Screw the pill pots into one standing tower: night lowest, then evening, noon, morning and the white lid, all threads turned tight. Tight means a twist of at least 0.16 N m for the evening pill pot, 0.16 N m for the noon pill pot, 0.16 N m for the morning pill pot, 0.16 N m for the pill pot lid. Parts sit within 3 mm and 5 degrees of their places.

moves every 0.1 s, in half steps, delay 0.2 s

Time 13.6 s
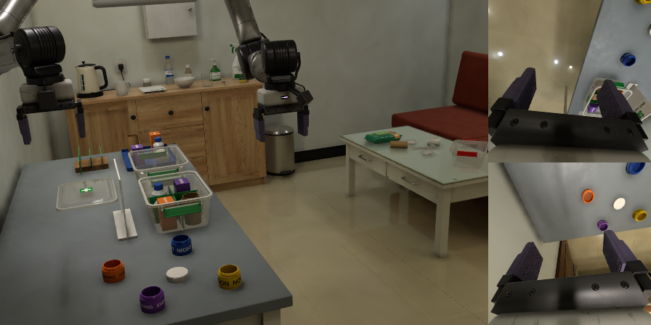C517 R401561504500600500596500530094e345519564 L518576543500600500404500471094e507540623

hold
B503500503
B511500511
B522500523
B534500535
B545499545
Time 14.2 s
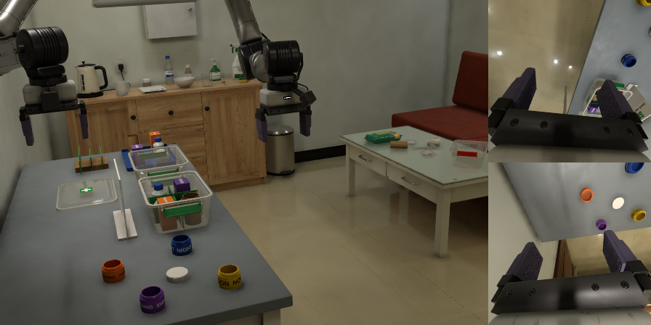C517 R407561500500600500595500532094e349519557 L522577542500600500405500468094e509540622

B554497553
B561495560
B565492565
B568488568
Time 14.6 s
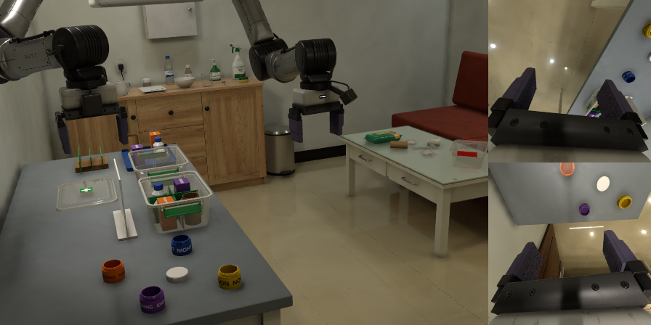C517 R436561478500600500589500546094e371519527 L544576537500600500411500454094e519540614

B568485569
B565482567
B560480563
B554479557
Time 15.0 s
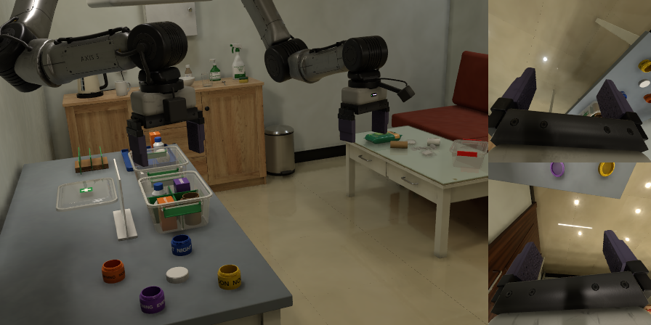C517 R470560457500600500580500560094e394519499 L567576533500600499420500440094e528540607

B546480550
B536483541
B526487531
B516491519
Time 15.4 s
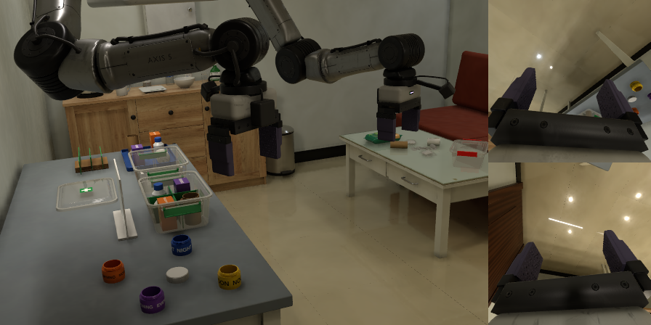C517 R503560441500600500568500573094e425519465 L585576532500600499432500427094e536540597

hold
hold
hold
hold
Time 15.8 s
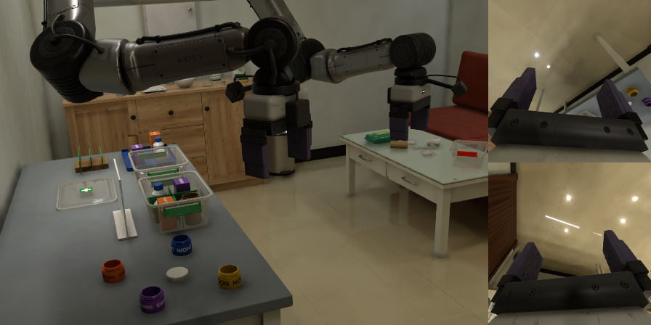C517 R509561438500600500566500575094e431519460 L588576533500600500434500425094e537540596

hold
hold
R496502502500496500476
R481516510500478500500
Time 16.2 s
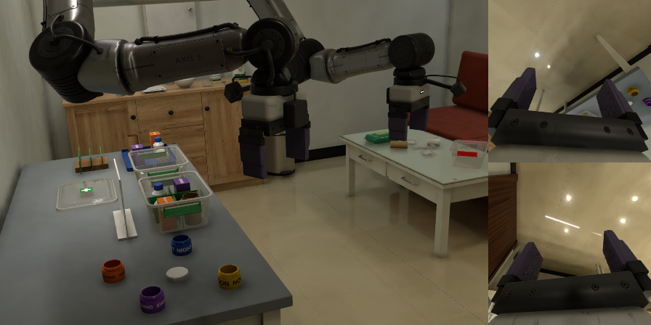C517 R509561439500600500566500575094e431519460 L588576533500600500434500425094e537540596

R460534521500458500500
R436554535500438500500
R420566543500426500500
R413574548500420500500
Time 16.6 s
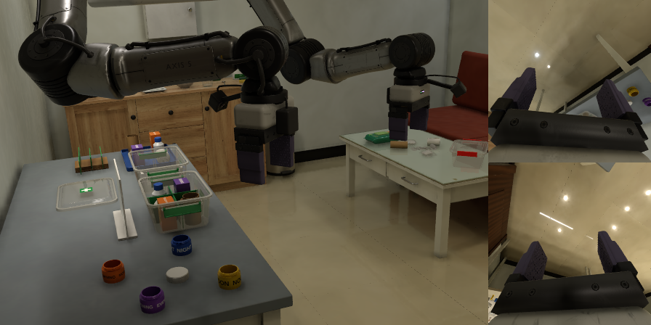C517 R502567443500600500543500590070e422520460 L588576533500600500434500425094e537540596

R415576548500418500500
R415576546500418500500
R415574546500418500500
R415576546500418500500
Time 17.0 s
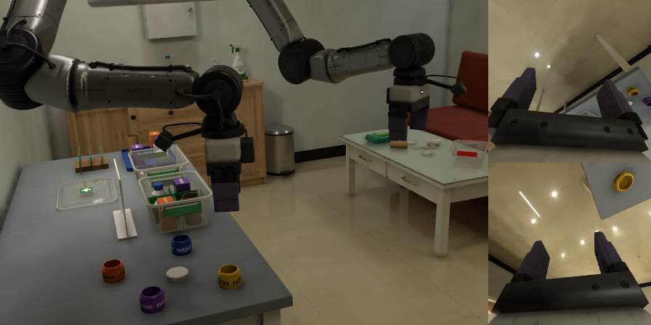C517 R485582453500600499487501599070e405520461 L588576533500600500434500425094e537540596

R417576546500420500500
R417578546500420500500
R419578545500418500500
R421582545500418500500
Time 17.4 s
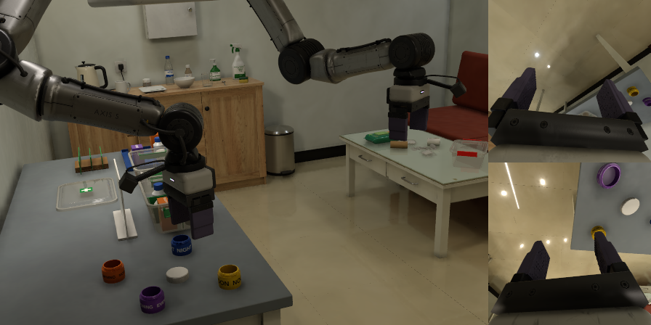C517 R467598463501600499435501576070e393518463 L588576533500600500434500425094e537540596

R424582541500418500500
R434580536500420500500
R447572528500422500500
R464558520500434500500
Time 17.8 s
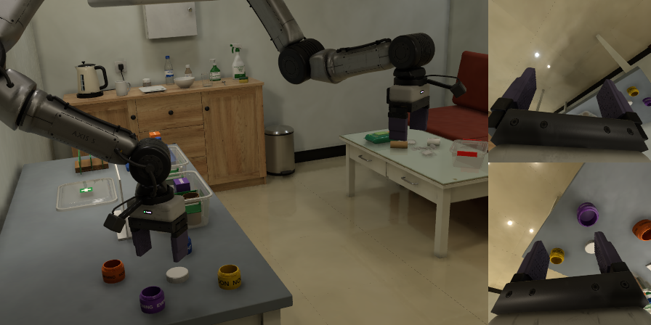C517 R452615471501600500404501527070e387518465 L588576533500600500434500425094e537540596

R479542512500448500500
R492524505500472500500
hold
hold
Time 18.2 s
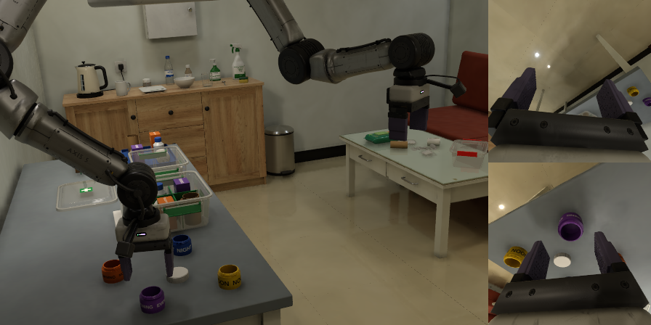C517 R446625475501600500401501489070e389520466 L588576533500600500434500425094e537540596

hold
R500530500500500500500
R500562502500500500496
R501572506
R500558504500500500488
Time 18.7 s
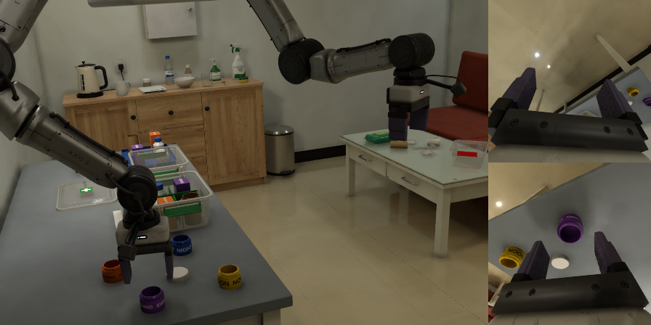C517 R446626474501600500401501489070e390521467 L588576533500600500434500425094e537540596

R498540500
R498526500498500500460
R500512500498500500460
R500504500500500500460
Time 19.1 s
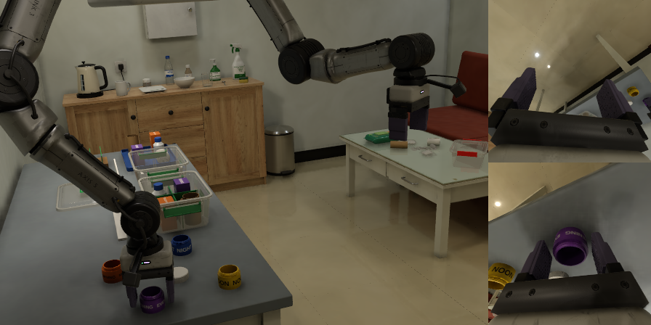C517 R446640475501600500401501489054e397529472 L588576533500600500434500425094e537540596

R500502500500500500490
R500498500500496500490
R500476502500474500490
R501448510500446500500
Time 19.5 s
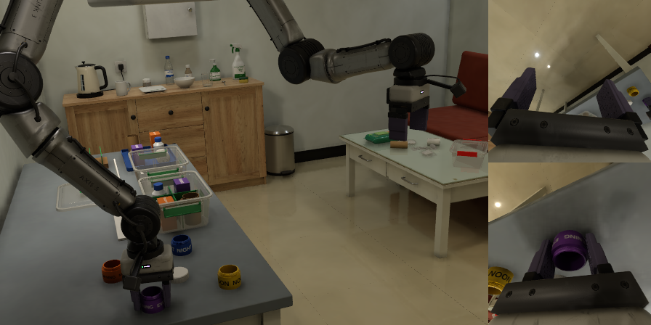C517 R446640475501600500401500489047e397529472 L588576533500600500434500425094e537540596

R506426532500420500500
R507422562500404502500
R510442591500398502500
R513472611502396500500
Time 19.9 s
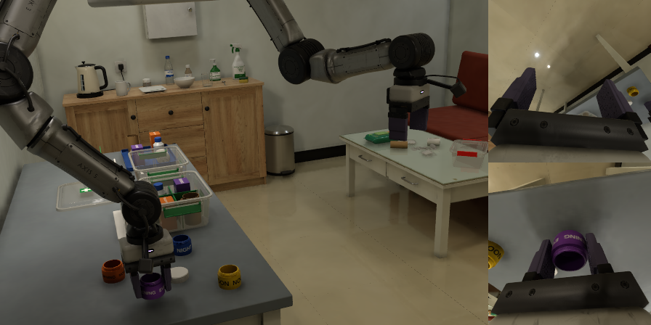C517 R447631478501600500410500456047e394523467 L588576533500600500434500425094e537540596

R516496621502396500500
R516506623500396500500
R515510619500398500500
R513512617500398500500
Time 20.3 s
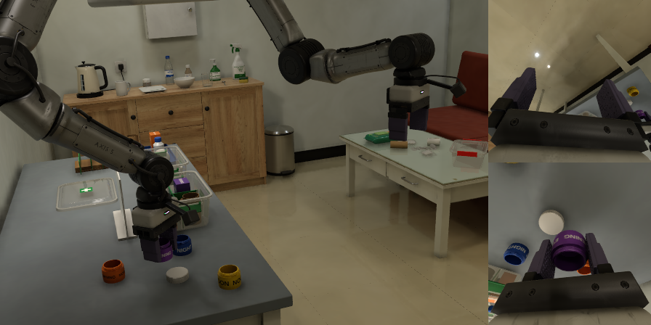C517 R450624502500600500472500404047e402525466 L588576533500600500434500425094e537540596

R512512605500398500500
R511512593500400500500
R508508570500416502500
R507506547500436502500
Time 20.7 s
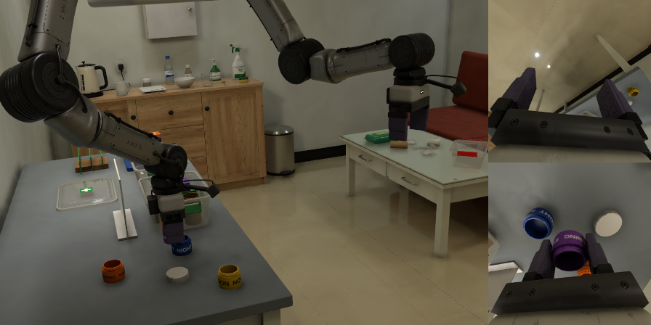C517 R453626525500600500543500410047e418532472 L588576533500600500434500425094e537540596

R503504524500464500500
hold
hold
hold
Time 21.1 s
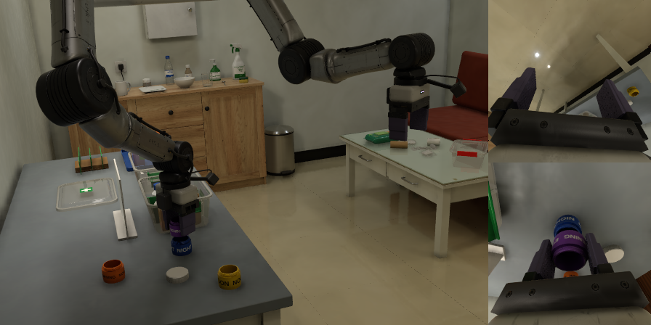C517 R454628533500600500575500433047e426533474 L588576533500600500434500425094e537540596

R498512500
R496524500
R496524500
R498516500
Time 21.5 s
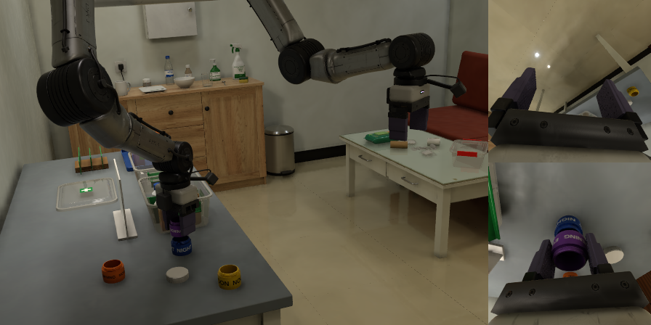C517 R454629533500600500574500433047e426534475 L588576533500600500434500425094e537540596

R500512500
R500512500500506500500
R500510500500534500500
R500510502500568500500
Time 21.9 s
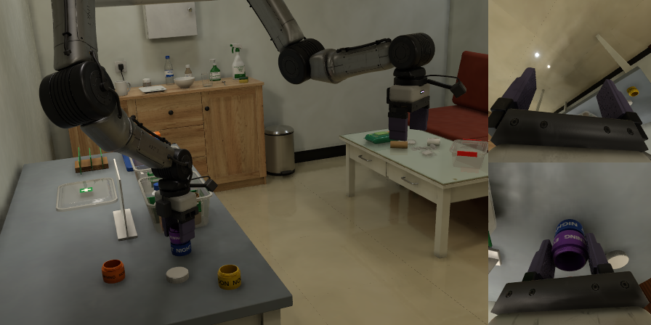C517 R454632533500600500574500433047e426535476 L588576533500600500434500425094e537539596

R500510502500596500500
R500510502500614500500
R500510502500622500500
R498510502500624500500
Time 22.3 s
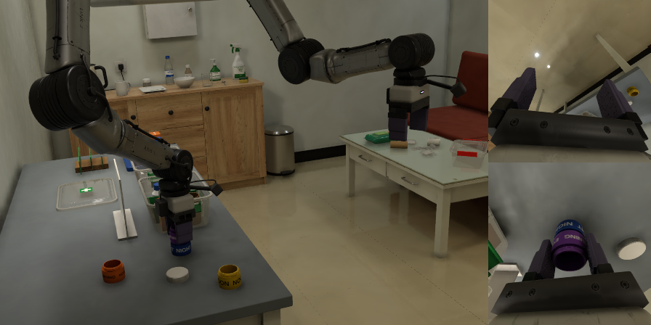C517 R454632533500600500532500405047e415538480 L588576533500600500434500425094e537540596

R498510502500624500500
R498510502500624500500
R498510502500624500500
R498510502500624500500
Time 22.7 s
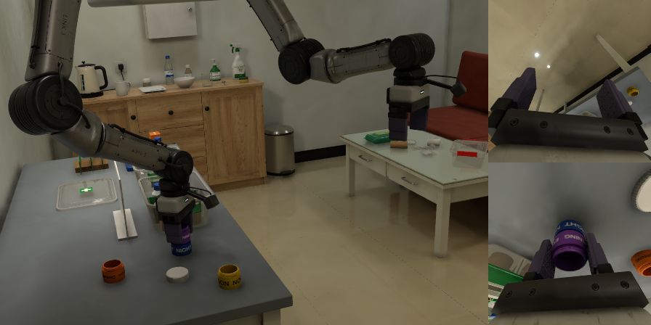C517 R454632533500600500448500414047e403541489 L588576533500600500434500425094e537540596

R498510502500624500500
R498510502500626500500e452514572
R498510502500624500500e454514578
R500510502500624500500
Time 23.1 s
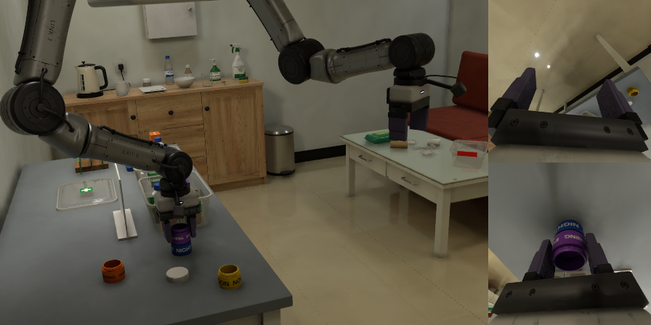C517 R454632533500600500401500484047e392544501 L588576533500600500434500425094e537539596

R500510502500624500500
R500510500500624500500
R500510500500624500500
R500510500500624500500
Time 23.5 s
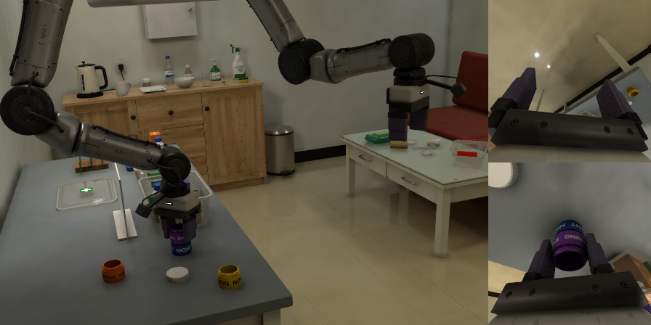C517 R454633533500600500424500565047e385546517 L588576533500600500434500425094e537540596

R498510500500626500500
R498510500500624500500
R498510500500624500500
R498510500500624500500
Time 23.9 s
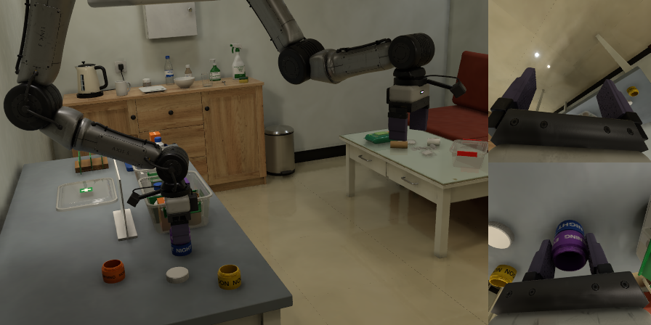C517 R454633533500600500491500600047e383546531 L588576533500600500434500425094e537540596

R498510500500624500500
R498510500500624500500
R498510500500624500500
R496510500500624500500e556484586
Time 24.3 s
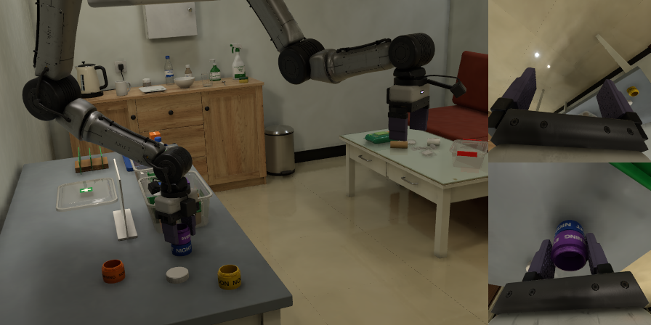C517 R454633533500600500577500563047e389544558 L588576533500600500434500425094e537540596

R496510500500624500500e540488554
R496510500500624500500e518496520
R496510500500624500500e502502498
R496510500500624500500e499502494
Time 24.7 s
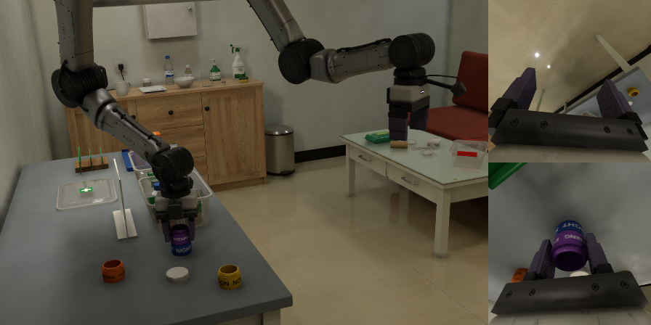C517 R454633533500600500598500482047e397541570 L588576533500600500434500425094e537540596

R496510502500624500500e500502496
R496510502500622500500e497502494
R496510502500606500500e502502498
R496510502500582500500e502500498
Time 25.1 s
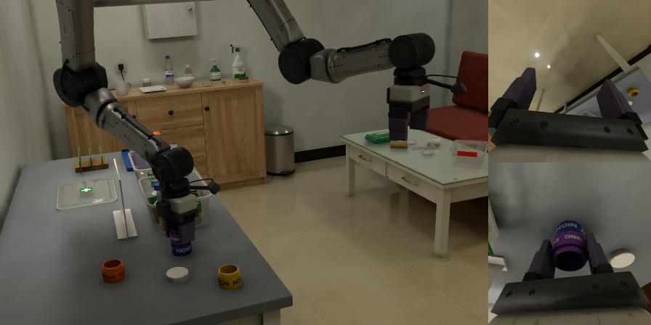C517 R454633533500600500549500413047e396542570 L588576533500600500434500425094e537540596

R496506502500548500500e500500498
R496504502500520500500
hold
R498504500
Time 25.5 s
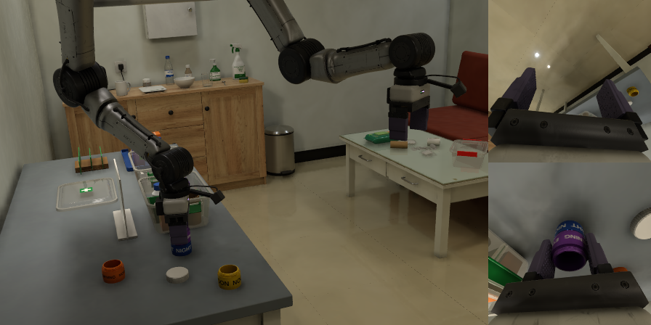C517 R454633533500600500503500400047e396541570 L588576533500600500434500425094e537539596

hold
hold
R498504500500500500522
hold
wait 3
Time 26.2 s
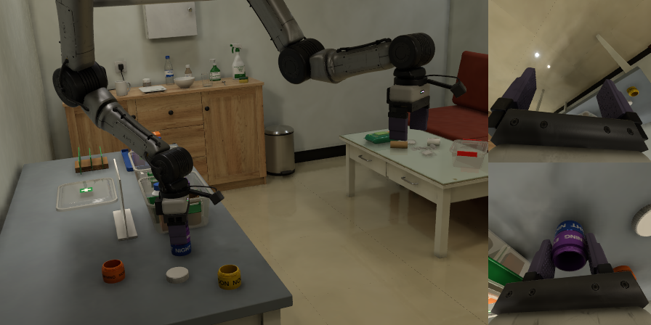C517 R454633533500600500502500400048e396541570 L588576533500600500434500425094e537539596

hold
hold
hold
R502488498500484500500
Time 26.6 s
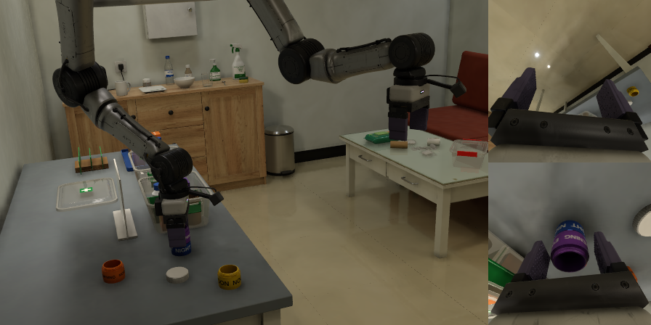C517 R453633534500600500502500400069e396541570 L588576533500600500434500425094e537539596

R504466496500454500500
R507444487500420500500e446506446
R515426476500396500500e440512412
R530426460500382500500e454522380
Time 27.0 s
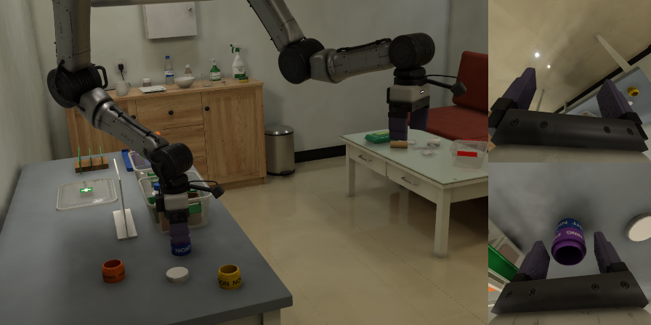C517 R454629533500600500523500403069e394541568 L588576533500600500434500425094e537539596

R546438442500376500500e484526357
R554458429500376500500e510526342
R560474423502376500500e532520337
R561490421502378502500e547512344
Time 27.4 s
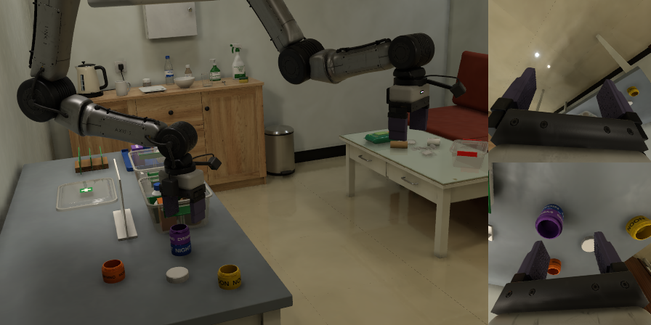C517 R462614522500600499592500462069e385546538 L588576533500600500434500425094e537539596

R561500419500378500500e558500353
R563508418500378500500e565488364
R560518421500378500500e571482377
R555528431500378500500
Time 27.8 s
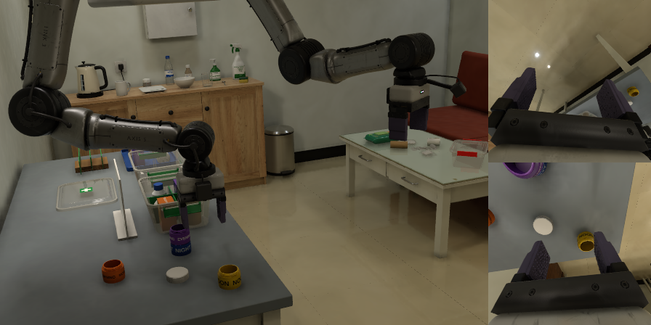C517 R474614506500600500588501547069e396547507 L588576533500600500434500425094e537540596

R544540445502378500500
R530544462502390500500
R516540478500410500500
R505528493500440498500
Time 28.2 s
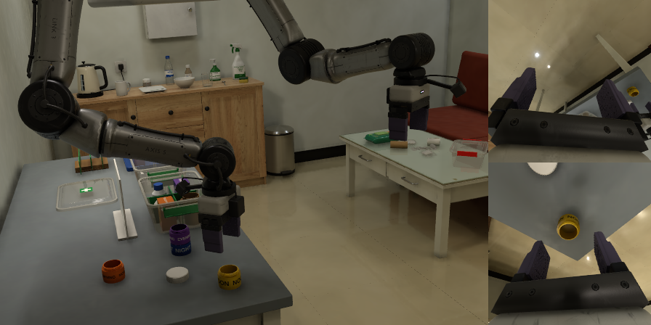C517 R483621493499600500524500597069e409543489 L588576533500600500434500425094e537540596

R500512500500472500500
hold
R500500500500500500500
R500500500
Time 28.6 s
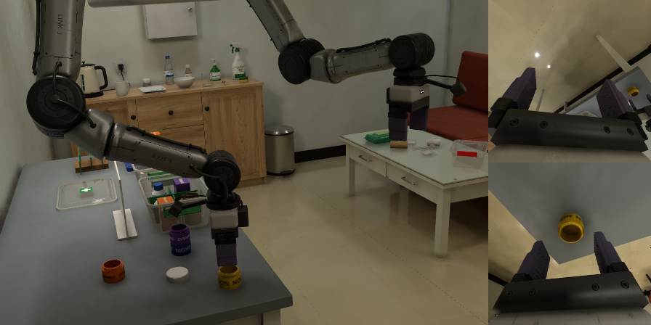C517 R484625492500600500497500600069e412542487 L588576533500600500434500425094e537540596

R500516500
R500546502
R503564506500500500497
R501562506
R500546502500500500489
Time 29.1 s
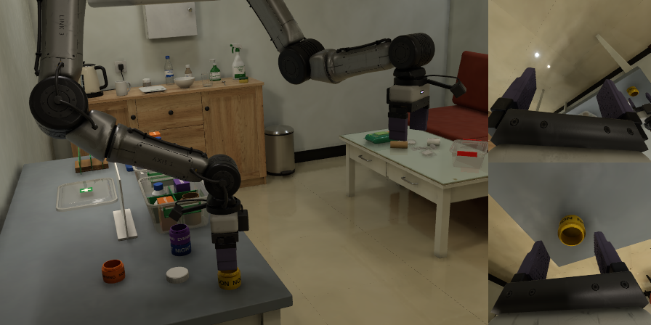C517 R484631493500600500497500600069e415543490 L588576533500600500434500425094e537540596

R500532498
R500518500500500498460
R500508500500500498460
R498502500500500500460
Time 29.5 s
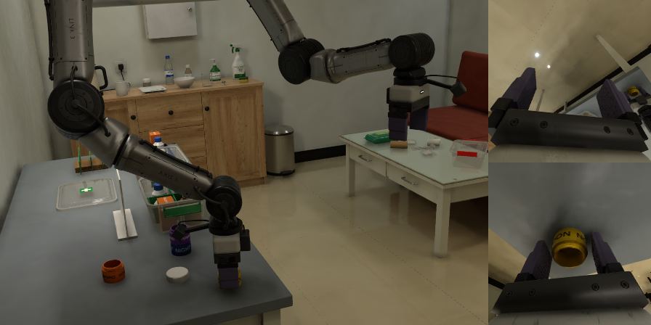C517 R484640493500600500497500600054e419545493 L588576533500600500434500425094e537540596

R498502500500500502490
R500494500500484500490
R500478500500456500490
R500458500500426500500
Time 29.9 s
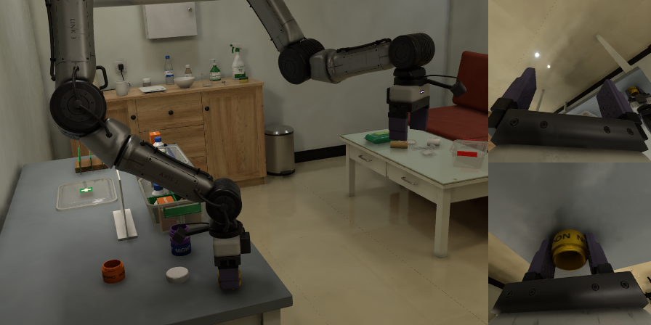C517 R484640493500600500496500600047e419545493 L588576533500600500434500425094e537540596

R496444502500404500500
R493436509500392500500e490460431
R489434513500386500500
R486438520500386500500
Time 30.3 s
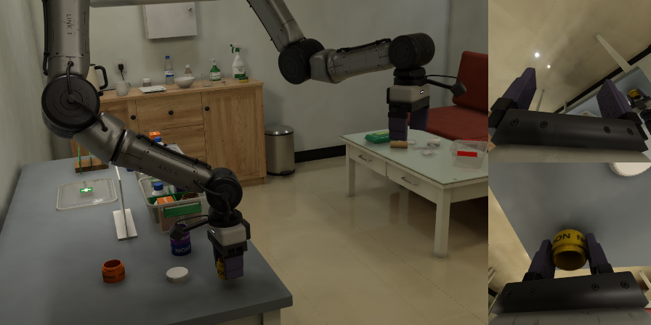C517 R484631494500600500443501582047e416539481 L588576533500600500434500425094e537540596

R479444529500388502500
R470456538500386502500
R465470544500386500500
R459486551500388500500
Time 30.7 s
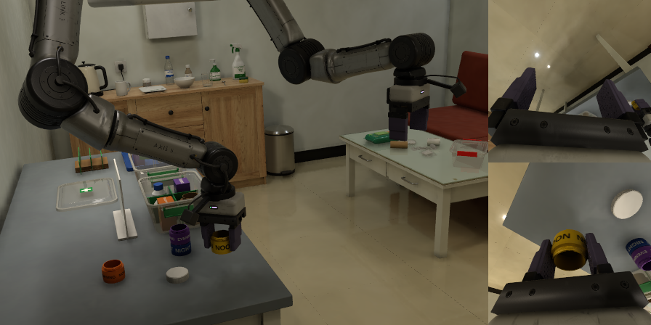C517 R480619498500600499401500516047e415530470 L588576533500600500434500425094e537540596

R458498555500388500500
R460504555500386500500
R460506553500386500500
R460506553500388502500
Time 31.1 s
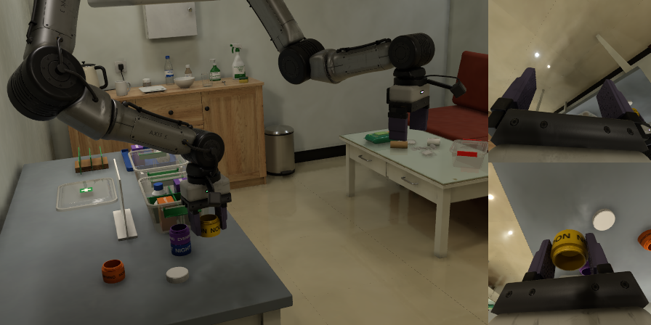C517 R472616509501600500421500439047e418527466 L588576533500600500434500425094e537540596

R458508555500388502500
R460508555500386500500
R458508555500386500500
R459508551500388502500
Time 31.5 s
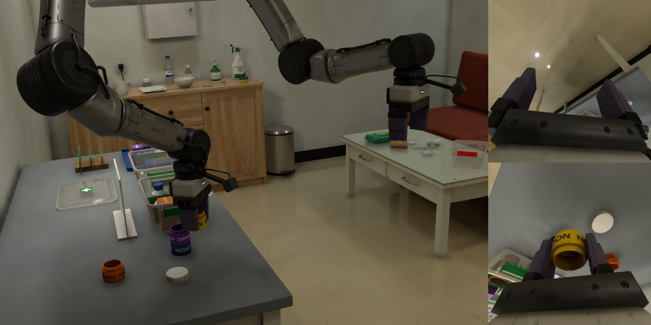C517 R465617519500600500480500402047e423526465 L588576533500600500434500425094e537540596

R465508546500388502500
R474508535500398500500
R481506526500416500500
R486504516500446502500
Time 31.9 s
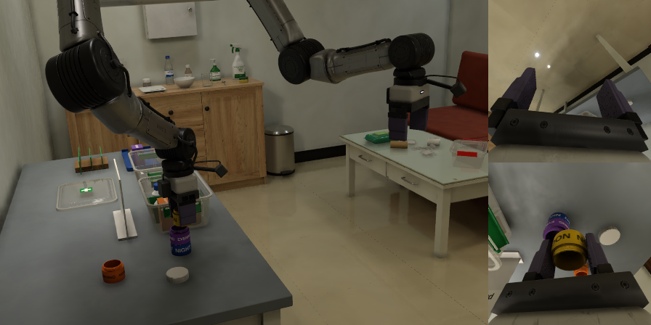C517 R456619531500600500565500424047e439525468 L588576533500600500434500425094e537540596

R495502507500476502500
R498500500500494500500
hold
hold
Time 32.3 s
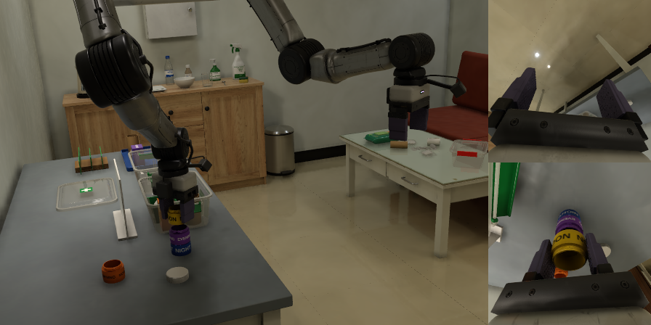C517 R454620533500600500586500449047e444524469 L588576533500600500434500425094e537540596

R500512500
R498524498
R498524498
R498516498
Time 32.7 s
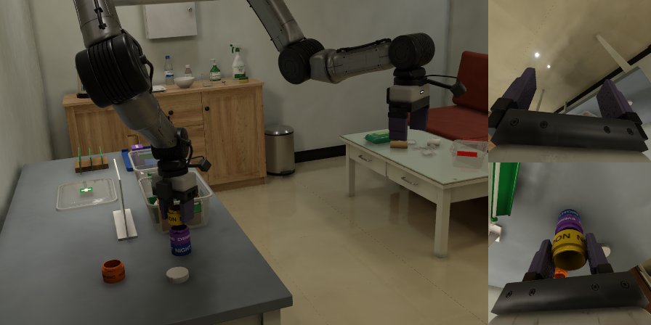C517 R454622533500600500586500449047e444525470 L588576533500600500434500425094e537540596

R500512500
R500512500500506500500
R500508500500534500500
R498508500500568500500
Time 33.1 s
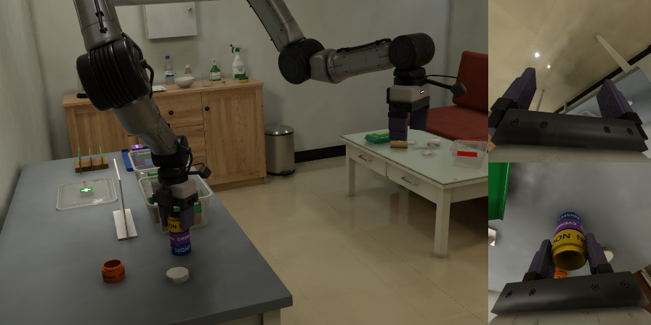C517 R453625533500600500586500449047e444526471 L588576533500600500434500425094e537540596

R498508502500598500500
R498508502500614500500
R498508502502622500500
R498508502502624500500
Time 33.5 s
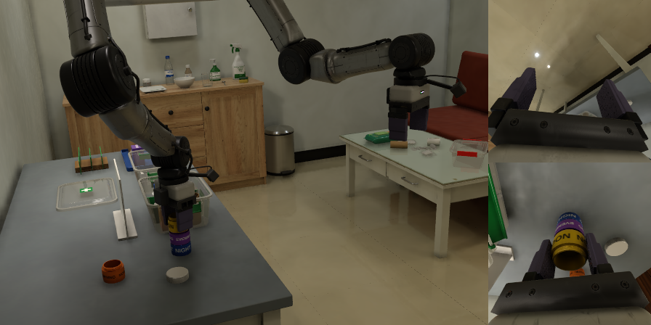C517 R453625533500600500550500413047e430531472 L588576533500600500434500425094e537540596

R498508502500624500500
R498508502500624500500
R500508502500624500500
R500508502500624500500
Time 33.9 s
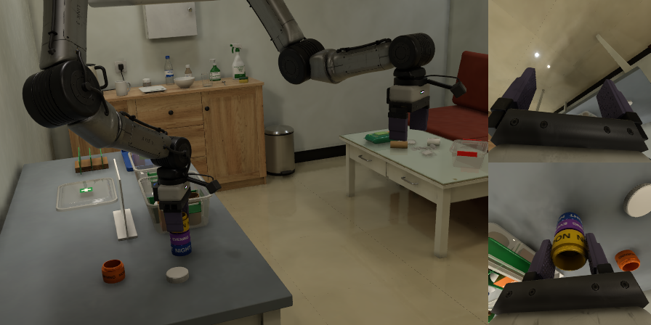C517 R454625533500600500466500406047e414536477 L588576533500600500434500425094e537540596

R500508502500624500500
R500508502500624500500
R500508500500624500500
R500508500500624500500
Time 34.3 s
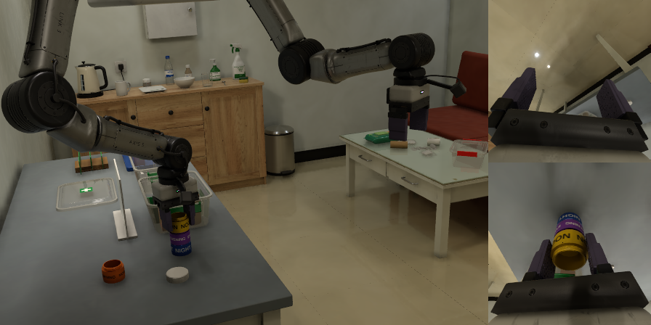C517 R454625534500600500406500466047e401539486 L588576533500600500434500425094e537540596

R500508500500624500500
R500508500500624500500
R500508500500624500500
R500508500500624500500
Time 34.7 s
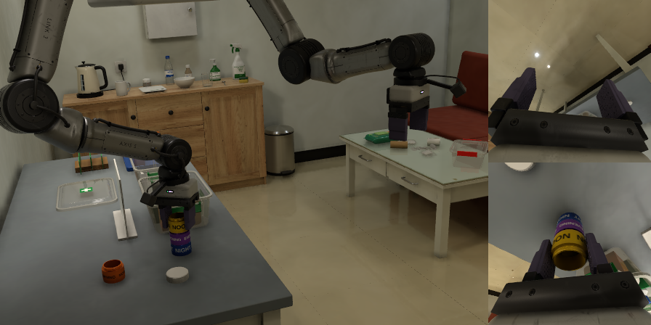C517 R454625534500600500413500549047e391542498 L588576533500600500434500425094e537540596

R500508498500624500500
R500508498500624500500
R500508498500624500500
R500508498500624500500
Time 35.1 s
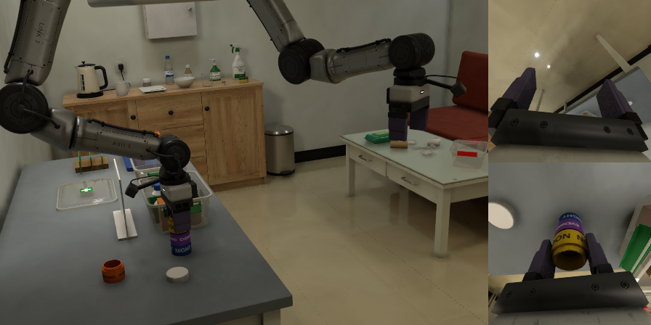C517 R454625533500600500482500598047e383544513 L588576533500600500434500425094e537540596

R500508498500624500500e487502596
R498508498500624500500e495500599
R498508498500624500500e502498604
R498508498500624500500e512494609
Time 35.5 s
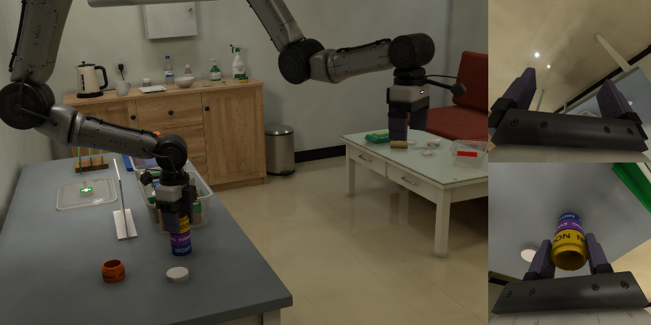C517 R454625533500600500563500577047e380545533 L588576533500600500434500425094e537539596

R496508500500624500500e523492612
R496508500500624500500e533488611
R496508500500624500500e545486610
R496508500500624500500e556482604
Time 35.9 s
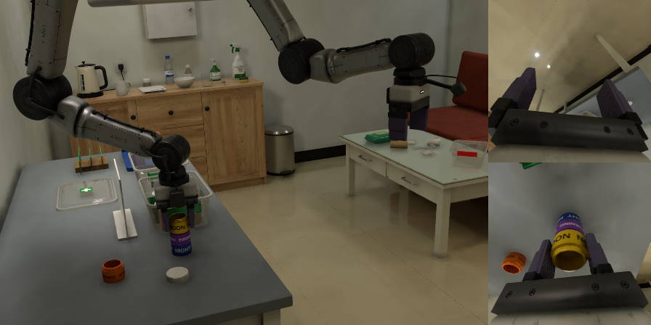C517 R454625533500600500600500501047e384543556 L588576533500600500434500425094e537540596

R494508503500624500500e552484583
R494508503500620500500e531490543
R494508503502604500500e512496513
R496508502502582500500e504500504
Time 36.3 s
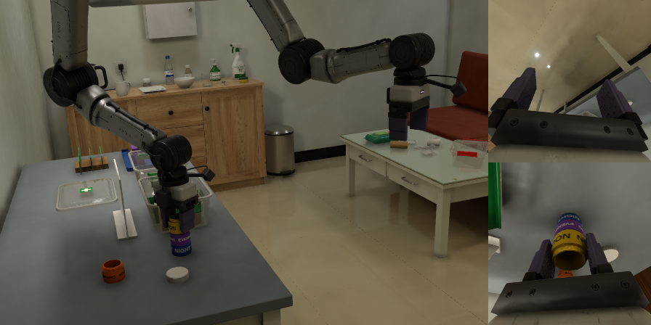C517 R454626533500600500573500432047e392540570 L588576533500600500434500425094e537540596

R496506502500548500500e498502496
R496502502500520500500e491502489
hold
hold
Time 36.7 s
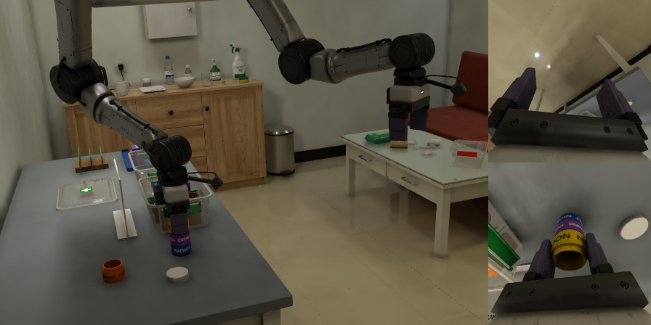C517 R454626533500600500523500403047e393540572 L588576533500600500434500425094e537540596

hold
R500502500500500500523
hold
hold
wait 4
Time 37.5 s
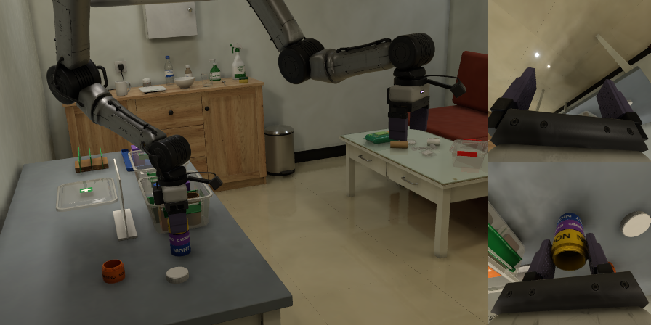C517 R453626533500600500522500402047e393540571 L588576533500600500434500425094e537539596

hold
hold
R500500500
R500494500500484500500
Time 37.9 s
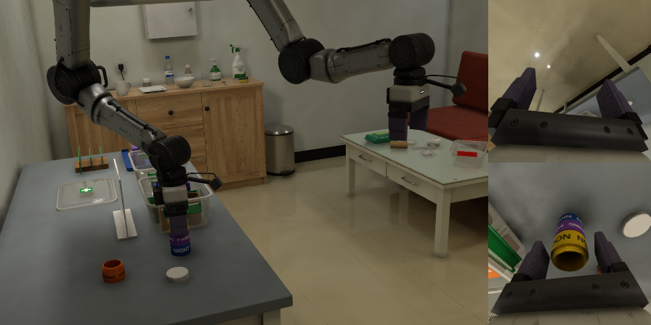C517 R453626533500600500522500402070e393540571 L588576533500600500434500425094e537539596

R500484500500454500500
R496472496500420500500e446510434
R491462493500396500500e431510405
R486458485500382500500e431506385
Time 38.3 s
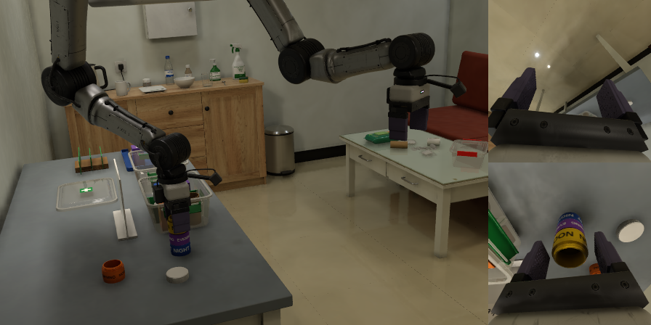C517 R453623533500600500550500413070e387541565 L588576533500600500434500425094e537539596

R482460482500378500500e438500374
R473470477500376500500e444494363
R467480474500378500500e454486358
R464488470502378500500
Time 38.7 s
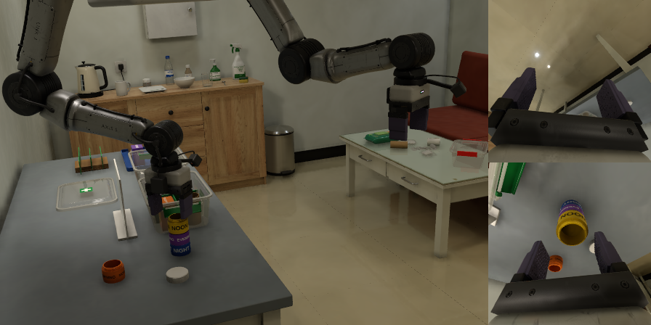C517 R449615530500600499598500481070e373541540 L588576533500600500434500425094e537540596

R464496468502378500500
R464502466500378500500
R464506468500378500500
R464508468500378500500
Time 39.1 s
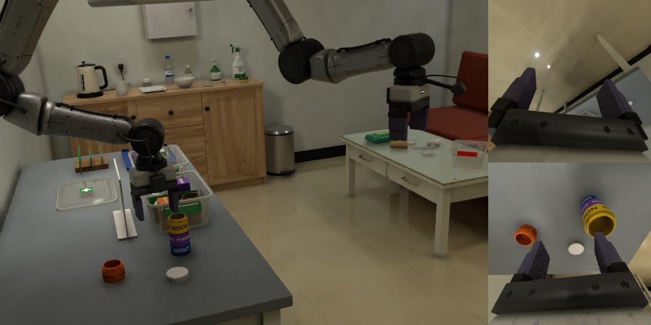C517 R441614524500600500577500563070e367536512 L588576533500600500434500425094e537539596

R462510470500378500500
R462512470500378500500
R464514470500380502500
R466516470500378502500
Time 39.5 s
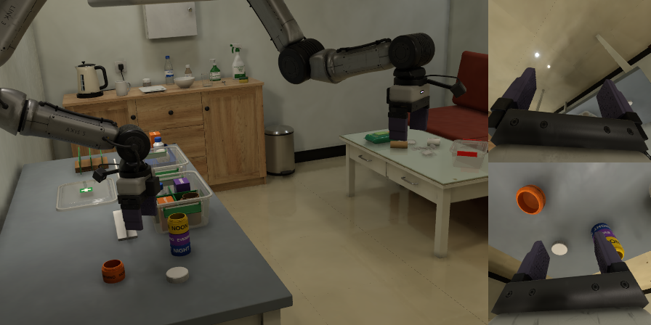C517 R434615518500600499501501600070e368528492 L588576533500600500434500425094e537539596

R466518470500378500500
R467520472500378500500
R467522472500378500500
R471522475500378500500e531478452
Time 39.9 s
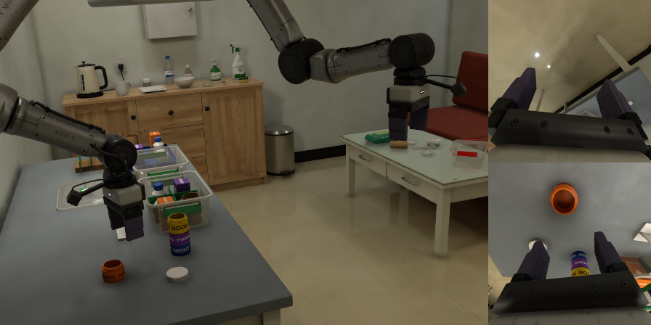C517 R426619511500600499424501565070e372522479 L588576533500600500434500425094e537539596

R473522477500378500500
R480518482500390500500
R485514488500410500500
R489510493500440500500
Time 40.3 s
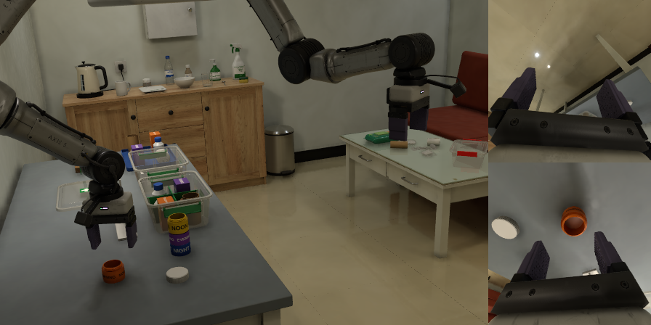C517 R421623507501600500400501495070e376519472 L588576533500600500434500425094e537539596

R496504496
R500500500500494502500
hold
R500500500500500500500
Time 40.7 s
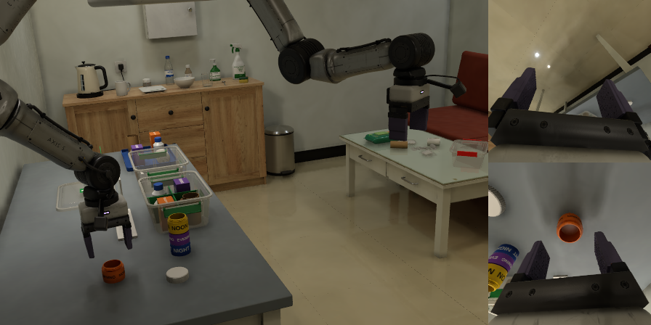C517 R419625506500600500408500460070e380518469 L588576533500600500434500425094e537539596

R500518500
R498546500
R500564502500500500496
R500562502
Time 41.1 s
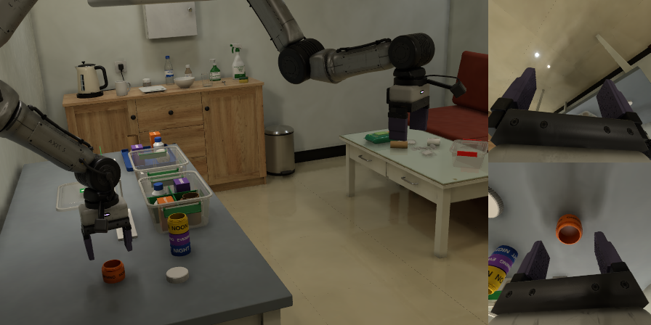C517 R419627506500600500408500460070e380518469 L588576533500600500434500425094e537539596

R500548500500500500488
R500532500
R500516500500500500460
R500506500500500500460
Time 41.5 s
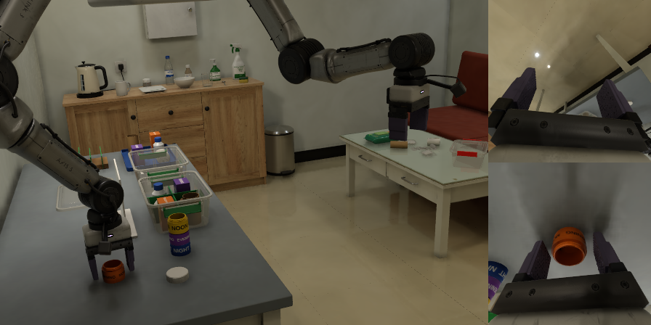C517 R419639506500600500408500460058e385526474 L588576533500600500434500425094e537539596

R500502500500500500460
R500502500500500500490
R500486502500486500490
R502462504500458500490
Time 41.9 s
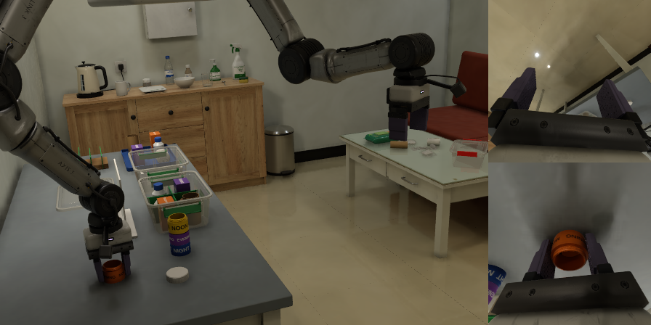C517 R419640506500600500408500460047e385526475 L588576533500600500434500425094e537539596

R515432508500428500500
R533410522500404500500
R551408541500392500500
R567420557500390500500
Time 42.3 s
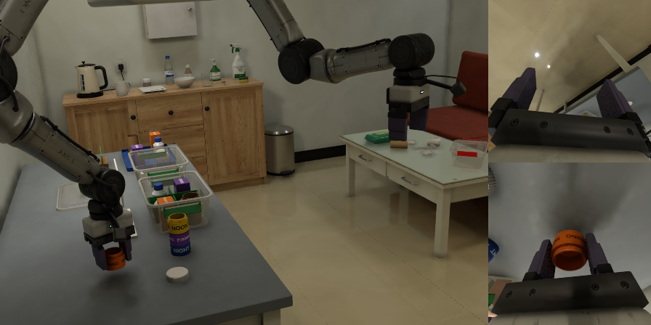C517 R422628508500600500435500424047e388520467 L588576533500600500434500425094e537539596

R580438567500388500500
R591456574500388500500
R589472573500388502500
R580486565500388502500
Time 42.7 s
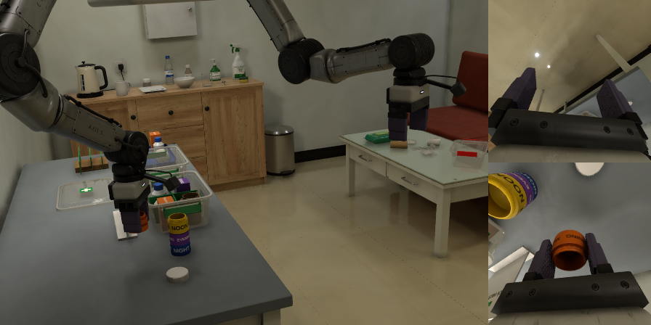C517 R438614521501600500509500400047e406521462 L588576533500600500434500425094e537539596

R564494553500398500500
R547500539500418500500
R529502523500448500500
R513502511500476500500
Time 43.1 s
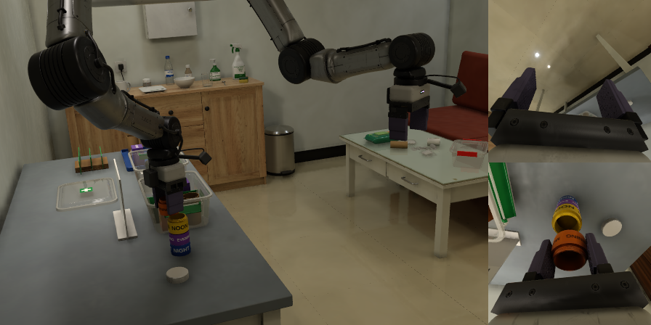C517 R452612532500600500572500431047e433524465 L588576533500600500434500425094e537539596

hold
hold
hold
R498512500
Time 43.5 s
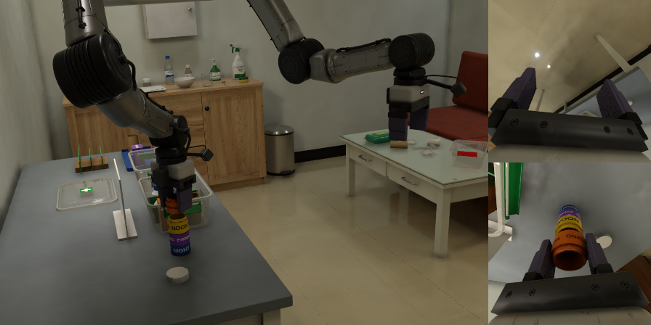C517 R454613533500600500579500439047e437523466 L588576533500600500434500425094e537539596

R496522500
R498522500
R500516500
R500512498
R498512500500506500500
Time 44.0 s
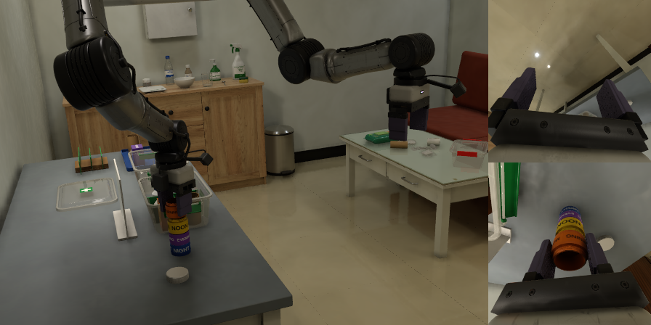C517 R453616533500600500579500439047e437525467 L588576533500600500434500425094e537539596

R500508500500534500500
R498508502500568500500
R498508502500598500500
R498508502500614500500
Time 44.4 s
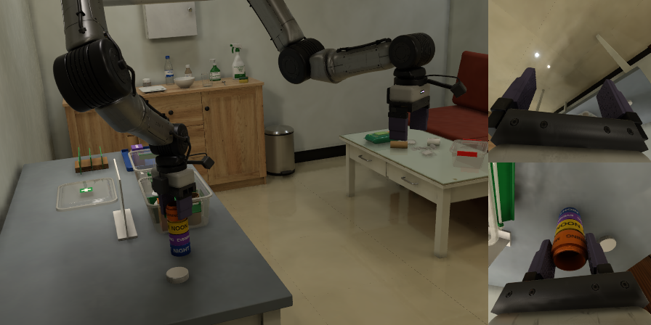C517 R453617533500600500573500432047e435526468 L588576532500600500434500425094e537539596

R500508502500622500500
R500508500500624500500
R500508500500624500500
R500508500500624500500
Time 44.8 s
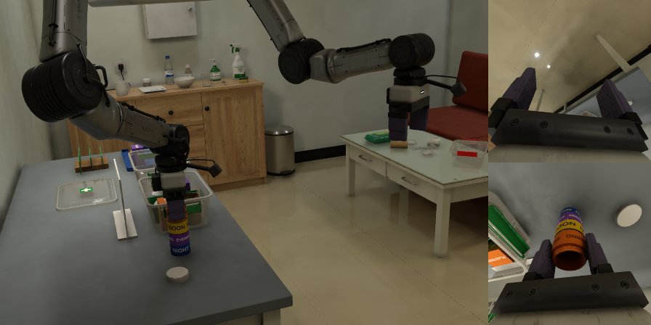C517 R453618533500600500496500400047e416532472 L588576533500600500434500425094e537539596

R500508500500624500500
R500508500500624500500
R500508500500624500500
R500508500500624500500
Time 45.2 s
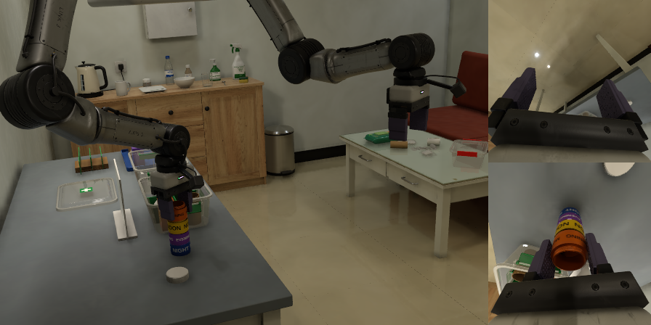C517 R453618533500600500421500438047e402536480 L588576533500600500434500425094e537539596

R500508500500624500500
R500508500500624500500
R500508498500624500500
R500508498500624500500
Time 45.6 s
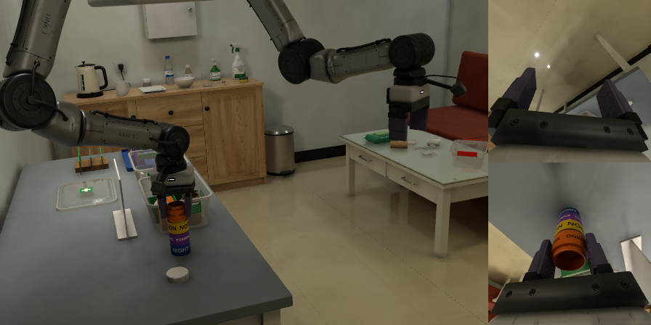C517 R453618534500600500402500521047e391540492 L588576533500600500434500425094e537539596

R500508498500624500500
R500508498500624500500
R500508498500624500500
R500508498500624500500
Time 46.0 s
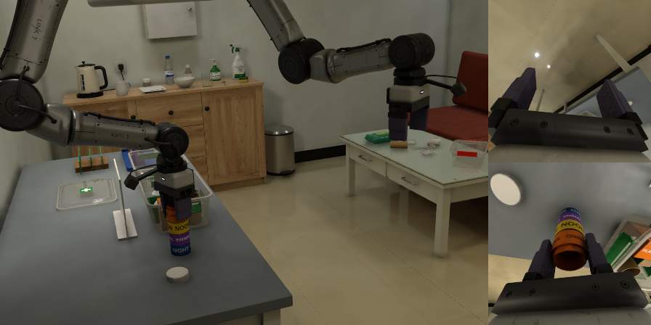C517 R454618533500600500453500588047e383542506 L588576533500600500434500425094e537539596

R498508498500626500500
R498508498500624500500
R498508498500624500500e490502604
R498508498500624500500e498500607
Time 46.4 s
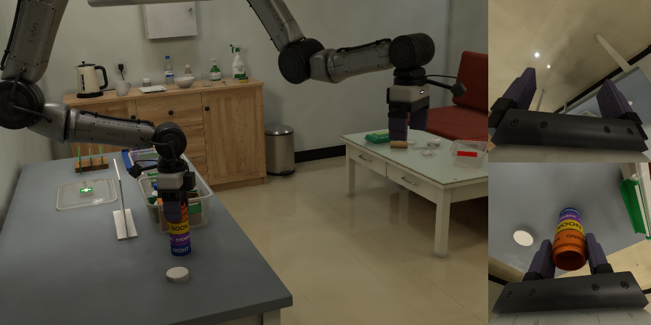C517 R454618533500600500537500593047e378543526 L588576533500600500434500425094e537539596

R498508498500626500500e507496614
R496508500500624500500e517492619
R496508500500624500500e530486619
R496508500500624500500e541484616
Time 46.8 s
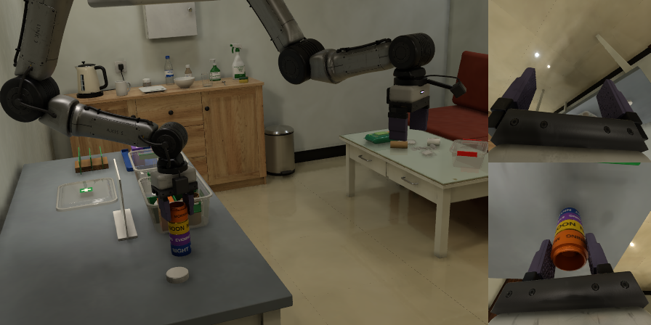C517 R454618533500600500591500542047e378543542 L588576533500600500434500425094e537540596

R496508502500624500500e553480613
R494508503500624500500e558480600
R494508503500624500500e537486560
R494508503500622500500e514496521
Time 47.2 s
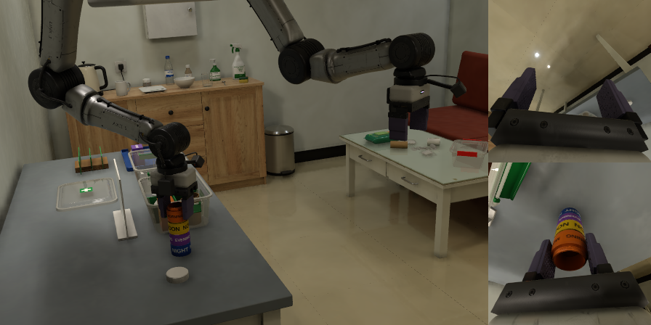C517 R454618533500600500585500448047e389539571 L588576533500600500434500425094e537540596

R494508503502606500500e502500502
R496508502502582500500e504500502
R498504504500548502500e500500496
R498502504
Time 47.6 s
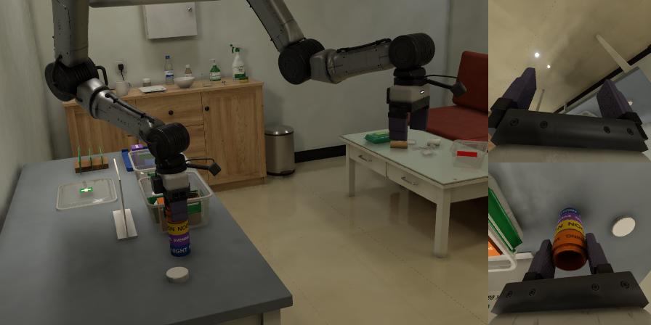C517 R453618533501600500523500403047e391538574 L588576533500600500434500425094e537540596

R498502500500504500500e491502489
hold
hold
hold
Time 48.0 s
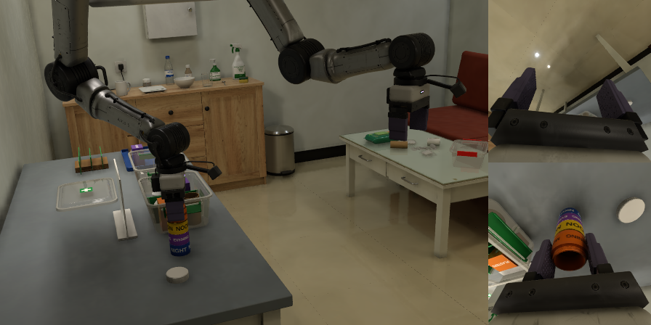C517 R453618533500600500509500400047e390538572 L588576533500600500434500425094e537540596

R500502500500500500523
hold
hold
hold
hold
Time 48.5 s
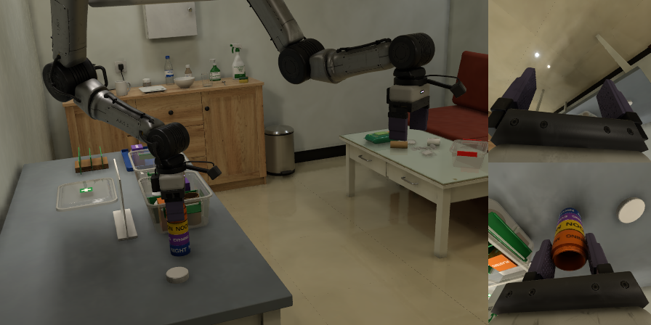C517 R453618533500600500509500400052e390538572 L588576533500600500434500425094e537539596

hold
R500496500500496500500
R500478498500468500500
R500458496500436500500
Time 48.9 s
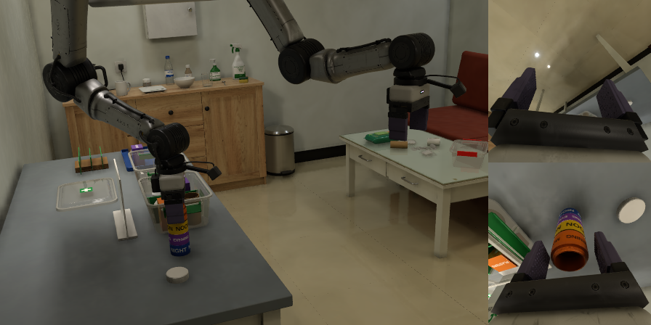C517 R453618533500600500510500400070e390538572 L588576533500600500434500425094e537539596

R498436484500406500500e438510414
R501422474500388500500e436514380
R503426451500380500500e447516351
R507444433500378500500e467514333
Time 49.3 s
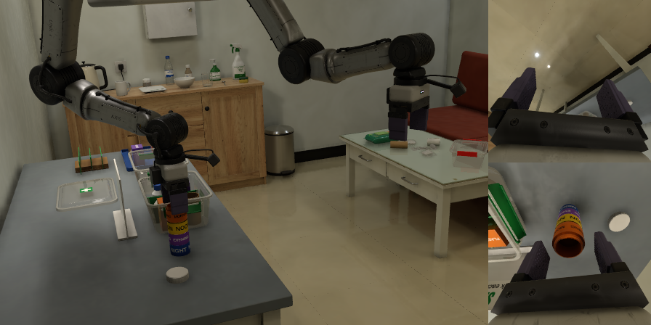C517 R453608532500600500556500417070e379540557 L588576533500600500434500425094e537539596

R507470417500378500500e484506323
R508494411500378500500e498494321
R506524415500378500500
R506550425500376500500
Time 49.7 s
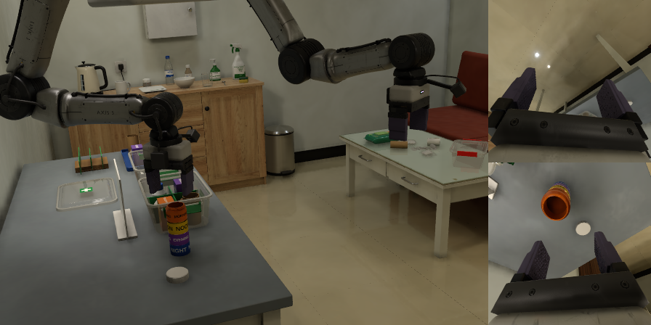C517 R454599518500600499599500490070e373541522 L588576533500600500434500425094e537540596

R504570445502378502500
R502580462500378502500
R502578478500378500500
R501570490502382500500
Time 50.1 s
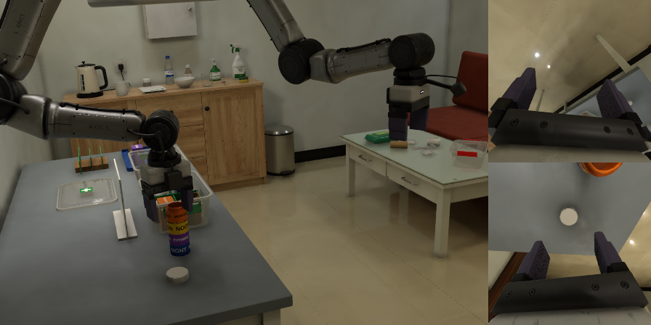C517 R455610504499600500571501570070e379537497 L588576533500600500434500425094e537540596

R502554496502400500500
R502538498500424498500
R500520500500458498500
R498506500500484500500
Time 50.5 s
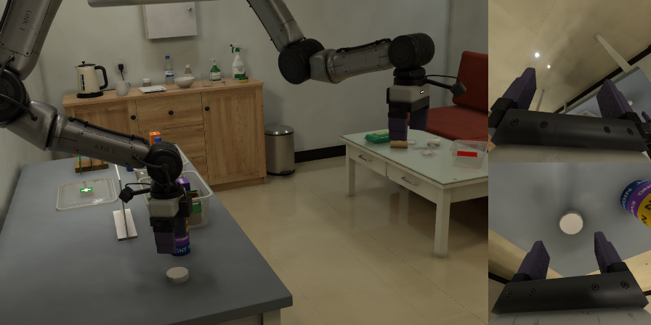C517 R455623501500600500502500600070e386536488 L588576533500600500434500425094e537540596

hold
hold
R502534504
R505566506500500500496
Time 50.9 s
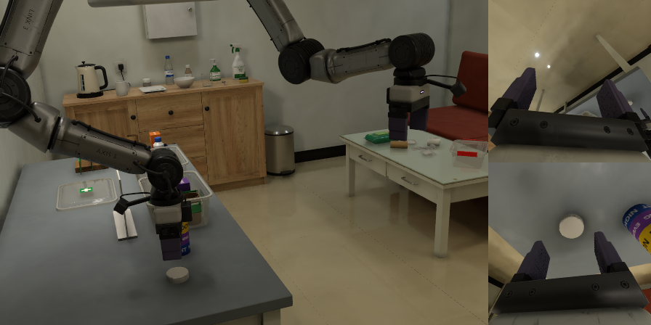C517 R455625501500600500489500599070e386536487 L588576533500600500434500425094e537540596

R505574508
R502558502500500500488
R500540498
R500526500500500500460
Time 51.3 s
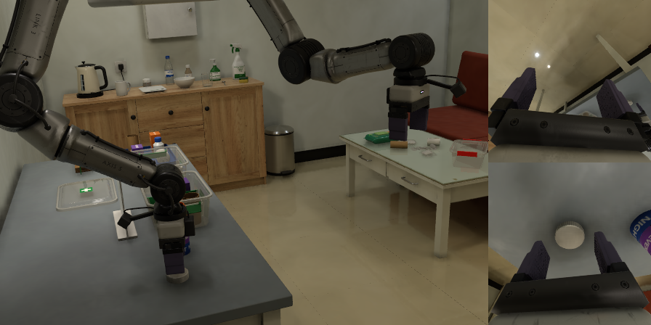C517 R455636502500600500489500599065e392540492 L588576533500600500434500425094e537540596

R500512502500500500460
R500504500500500500460
R500502500500500500490
R500500500500496500490
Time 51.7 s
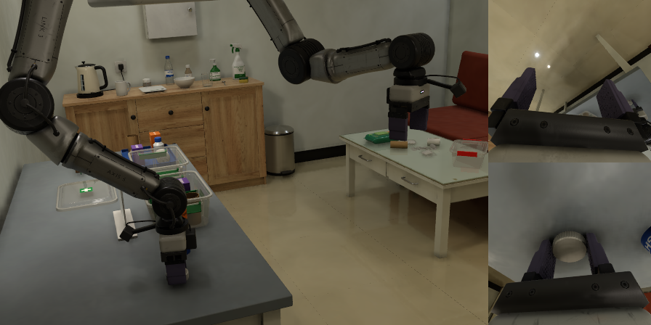C517 R455641502500600500489500599048e394542493 L588576533500600500434500425094e537540596

R500488500500472500490
R500472500500442500500
R500454500500412500500
R500442500500396500500
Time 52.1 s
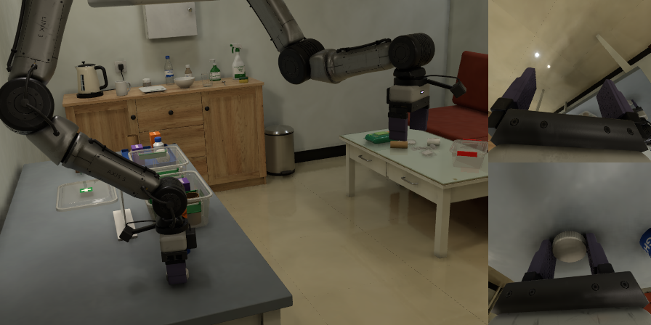C517 R455639502500600500477500597048e394540490 L588576533500600500434500425094e537540596

R500436502500388500500e510454426
R498434504500388500500e514454428
R498436504500388500500
R499436506500386502500
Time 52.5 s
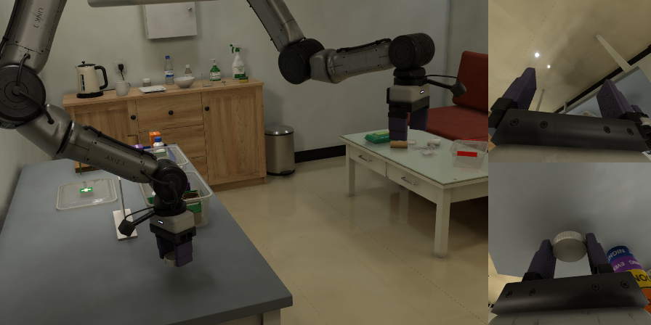C517 R455627503500600499417501556048e395531476 L588576533500600500434500425094e537539596

R499436508500386502500
R501438512500386500500
R500440518502388500500
R499442524500386500500
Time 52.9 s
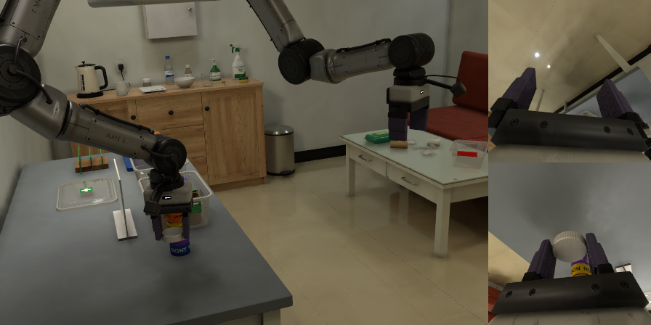C517 R455616504500600499401500488048e398524467 L588576533500600500434500425094e537540596

R498454534500386500500
R495470547500386500500
R495490559500388502500
R495502565500388502500
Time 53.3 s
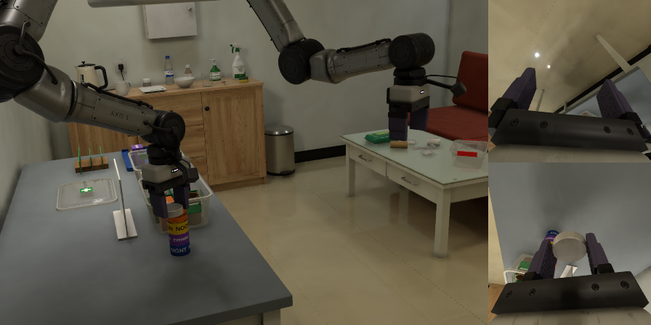C517 R455603510501600500449500414048e406517458 L588576533500600500434500425094e537540596

R497510565500386500500
R495512563500386500500
R494512557500388500500
R495512549500390500500
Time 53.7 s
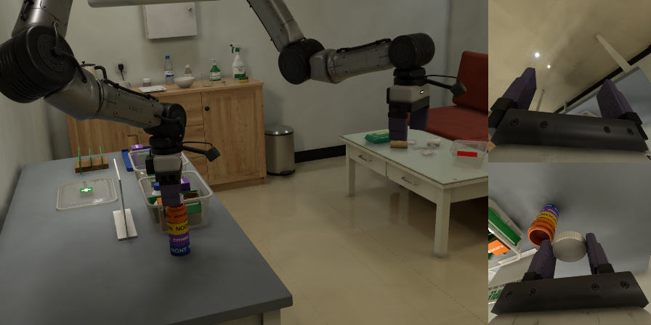C517 R454604523500600500527500404048e422520459 L588576533500600500434500425094e537540596

R498510536500406500500
R499508524500430502500
R499504512500462502500
R500500504
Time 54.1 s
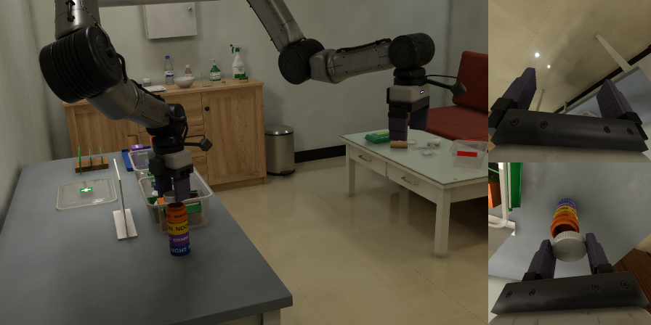C517 R453606532500600500584500446048e439520463 L588576533500600500434500425094e537540596

hold
hold
R498512500500500500500
R498522502
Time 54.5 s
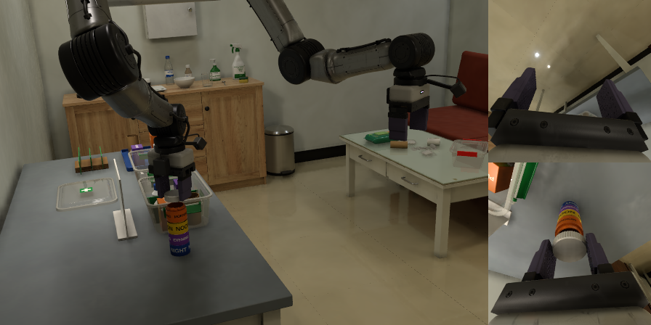C517 R453606533500600500589500455048e440520463 L588576533500600500434500425094e537540596

R498522502
R500516500
R500512498
R500512500500506500500
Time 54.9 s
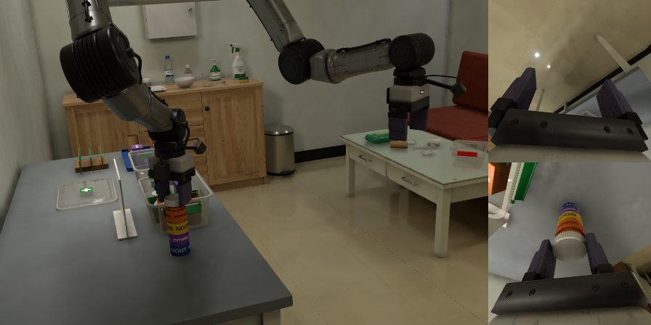C517 R453609533500600500590500455048e440521464 L588576533500600500434500425094e537540596

R500508502500534500500
R500508502500568500500
R500508500500598500500
R500508500500614500500
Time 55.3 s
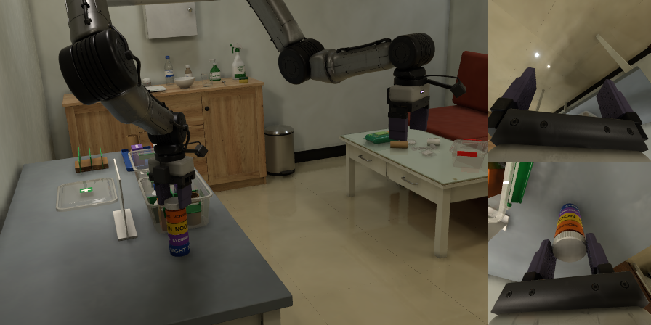C517 R453611533499600500582500442048e435523465 L588576533500600500434500425094e537540596

R500508500500622498500
R500508500500624498500
R500508498500624500500
R500508498500624500500
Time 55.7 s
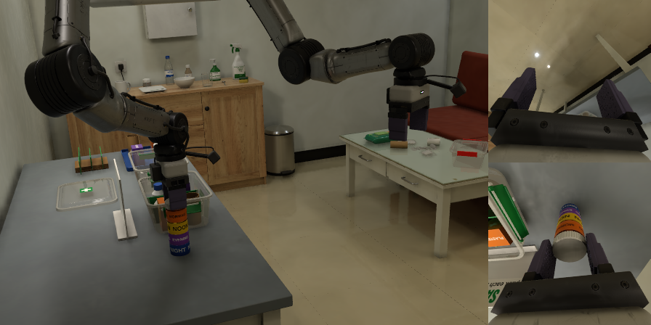C517 R453611533500600500527500404048e422528467 L588576533500600500434500425094e537540596

R500508498500624500500
R500508498500624500500
R500508498500624500500
R498508498500626500500
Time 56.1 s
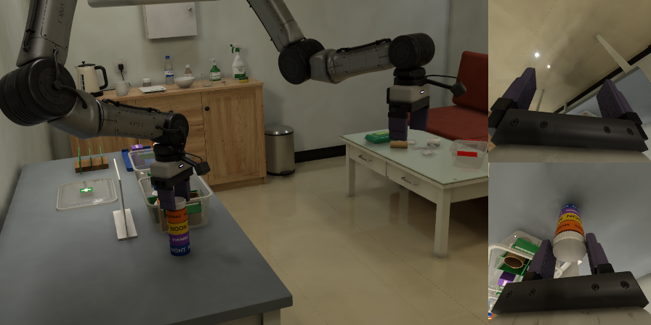C517 R453611533500600500435500424048e404534476 L588576533500600500434500425094e537540596

R498508498500626500500
R498508498500624500500
R498508498500624500500
R498508498500624500500
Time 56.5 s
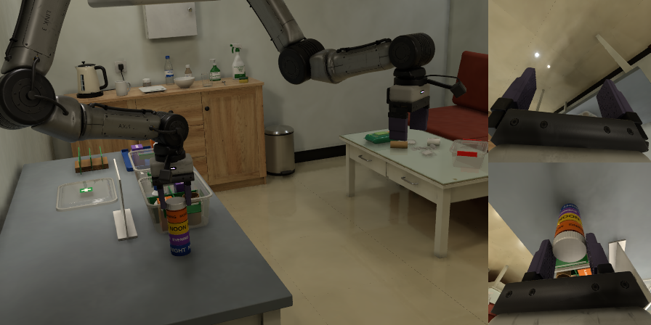C517 R453611533501600501400501501048e393537486 L588576533500600500434500425094e537540596

R498508498500624502500
R496508500500624502500
R496508500498624502500
R496508500498624500500
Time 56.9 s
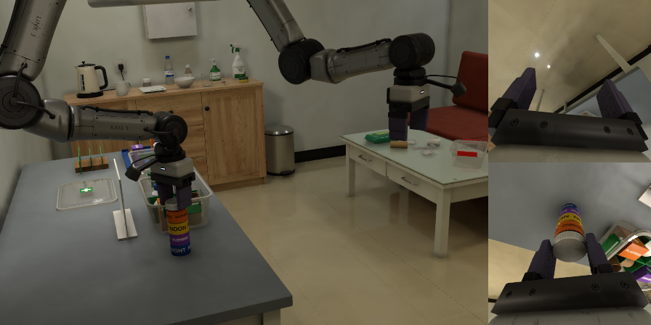C517 R453611533500600500436500577048e383540499 L588576533500600500434500425094e537540596

R496508500500624500500
R496508498500624500500
R496508500500624502500
R496508500500624502500
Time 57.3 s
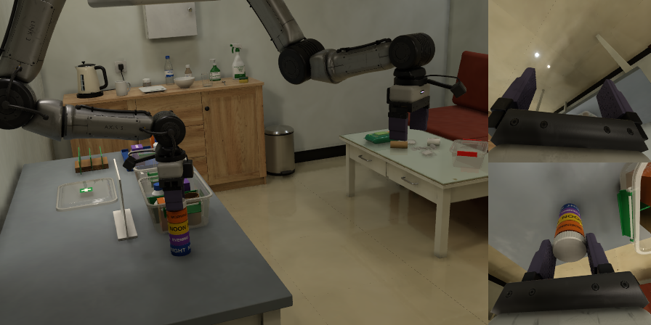C517 R453611533501600500518500598048e376542518 L588576533500600500434500425094e537540596

R496508500500624502500
R496508500500624500500
R496508500500626500500e516490621
R496508500500626500500e528488620
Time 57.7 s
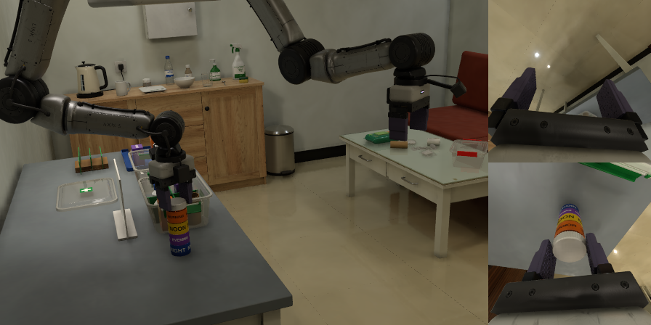C517 R453612533500600500587500550048e375542541 L588576533500600500434500425094e537540596

R496508500500624502500e540484620
R496508500500624502500e552482621
R496508500500624500500e561478612
R496508500500620500500e547482575
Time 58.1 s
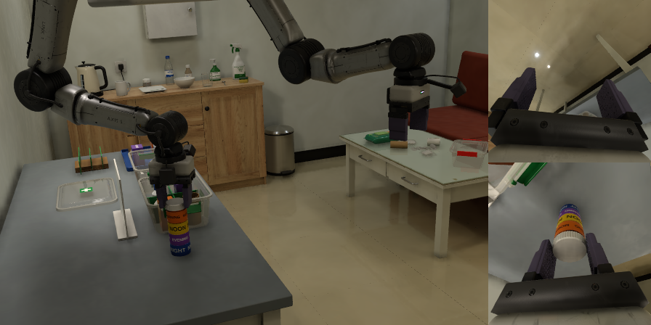C517 R453612533500600500594500465048e383539565 L588576533500600500434500425094e537539596

R496508500500606502500e524492532
R496506500500582502500e502500502
R496504500500548502500
R496502500e496500496
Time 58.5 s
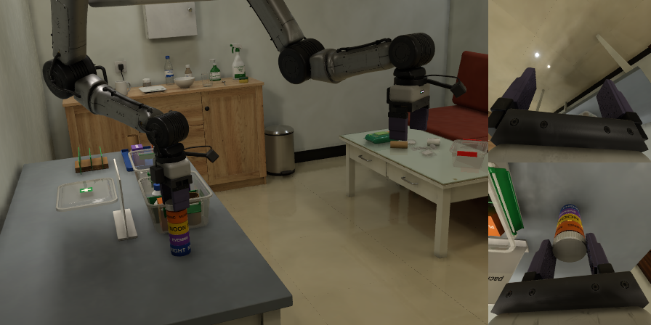C517 R453612533500600500548500412048e389537575 L588576533500600500434500425094e537539596

hold
hold
R498500500500502500500
hold
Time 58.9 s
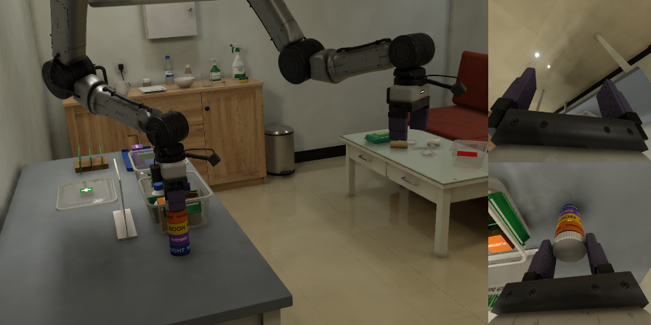C517 R453612533500600500529500404048e389537574 L588576533500600500434500425094e537540596

L496502500500500502483
R500488500 L484506502501496506500
R500474500500494500500 L466512502503494512500
R500468500500468500500 L446518504504490518500
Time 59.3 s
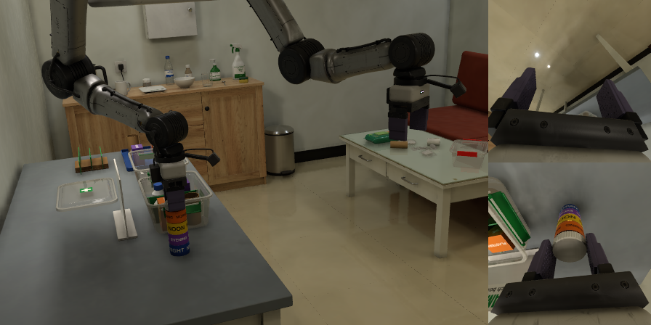C517 R453612533500600500528500404048e389536575 L588577533499600500434499425094e536540596

R500470498500436500500e458510446 L432522504505488524500
R500464498500406500500e444516412 L422524505505486528500
R500456498500388500500e441516390 L418526505506486532500
R500452500500380500500e448514377 L416526505506486532500
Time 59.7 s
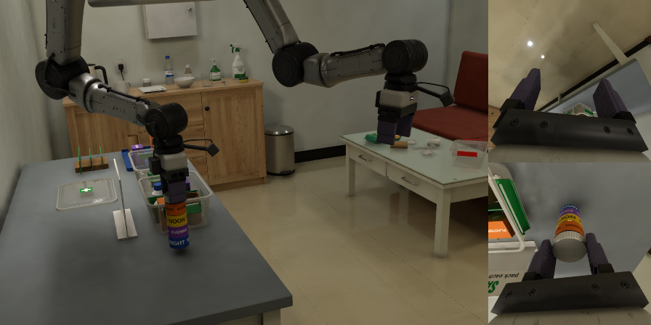C517 R453605533500600500556500417048e381538566 L576580534486599502441493420077e529543595

R500452500502378500500e462512374 L416526505506486532500
R500452498502378500500e475510370 L414526504506484532500
R502452498500378500500e489506370 L414526504508484531500
R502456500500378500500e502502373 L416526505507486529500e465512512
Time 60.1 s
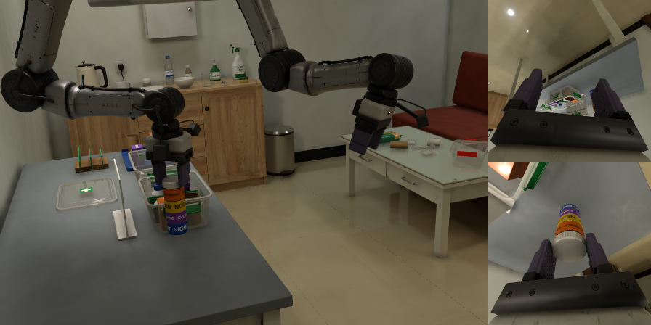C517 R453595533500600500599500488048e372540541 L559586535464593504452485414077e519546594

R500460500500378500500e512498378 L416526505505486530500e476512523
R502470500500378500500e521494383 L418526507505484530500e474512523
R500480498500378500500e530492390 L418524503506484532500e467510514
R502490498500378502500 L418524501506486532500e465508510
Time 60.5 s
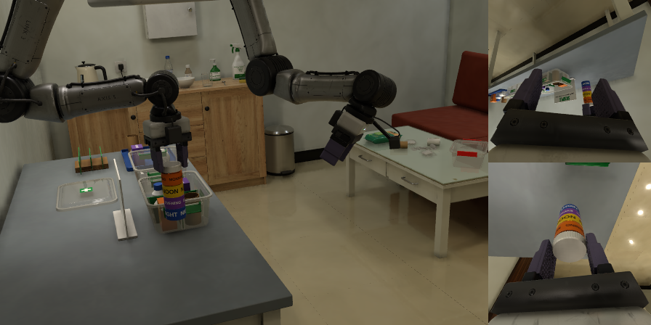C517 R453587533500600499573500568048e373540515 L541591537444583503465480408077e512548597

R502496500500378502500 L418524503506486532500e470508516
R502500502502378500500 L418524503505484530500e477508525
R500500500502378500500 L418526503505484530500e481508528
R500500500500378500500 L418524501506484532500e483506526
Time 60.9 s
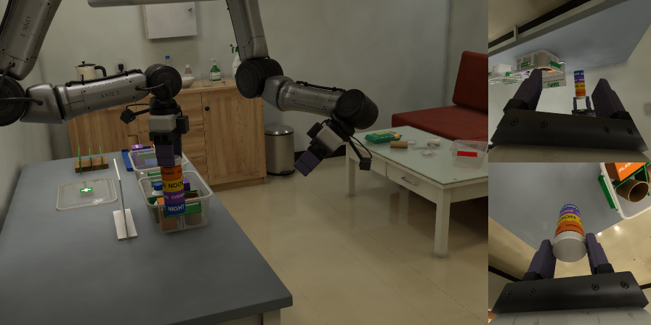C517 R453585533500600499494501600048e381537495 L524596537427569500480478404077e506550600

R502500500500378500500 L420524501506486532500e485506524
R500500500500378500500 L420524503506486532500e487506524
R500500500500378500500 L420524503505484530500e478504517
R500498500500378500500 L420522501505484530500e464502504
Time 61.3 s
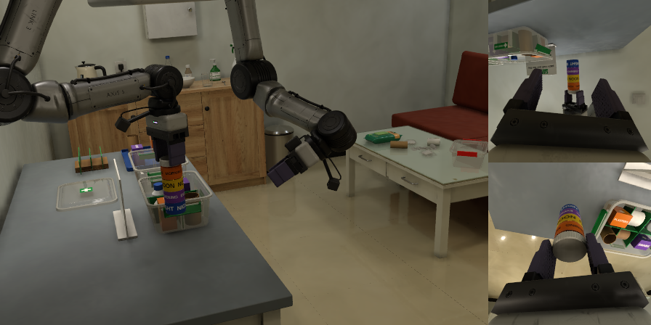C517 R453585533500600500427501568048e388535485 L509600538416554495494480402077e503551604

R502498500500378500500 L419522499506484532500
R500500500500378500500 L421524497506484532500
R500500500500378500500 L421524499505486530500
R500500500500378502500 L421524497505486530500
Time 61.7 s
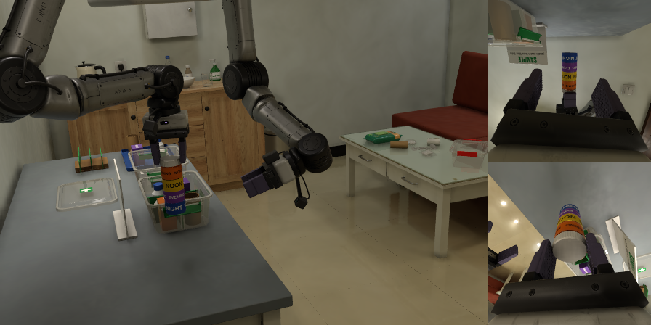C517 R453585533501600500403501477048e401529471 L490606538406532485510486402077e495552605

R502498500500378502500 L423524497507486529500
R502498500500378500500 L429524494507486527500
R500500500500382500500 L439522493505488526500
R500500500500400500500 L453518491502490520500e510496481
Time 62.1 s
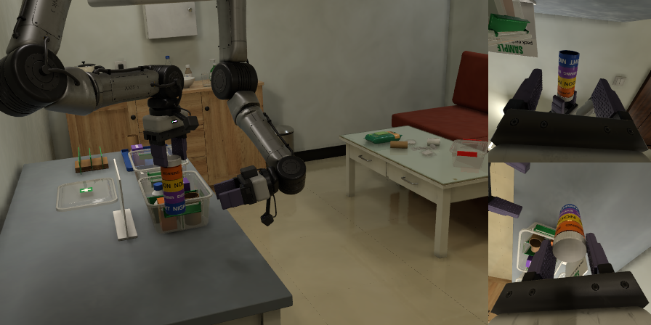C517 R453585533500600500455500410048e413524463 L474611538403512477523494403077e489551601

R500500500500424500500 L467512494501492512500e515500488
R500498500502458500500 L484508500503496506500e509500495
R500498500500484502500
hold
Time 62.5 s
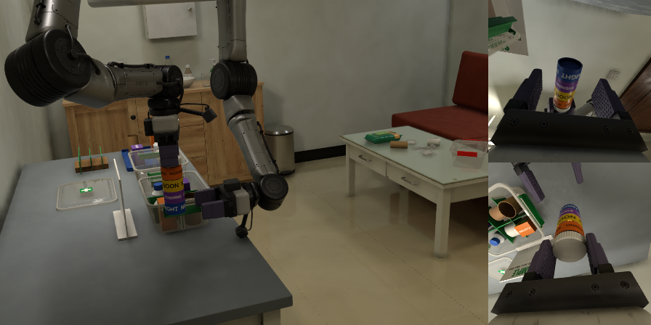C517 R453585533500600500519500402048e423520460 L465614537404500470530499404077e491550598

hold
hold
hold
hold
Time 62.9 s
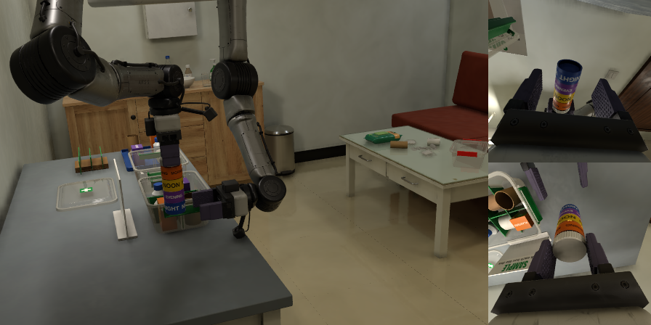C517 R453585533499600500522500402048e423520460 L465614537404500470530500404077e491550598

R500500500500500498504
Le511502505
Le519502510
Le521504512
L502500500500500500493e519502510
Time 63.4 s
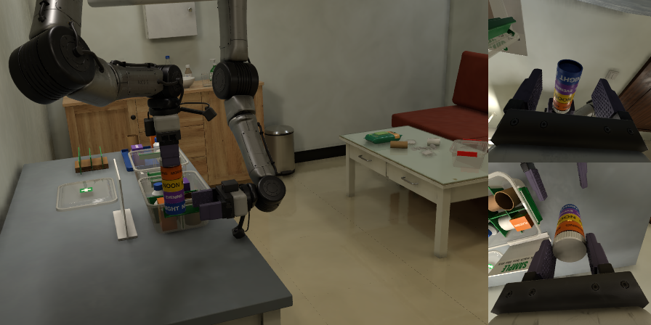C517 R453585533500600500522500402048e423519460 L465614537404500471529500404077e493550599

L481500492e506500499
L450500482e482496486
L443500480e478496484
L467500490e493500495
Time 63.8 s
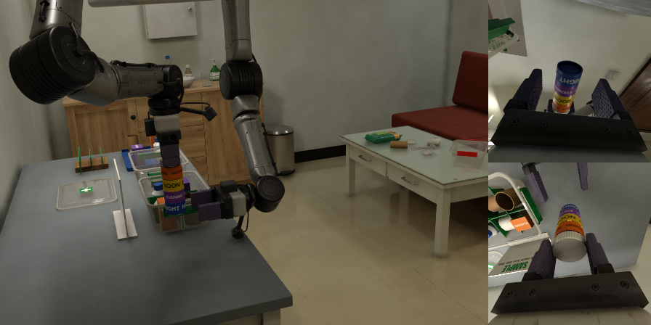C517 R453585533500600500522500402048e423520460 L461614535404500471529500404077e493550598

Le510502503
L498502498500500500496
L477500491e501498492
L460500486500500500492e491496489
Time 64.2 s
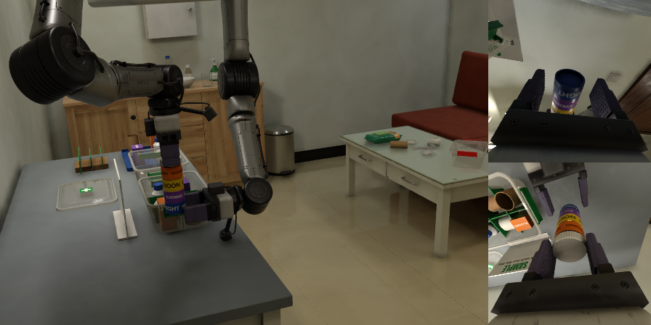C517 R453585533500600500522500402048e423520460 L456615534404500471529500404066e493550597

L467500490
L481500494500500500493
L494500497
L498500500500500500493
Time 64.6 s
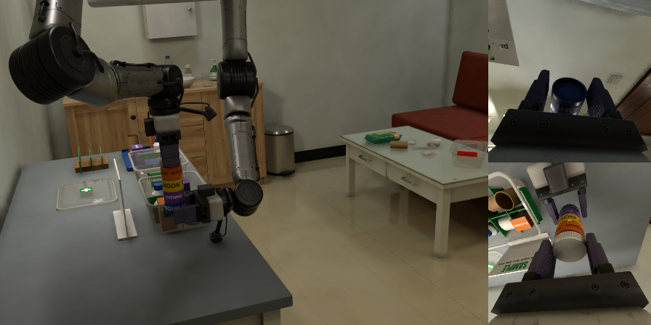C517 R453585533500600500522500402048e423520460 L450615532404500471529500404051e491549595

L500500500
L500500500500500500493
hold
R500500500500510500500
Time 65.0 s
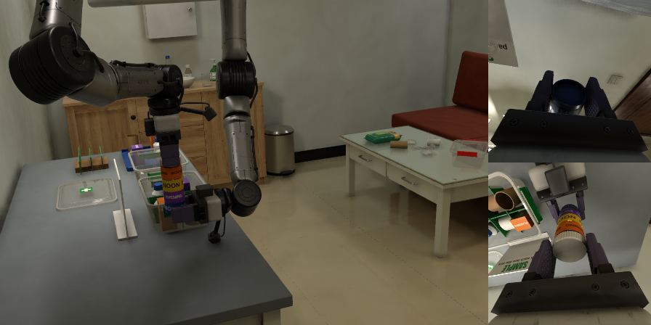C517 R453585533500600500522500402048e423520460 L450615532404500471529500404047e491549595

R500500500500540500500 L500500500500500500504
R500500500500572500500
R500500500500596500500
R500500502502610500500
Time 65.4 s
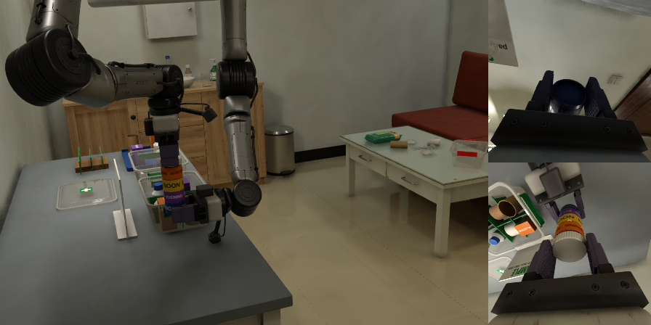C517 R453585533500600500496500400048e418522461 L450615532404500471529500404047e491549595

R500500500500616500500
R500500500500616500500
R500500500500616500500
R500500500500616500500
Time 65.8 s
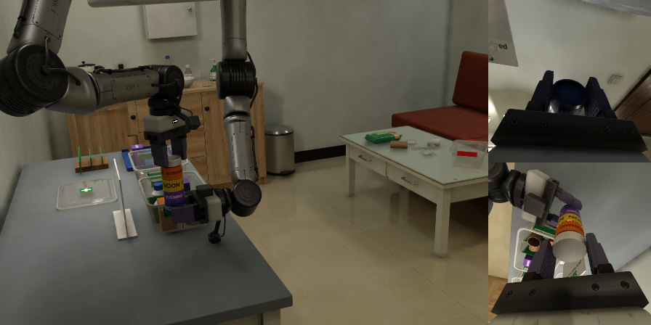C517 R453585533500600500425500434048e406527468 L450615532404500471529500404047e491549595

R500500500500618500500
R500500502500618498500
R500500500500616500500
R500500500500616500500
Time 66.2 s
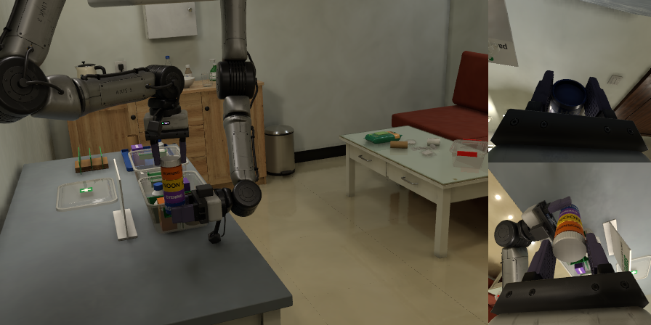C517 R453585533500600500401500512048e395532476 L450615532404500471529500404047e491549595

R500500500500618500500
R500500502500616500500
R500500500500616500500
R500500500500616500500
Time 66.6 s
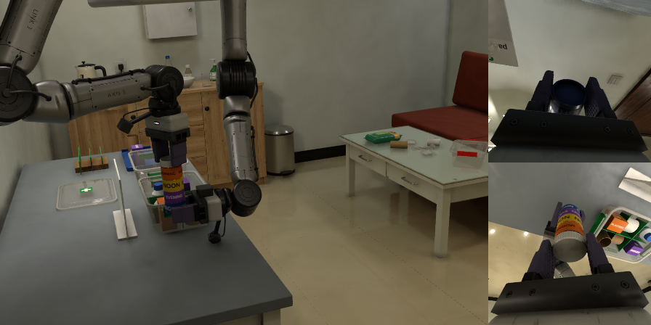C517 R453585533500600500434500575048e387535485 L450615532404500471529500404047e491549595

R500500500500618500500
R500500502500618500500
R500500502500616500500
R500500500500616500500
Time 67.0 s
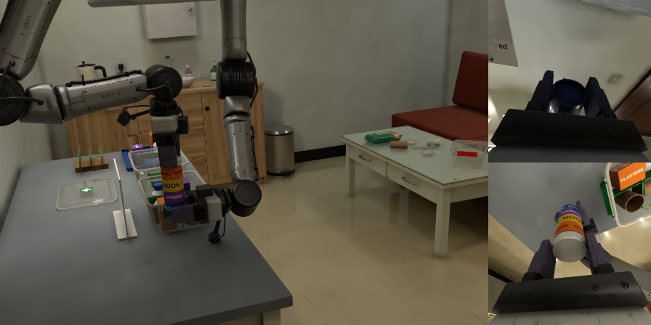C517 R453585533500600500521500598048e377539504 L450615532404500471529500404047e491549595

R500500500500616500500e475506597
R500500500500616500500
R500500500500616500500
R500500502500618500500
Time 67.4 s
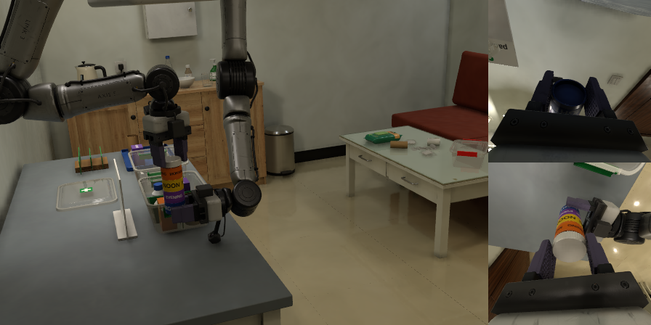C517 R453585533500600500586500550048e372540524 L450615532404500471529500404047e491549594

R500500502500616500500e506494624
R500500500500616500500
R500500500498616500500e526484626
R500500502498616500500
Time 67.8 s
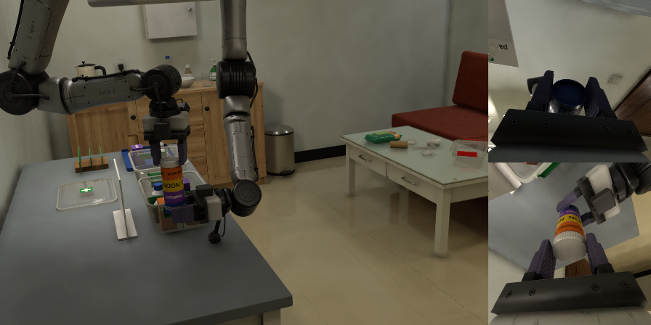C517 R453585533500600501595500469048e373539550 L450615532404500471529500404047e491549595

R500500502500616500500e550474623
R500500500500616500500e554474605
R500500500500616500500e542482568
R502500500500612500500e519492526
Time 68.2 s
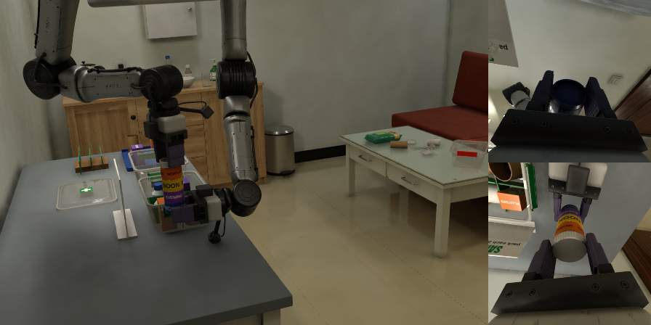C517 R453586533500600500541500409048e382534575 L450615532404500471529500404047e491549595

R502500500500594500500e502500498
R502500500500570500500e504500502
R502500500500538500500
hold
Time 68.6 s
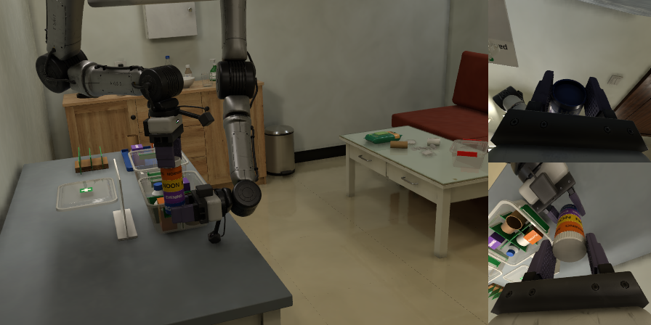C517 R453586533500600500476500403048e385533578 L450615532404500471529500404047e491549595

hold
hold
R500500500500500500514
hold
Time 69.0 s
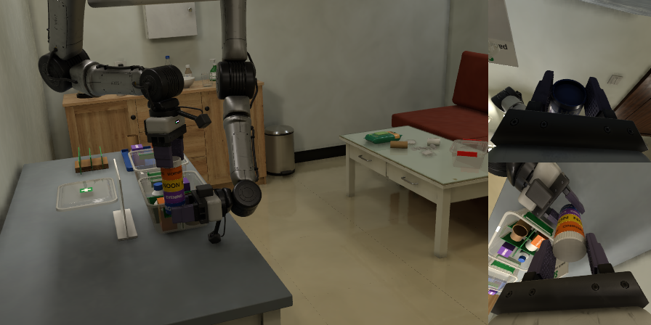C517 R453586533500600500470500405048e386533579 L450615532404500471529500404047e491550595

hold
hold
hold
hold
R500500500500490500500
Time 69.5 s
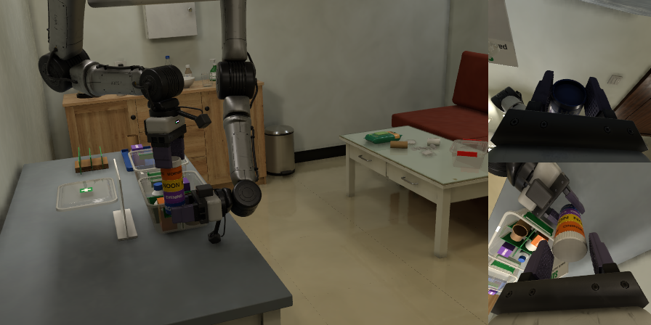C517 R453586533500600500470500405060e386533579 L450615532404500471529500404047e491550595

R500500500500462500500e490504485
R500500498500432500500
R500500500500406500500
R500500498500392500500
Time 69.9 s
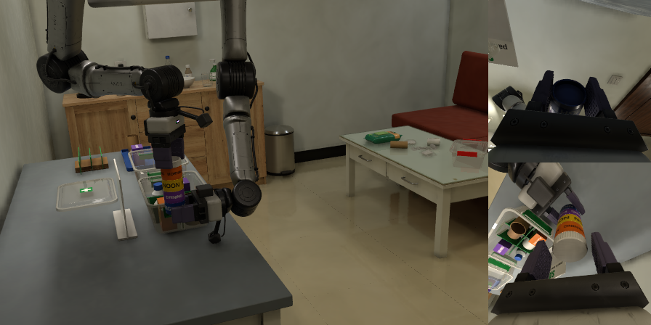C517 R453586533500600500487500401062e383534575 L450615532404500471529500404047e491549595

R500500500500388500500e454526378
R500500500502388500500
R500500498502386500500e473516370
R500500500500386500500
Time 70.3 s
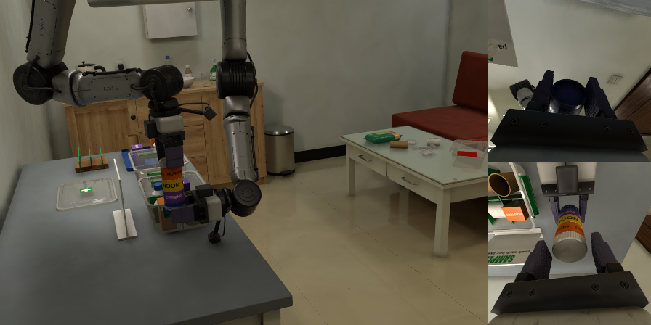C517 R453586533500600500551500414062e375538559 L450615532404500471529500404047e491549595

R500500500500386500500e496506374
R500500500500386500500
R502500498500386500500
R502500500502388500500e522496391
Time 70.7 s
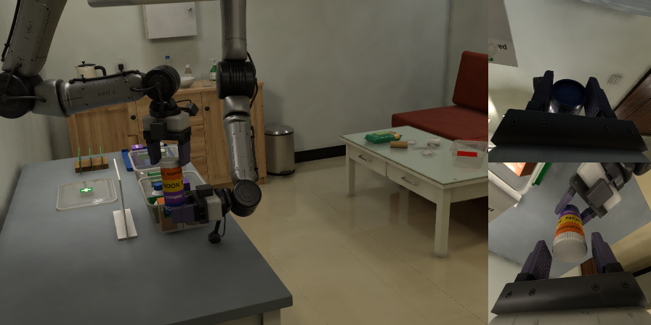C517 R453586533500600500599500488062e372540527 L450615532404500471529500404047e491549595

R500500500502388502500
R500500500500386500500
R500500502500386500500
R502500500500386500500
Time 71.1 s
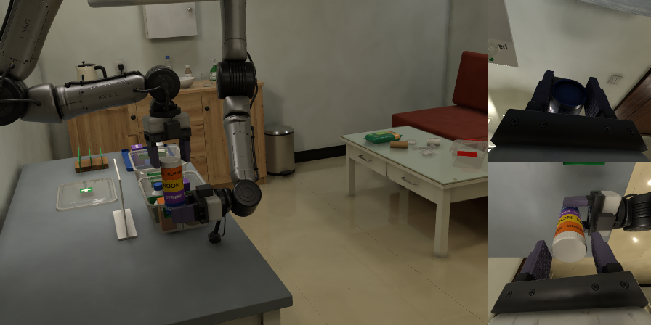C517 R453586533499600499577501563062e376539506 L450615532404500471529500404047e491550595

R502500500502388500500
R500500500502388500500e544482427
R500500500500386500500
R500498498500386500500
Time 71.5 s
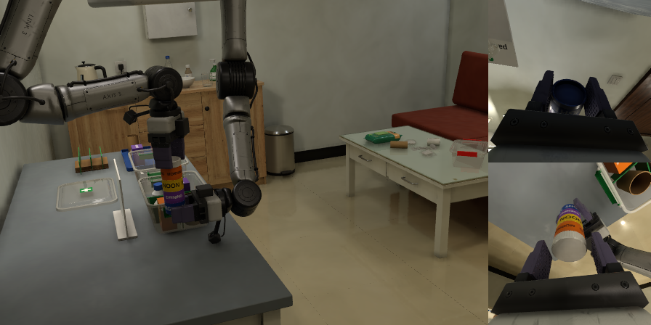C517 R453586533500600500507500600062e384536490 L450615532404500471529500404047e491550595

R500498500500386502500
R500500500500386500500
R502500502500386500500
R500500500500386500500
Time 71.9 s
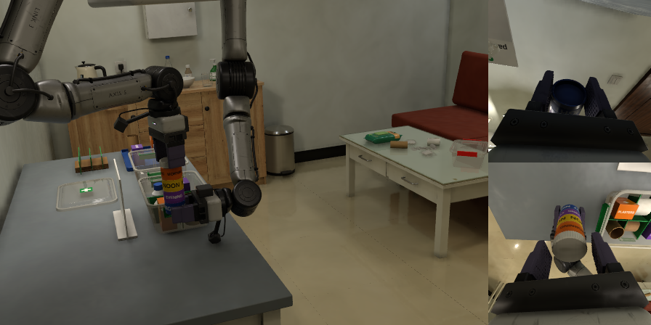C517 R453586533500600500440500580062e391533481 L450615532404500471529500404047e491550595

R500500500500386500500
R500500500500392500500
R502500500500408500500
R500500500500432502460e539484475
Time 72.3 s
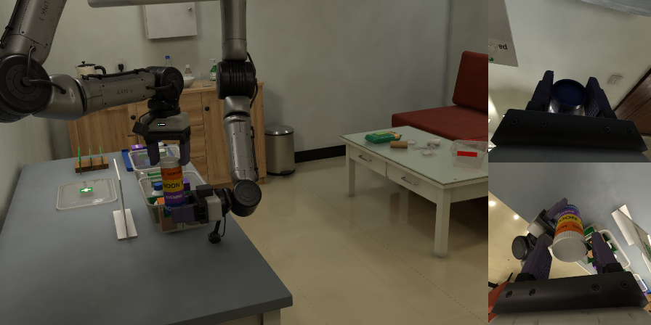C517 R453586533501600500400501501062e402528470 L450615532404500471529500404047e491550595

R500500500500464500460
R500500500500488500460
R498500502500500500460
R500500500500502500490
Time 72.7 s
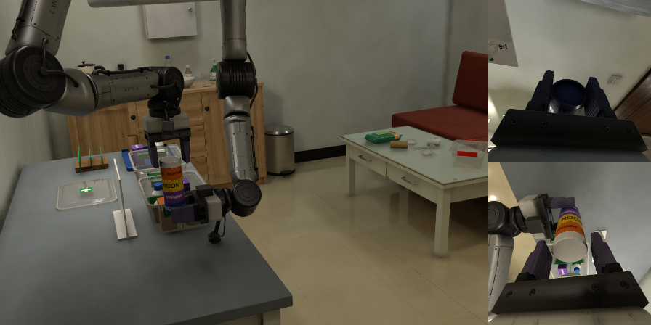C517 R453586533500600500408500462056e408526466 L450615532404500471529500404047e491550595

R500500500500500500490
R500500500500510500490
R500500500500538500500
R500500500500570500500
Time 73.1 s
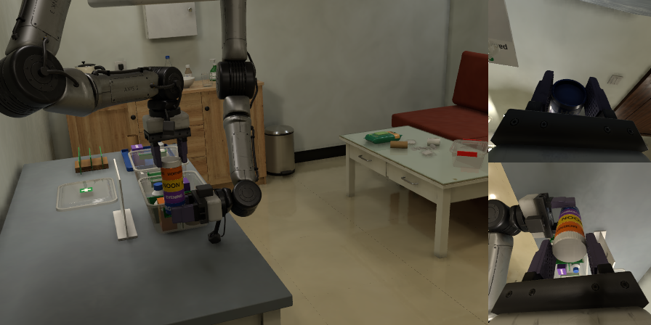C517 R453586533501600500408501461048e408526466 L450615532404500471529500404047e491549595

R500500500500596500500
R500500500500610500500
R500500500500616500500
R500500500500618500500
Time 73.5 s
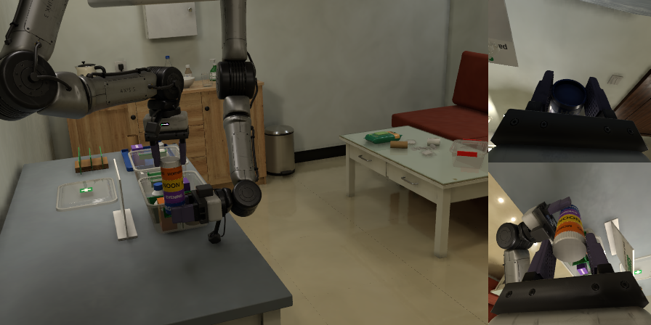C517 R453586533500600500401500514048e399530473 L450615532404500471529500404047e491549595

R500500500500618500500
R500500502500616500500e457516549
R500500500500616500500
R500500500500616500500
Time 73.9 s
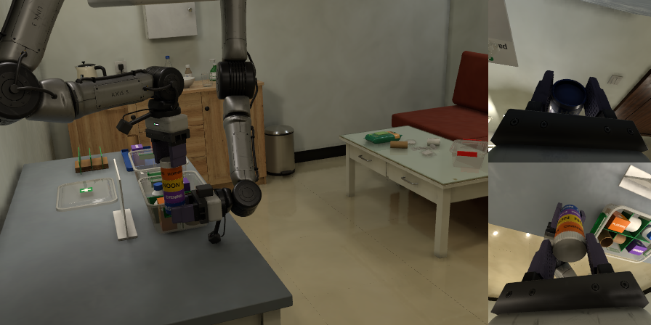C517 R453586533500600499444500583048e389534483 L450615532404500471529500404047e491549595

R500502500500616500500
R500500502500616500500
R500500500500618500500
R500500500500618500500e465514578
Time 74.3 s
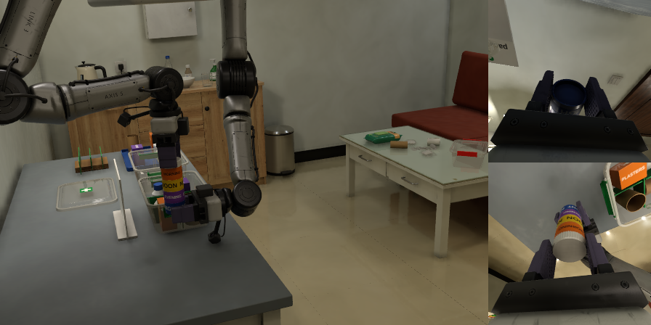C517 R453586533500600499512501599048e382537493 L450615532404500471529500404047e492549594

R500500500500618500500
R500500500500616500500
R500500502500618500500
R500502502500618500500e480504609
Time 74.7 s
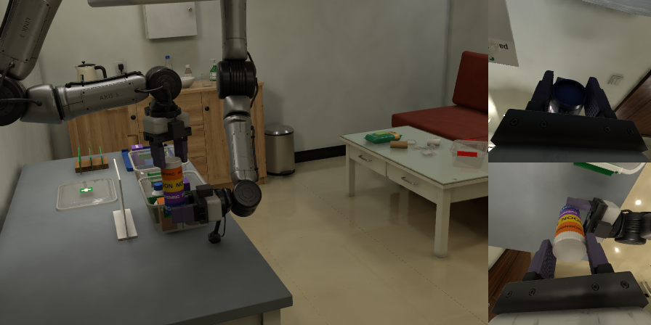C517 R453586533499600500587501549048e374540515 L450614532404500472528500404047e492549594

R500502500500618500500
R500500498498620500500
R500500500500620500500e506492628
R500500502500620500500
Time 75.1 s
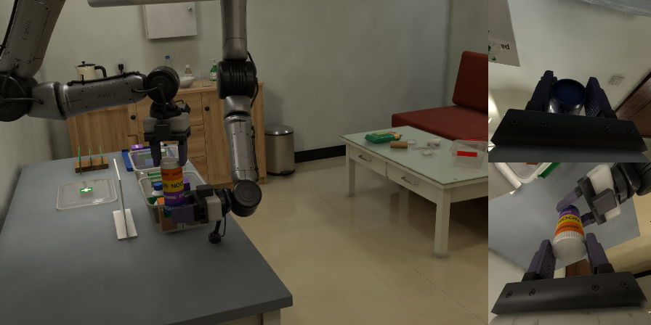C517 R453586533499600501595501469048e372540538 L450615532404500472528500404048e492549594

R502500500498618500500e529482630
R500500502498612500500
R502500502498596500500e540478602
R500500500500574500500
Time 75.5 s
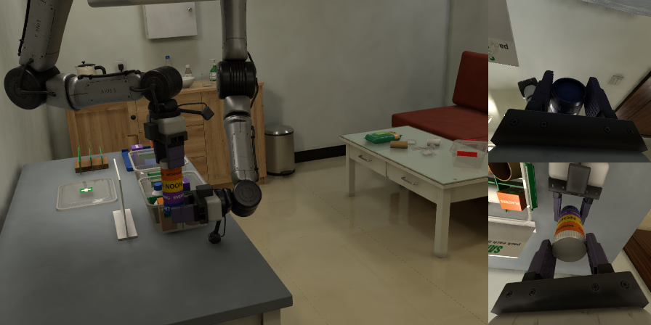C517 R453586533500600501542501409048e377537564 L450615532404500472528500404048e492549594

R502500500500540500500
hold
R500500500500504500500
hold
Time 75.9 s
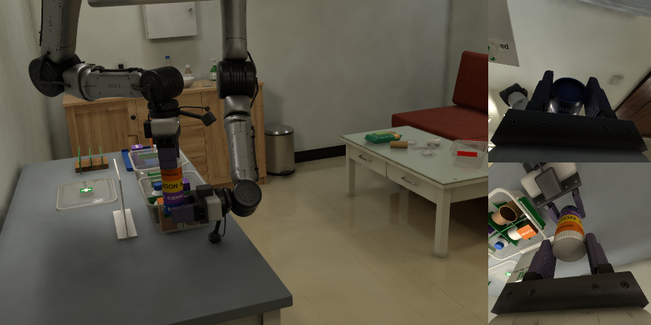C517 R453586533500600500501500400048e382534574 L450615532404500472528500404047e492549594

L500500500500496500522
hold
hold
hold
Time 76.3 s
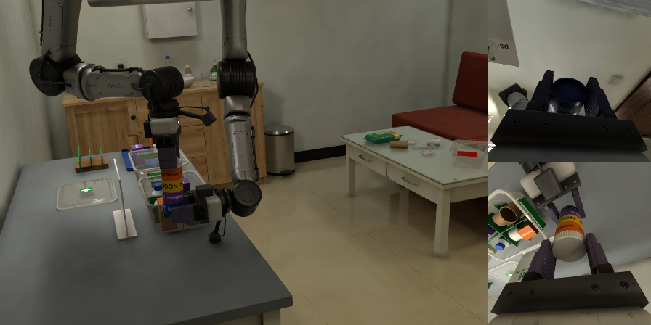C517 R453586533500600500501500400048e382534574 L450615532404500472528500404047e492549594

hold
L500502500
hold
hold
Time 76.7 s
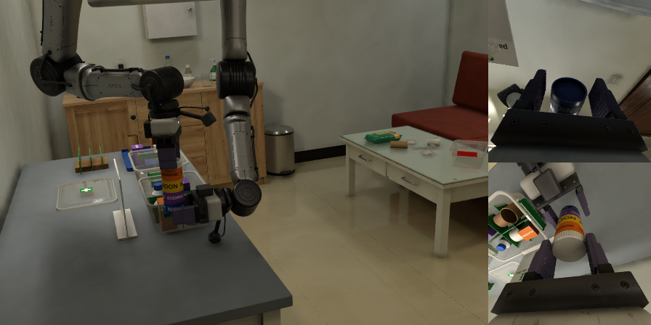C517 R453586533500600500499500400048e383534574 L450615532404500471529500404069e491549595

L506500501
L523500507
R502506500 L544500515
R502530500 L563498521
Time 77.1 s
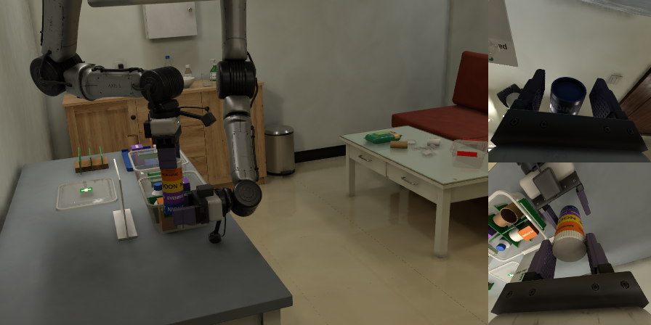C517 R453586533500600500499500400048e382534574 L451615532405500470530500405069e492549595

R502558500e501508488 L571494524
R500592500e504514479 L573490524
R500606500e509516477 L565490521
R500594500 L548490515
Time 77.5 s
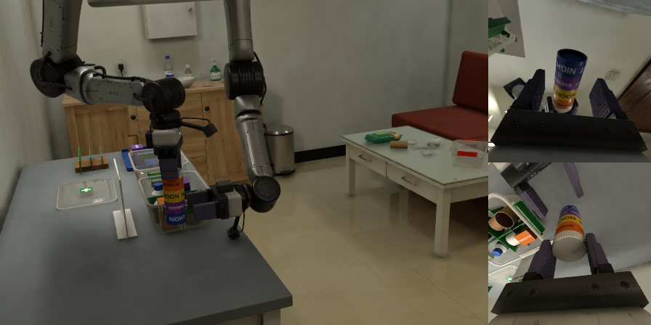C517 R453598533500600500500500400048e383536572 L465614537404500470530500404069e499551602

R500566500 L529492509
R498536500
R500516500 L502500502
hold
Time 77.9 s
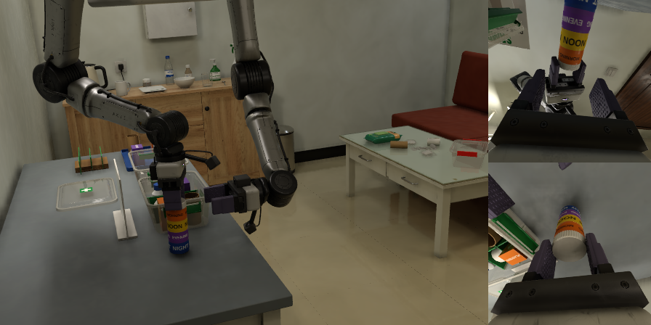C517 R453612533500600500500500400048e385538569 L472612539405500470530500405069e502551605

hold
R500504500500500500522
hold
hold
hold
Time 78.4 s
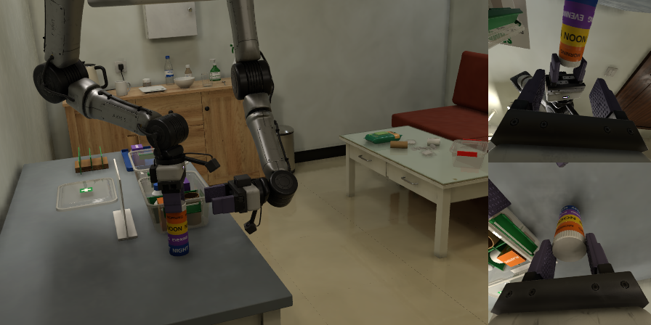C517 R453613533500600500500500400048e386538569 L472612539405500470530500405069e502551605

hold
hold
hold
hold
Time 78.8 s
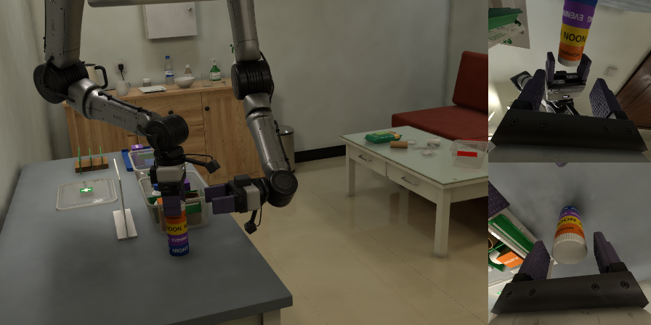C517 R453613533500600500500500400070e386538569 L472612539405500470530500405069e502551605

R500492500
R500472500
R500446500e487490508
R502424500e485488512
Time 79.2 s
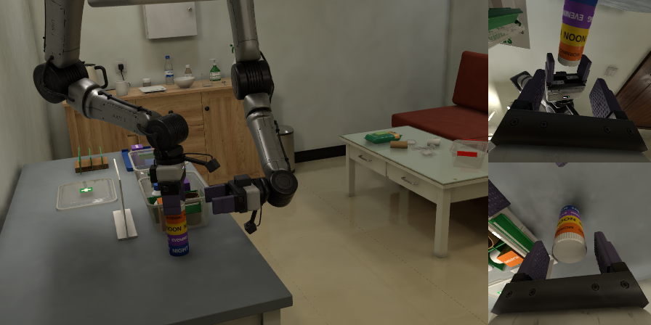C517 R453611533500600500500500400070e385538570 L472612539405500470530500405069e502551605

R500416500e487488513
R500428500
R500448500
R500474500
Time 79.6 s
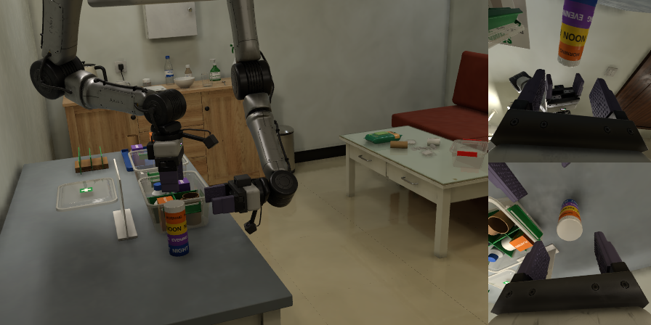C517 R453597533500600500499500400070e383536572 L472612539404500470530500404069e502551605

hold
hold
R500500500
hold
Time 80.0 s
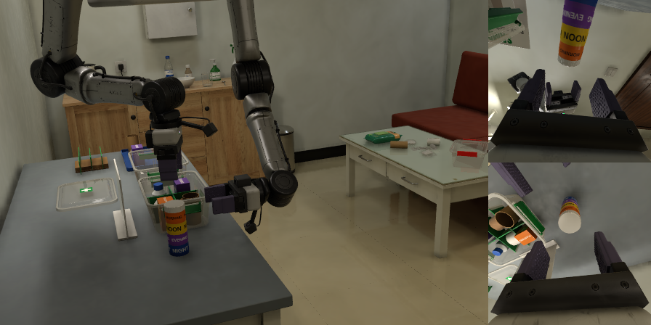C517 R453592533500600500500500400070e383535573 L472612539405500470530500405069e502551605

hold
hold
hold
hold
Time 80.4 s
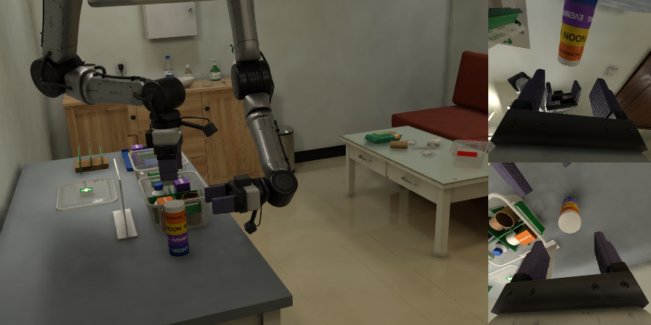C517 R453592533500600500500500400070e383535573 L472612539405500470530500405069e502551605

hold
hold
hold
hold
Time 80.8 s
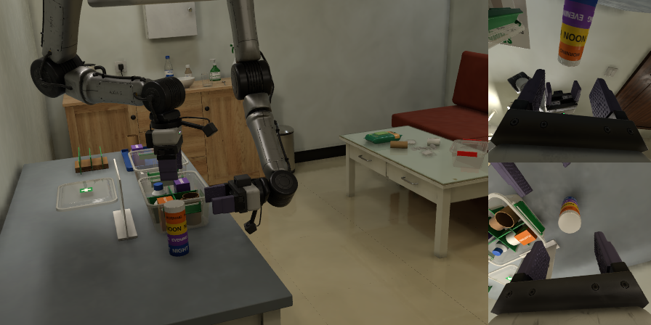C517 R453592533500600500500500400070e383535573 L472612539405500470530500405069e502551605

done
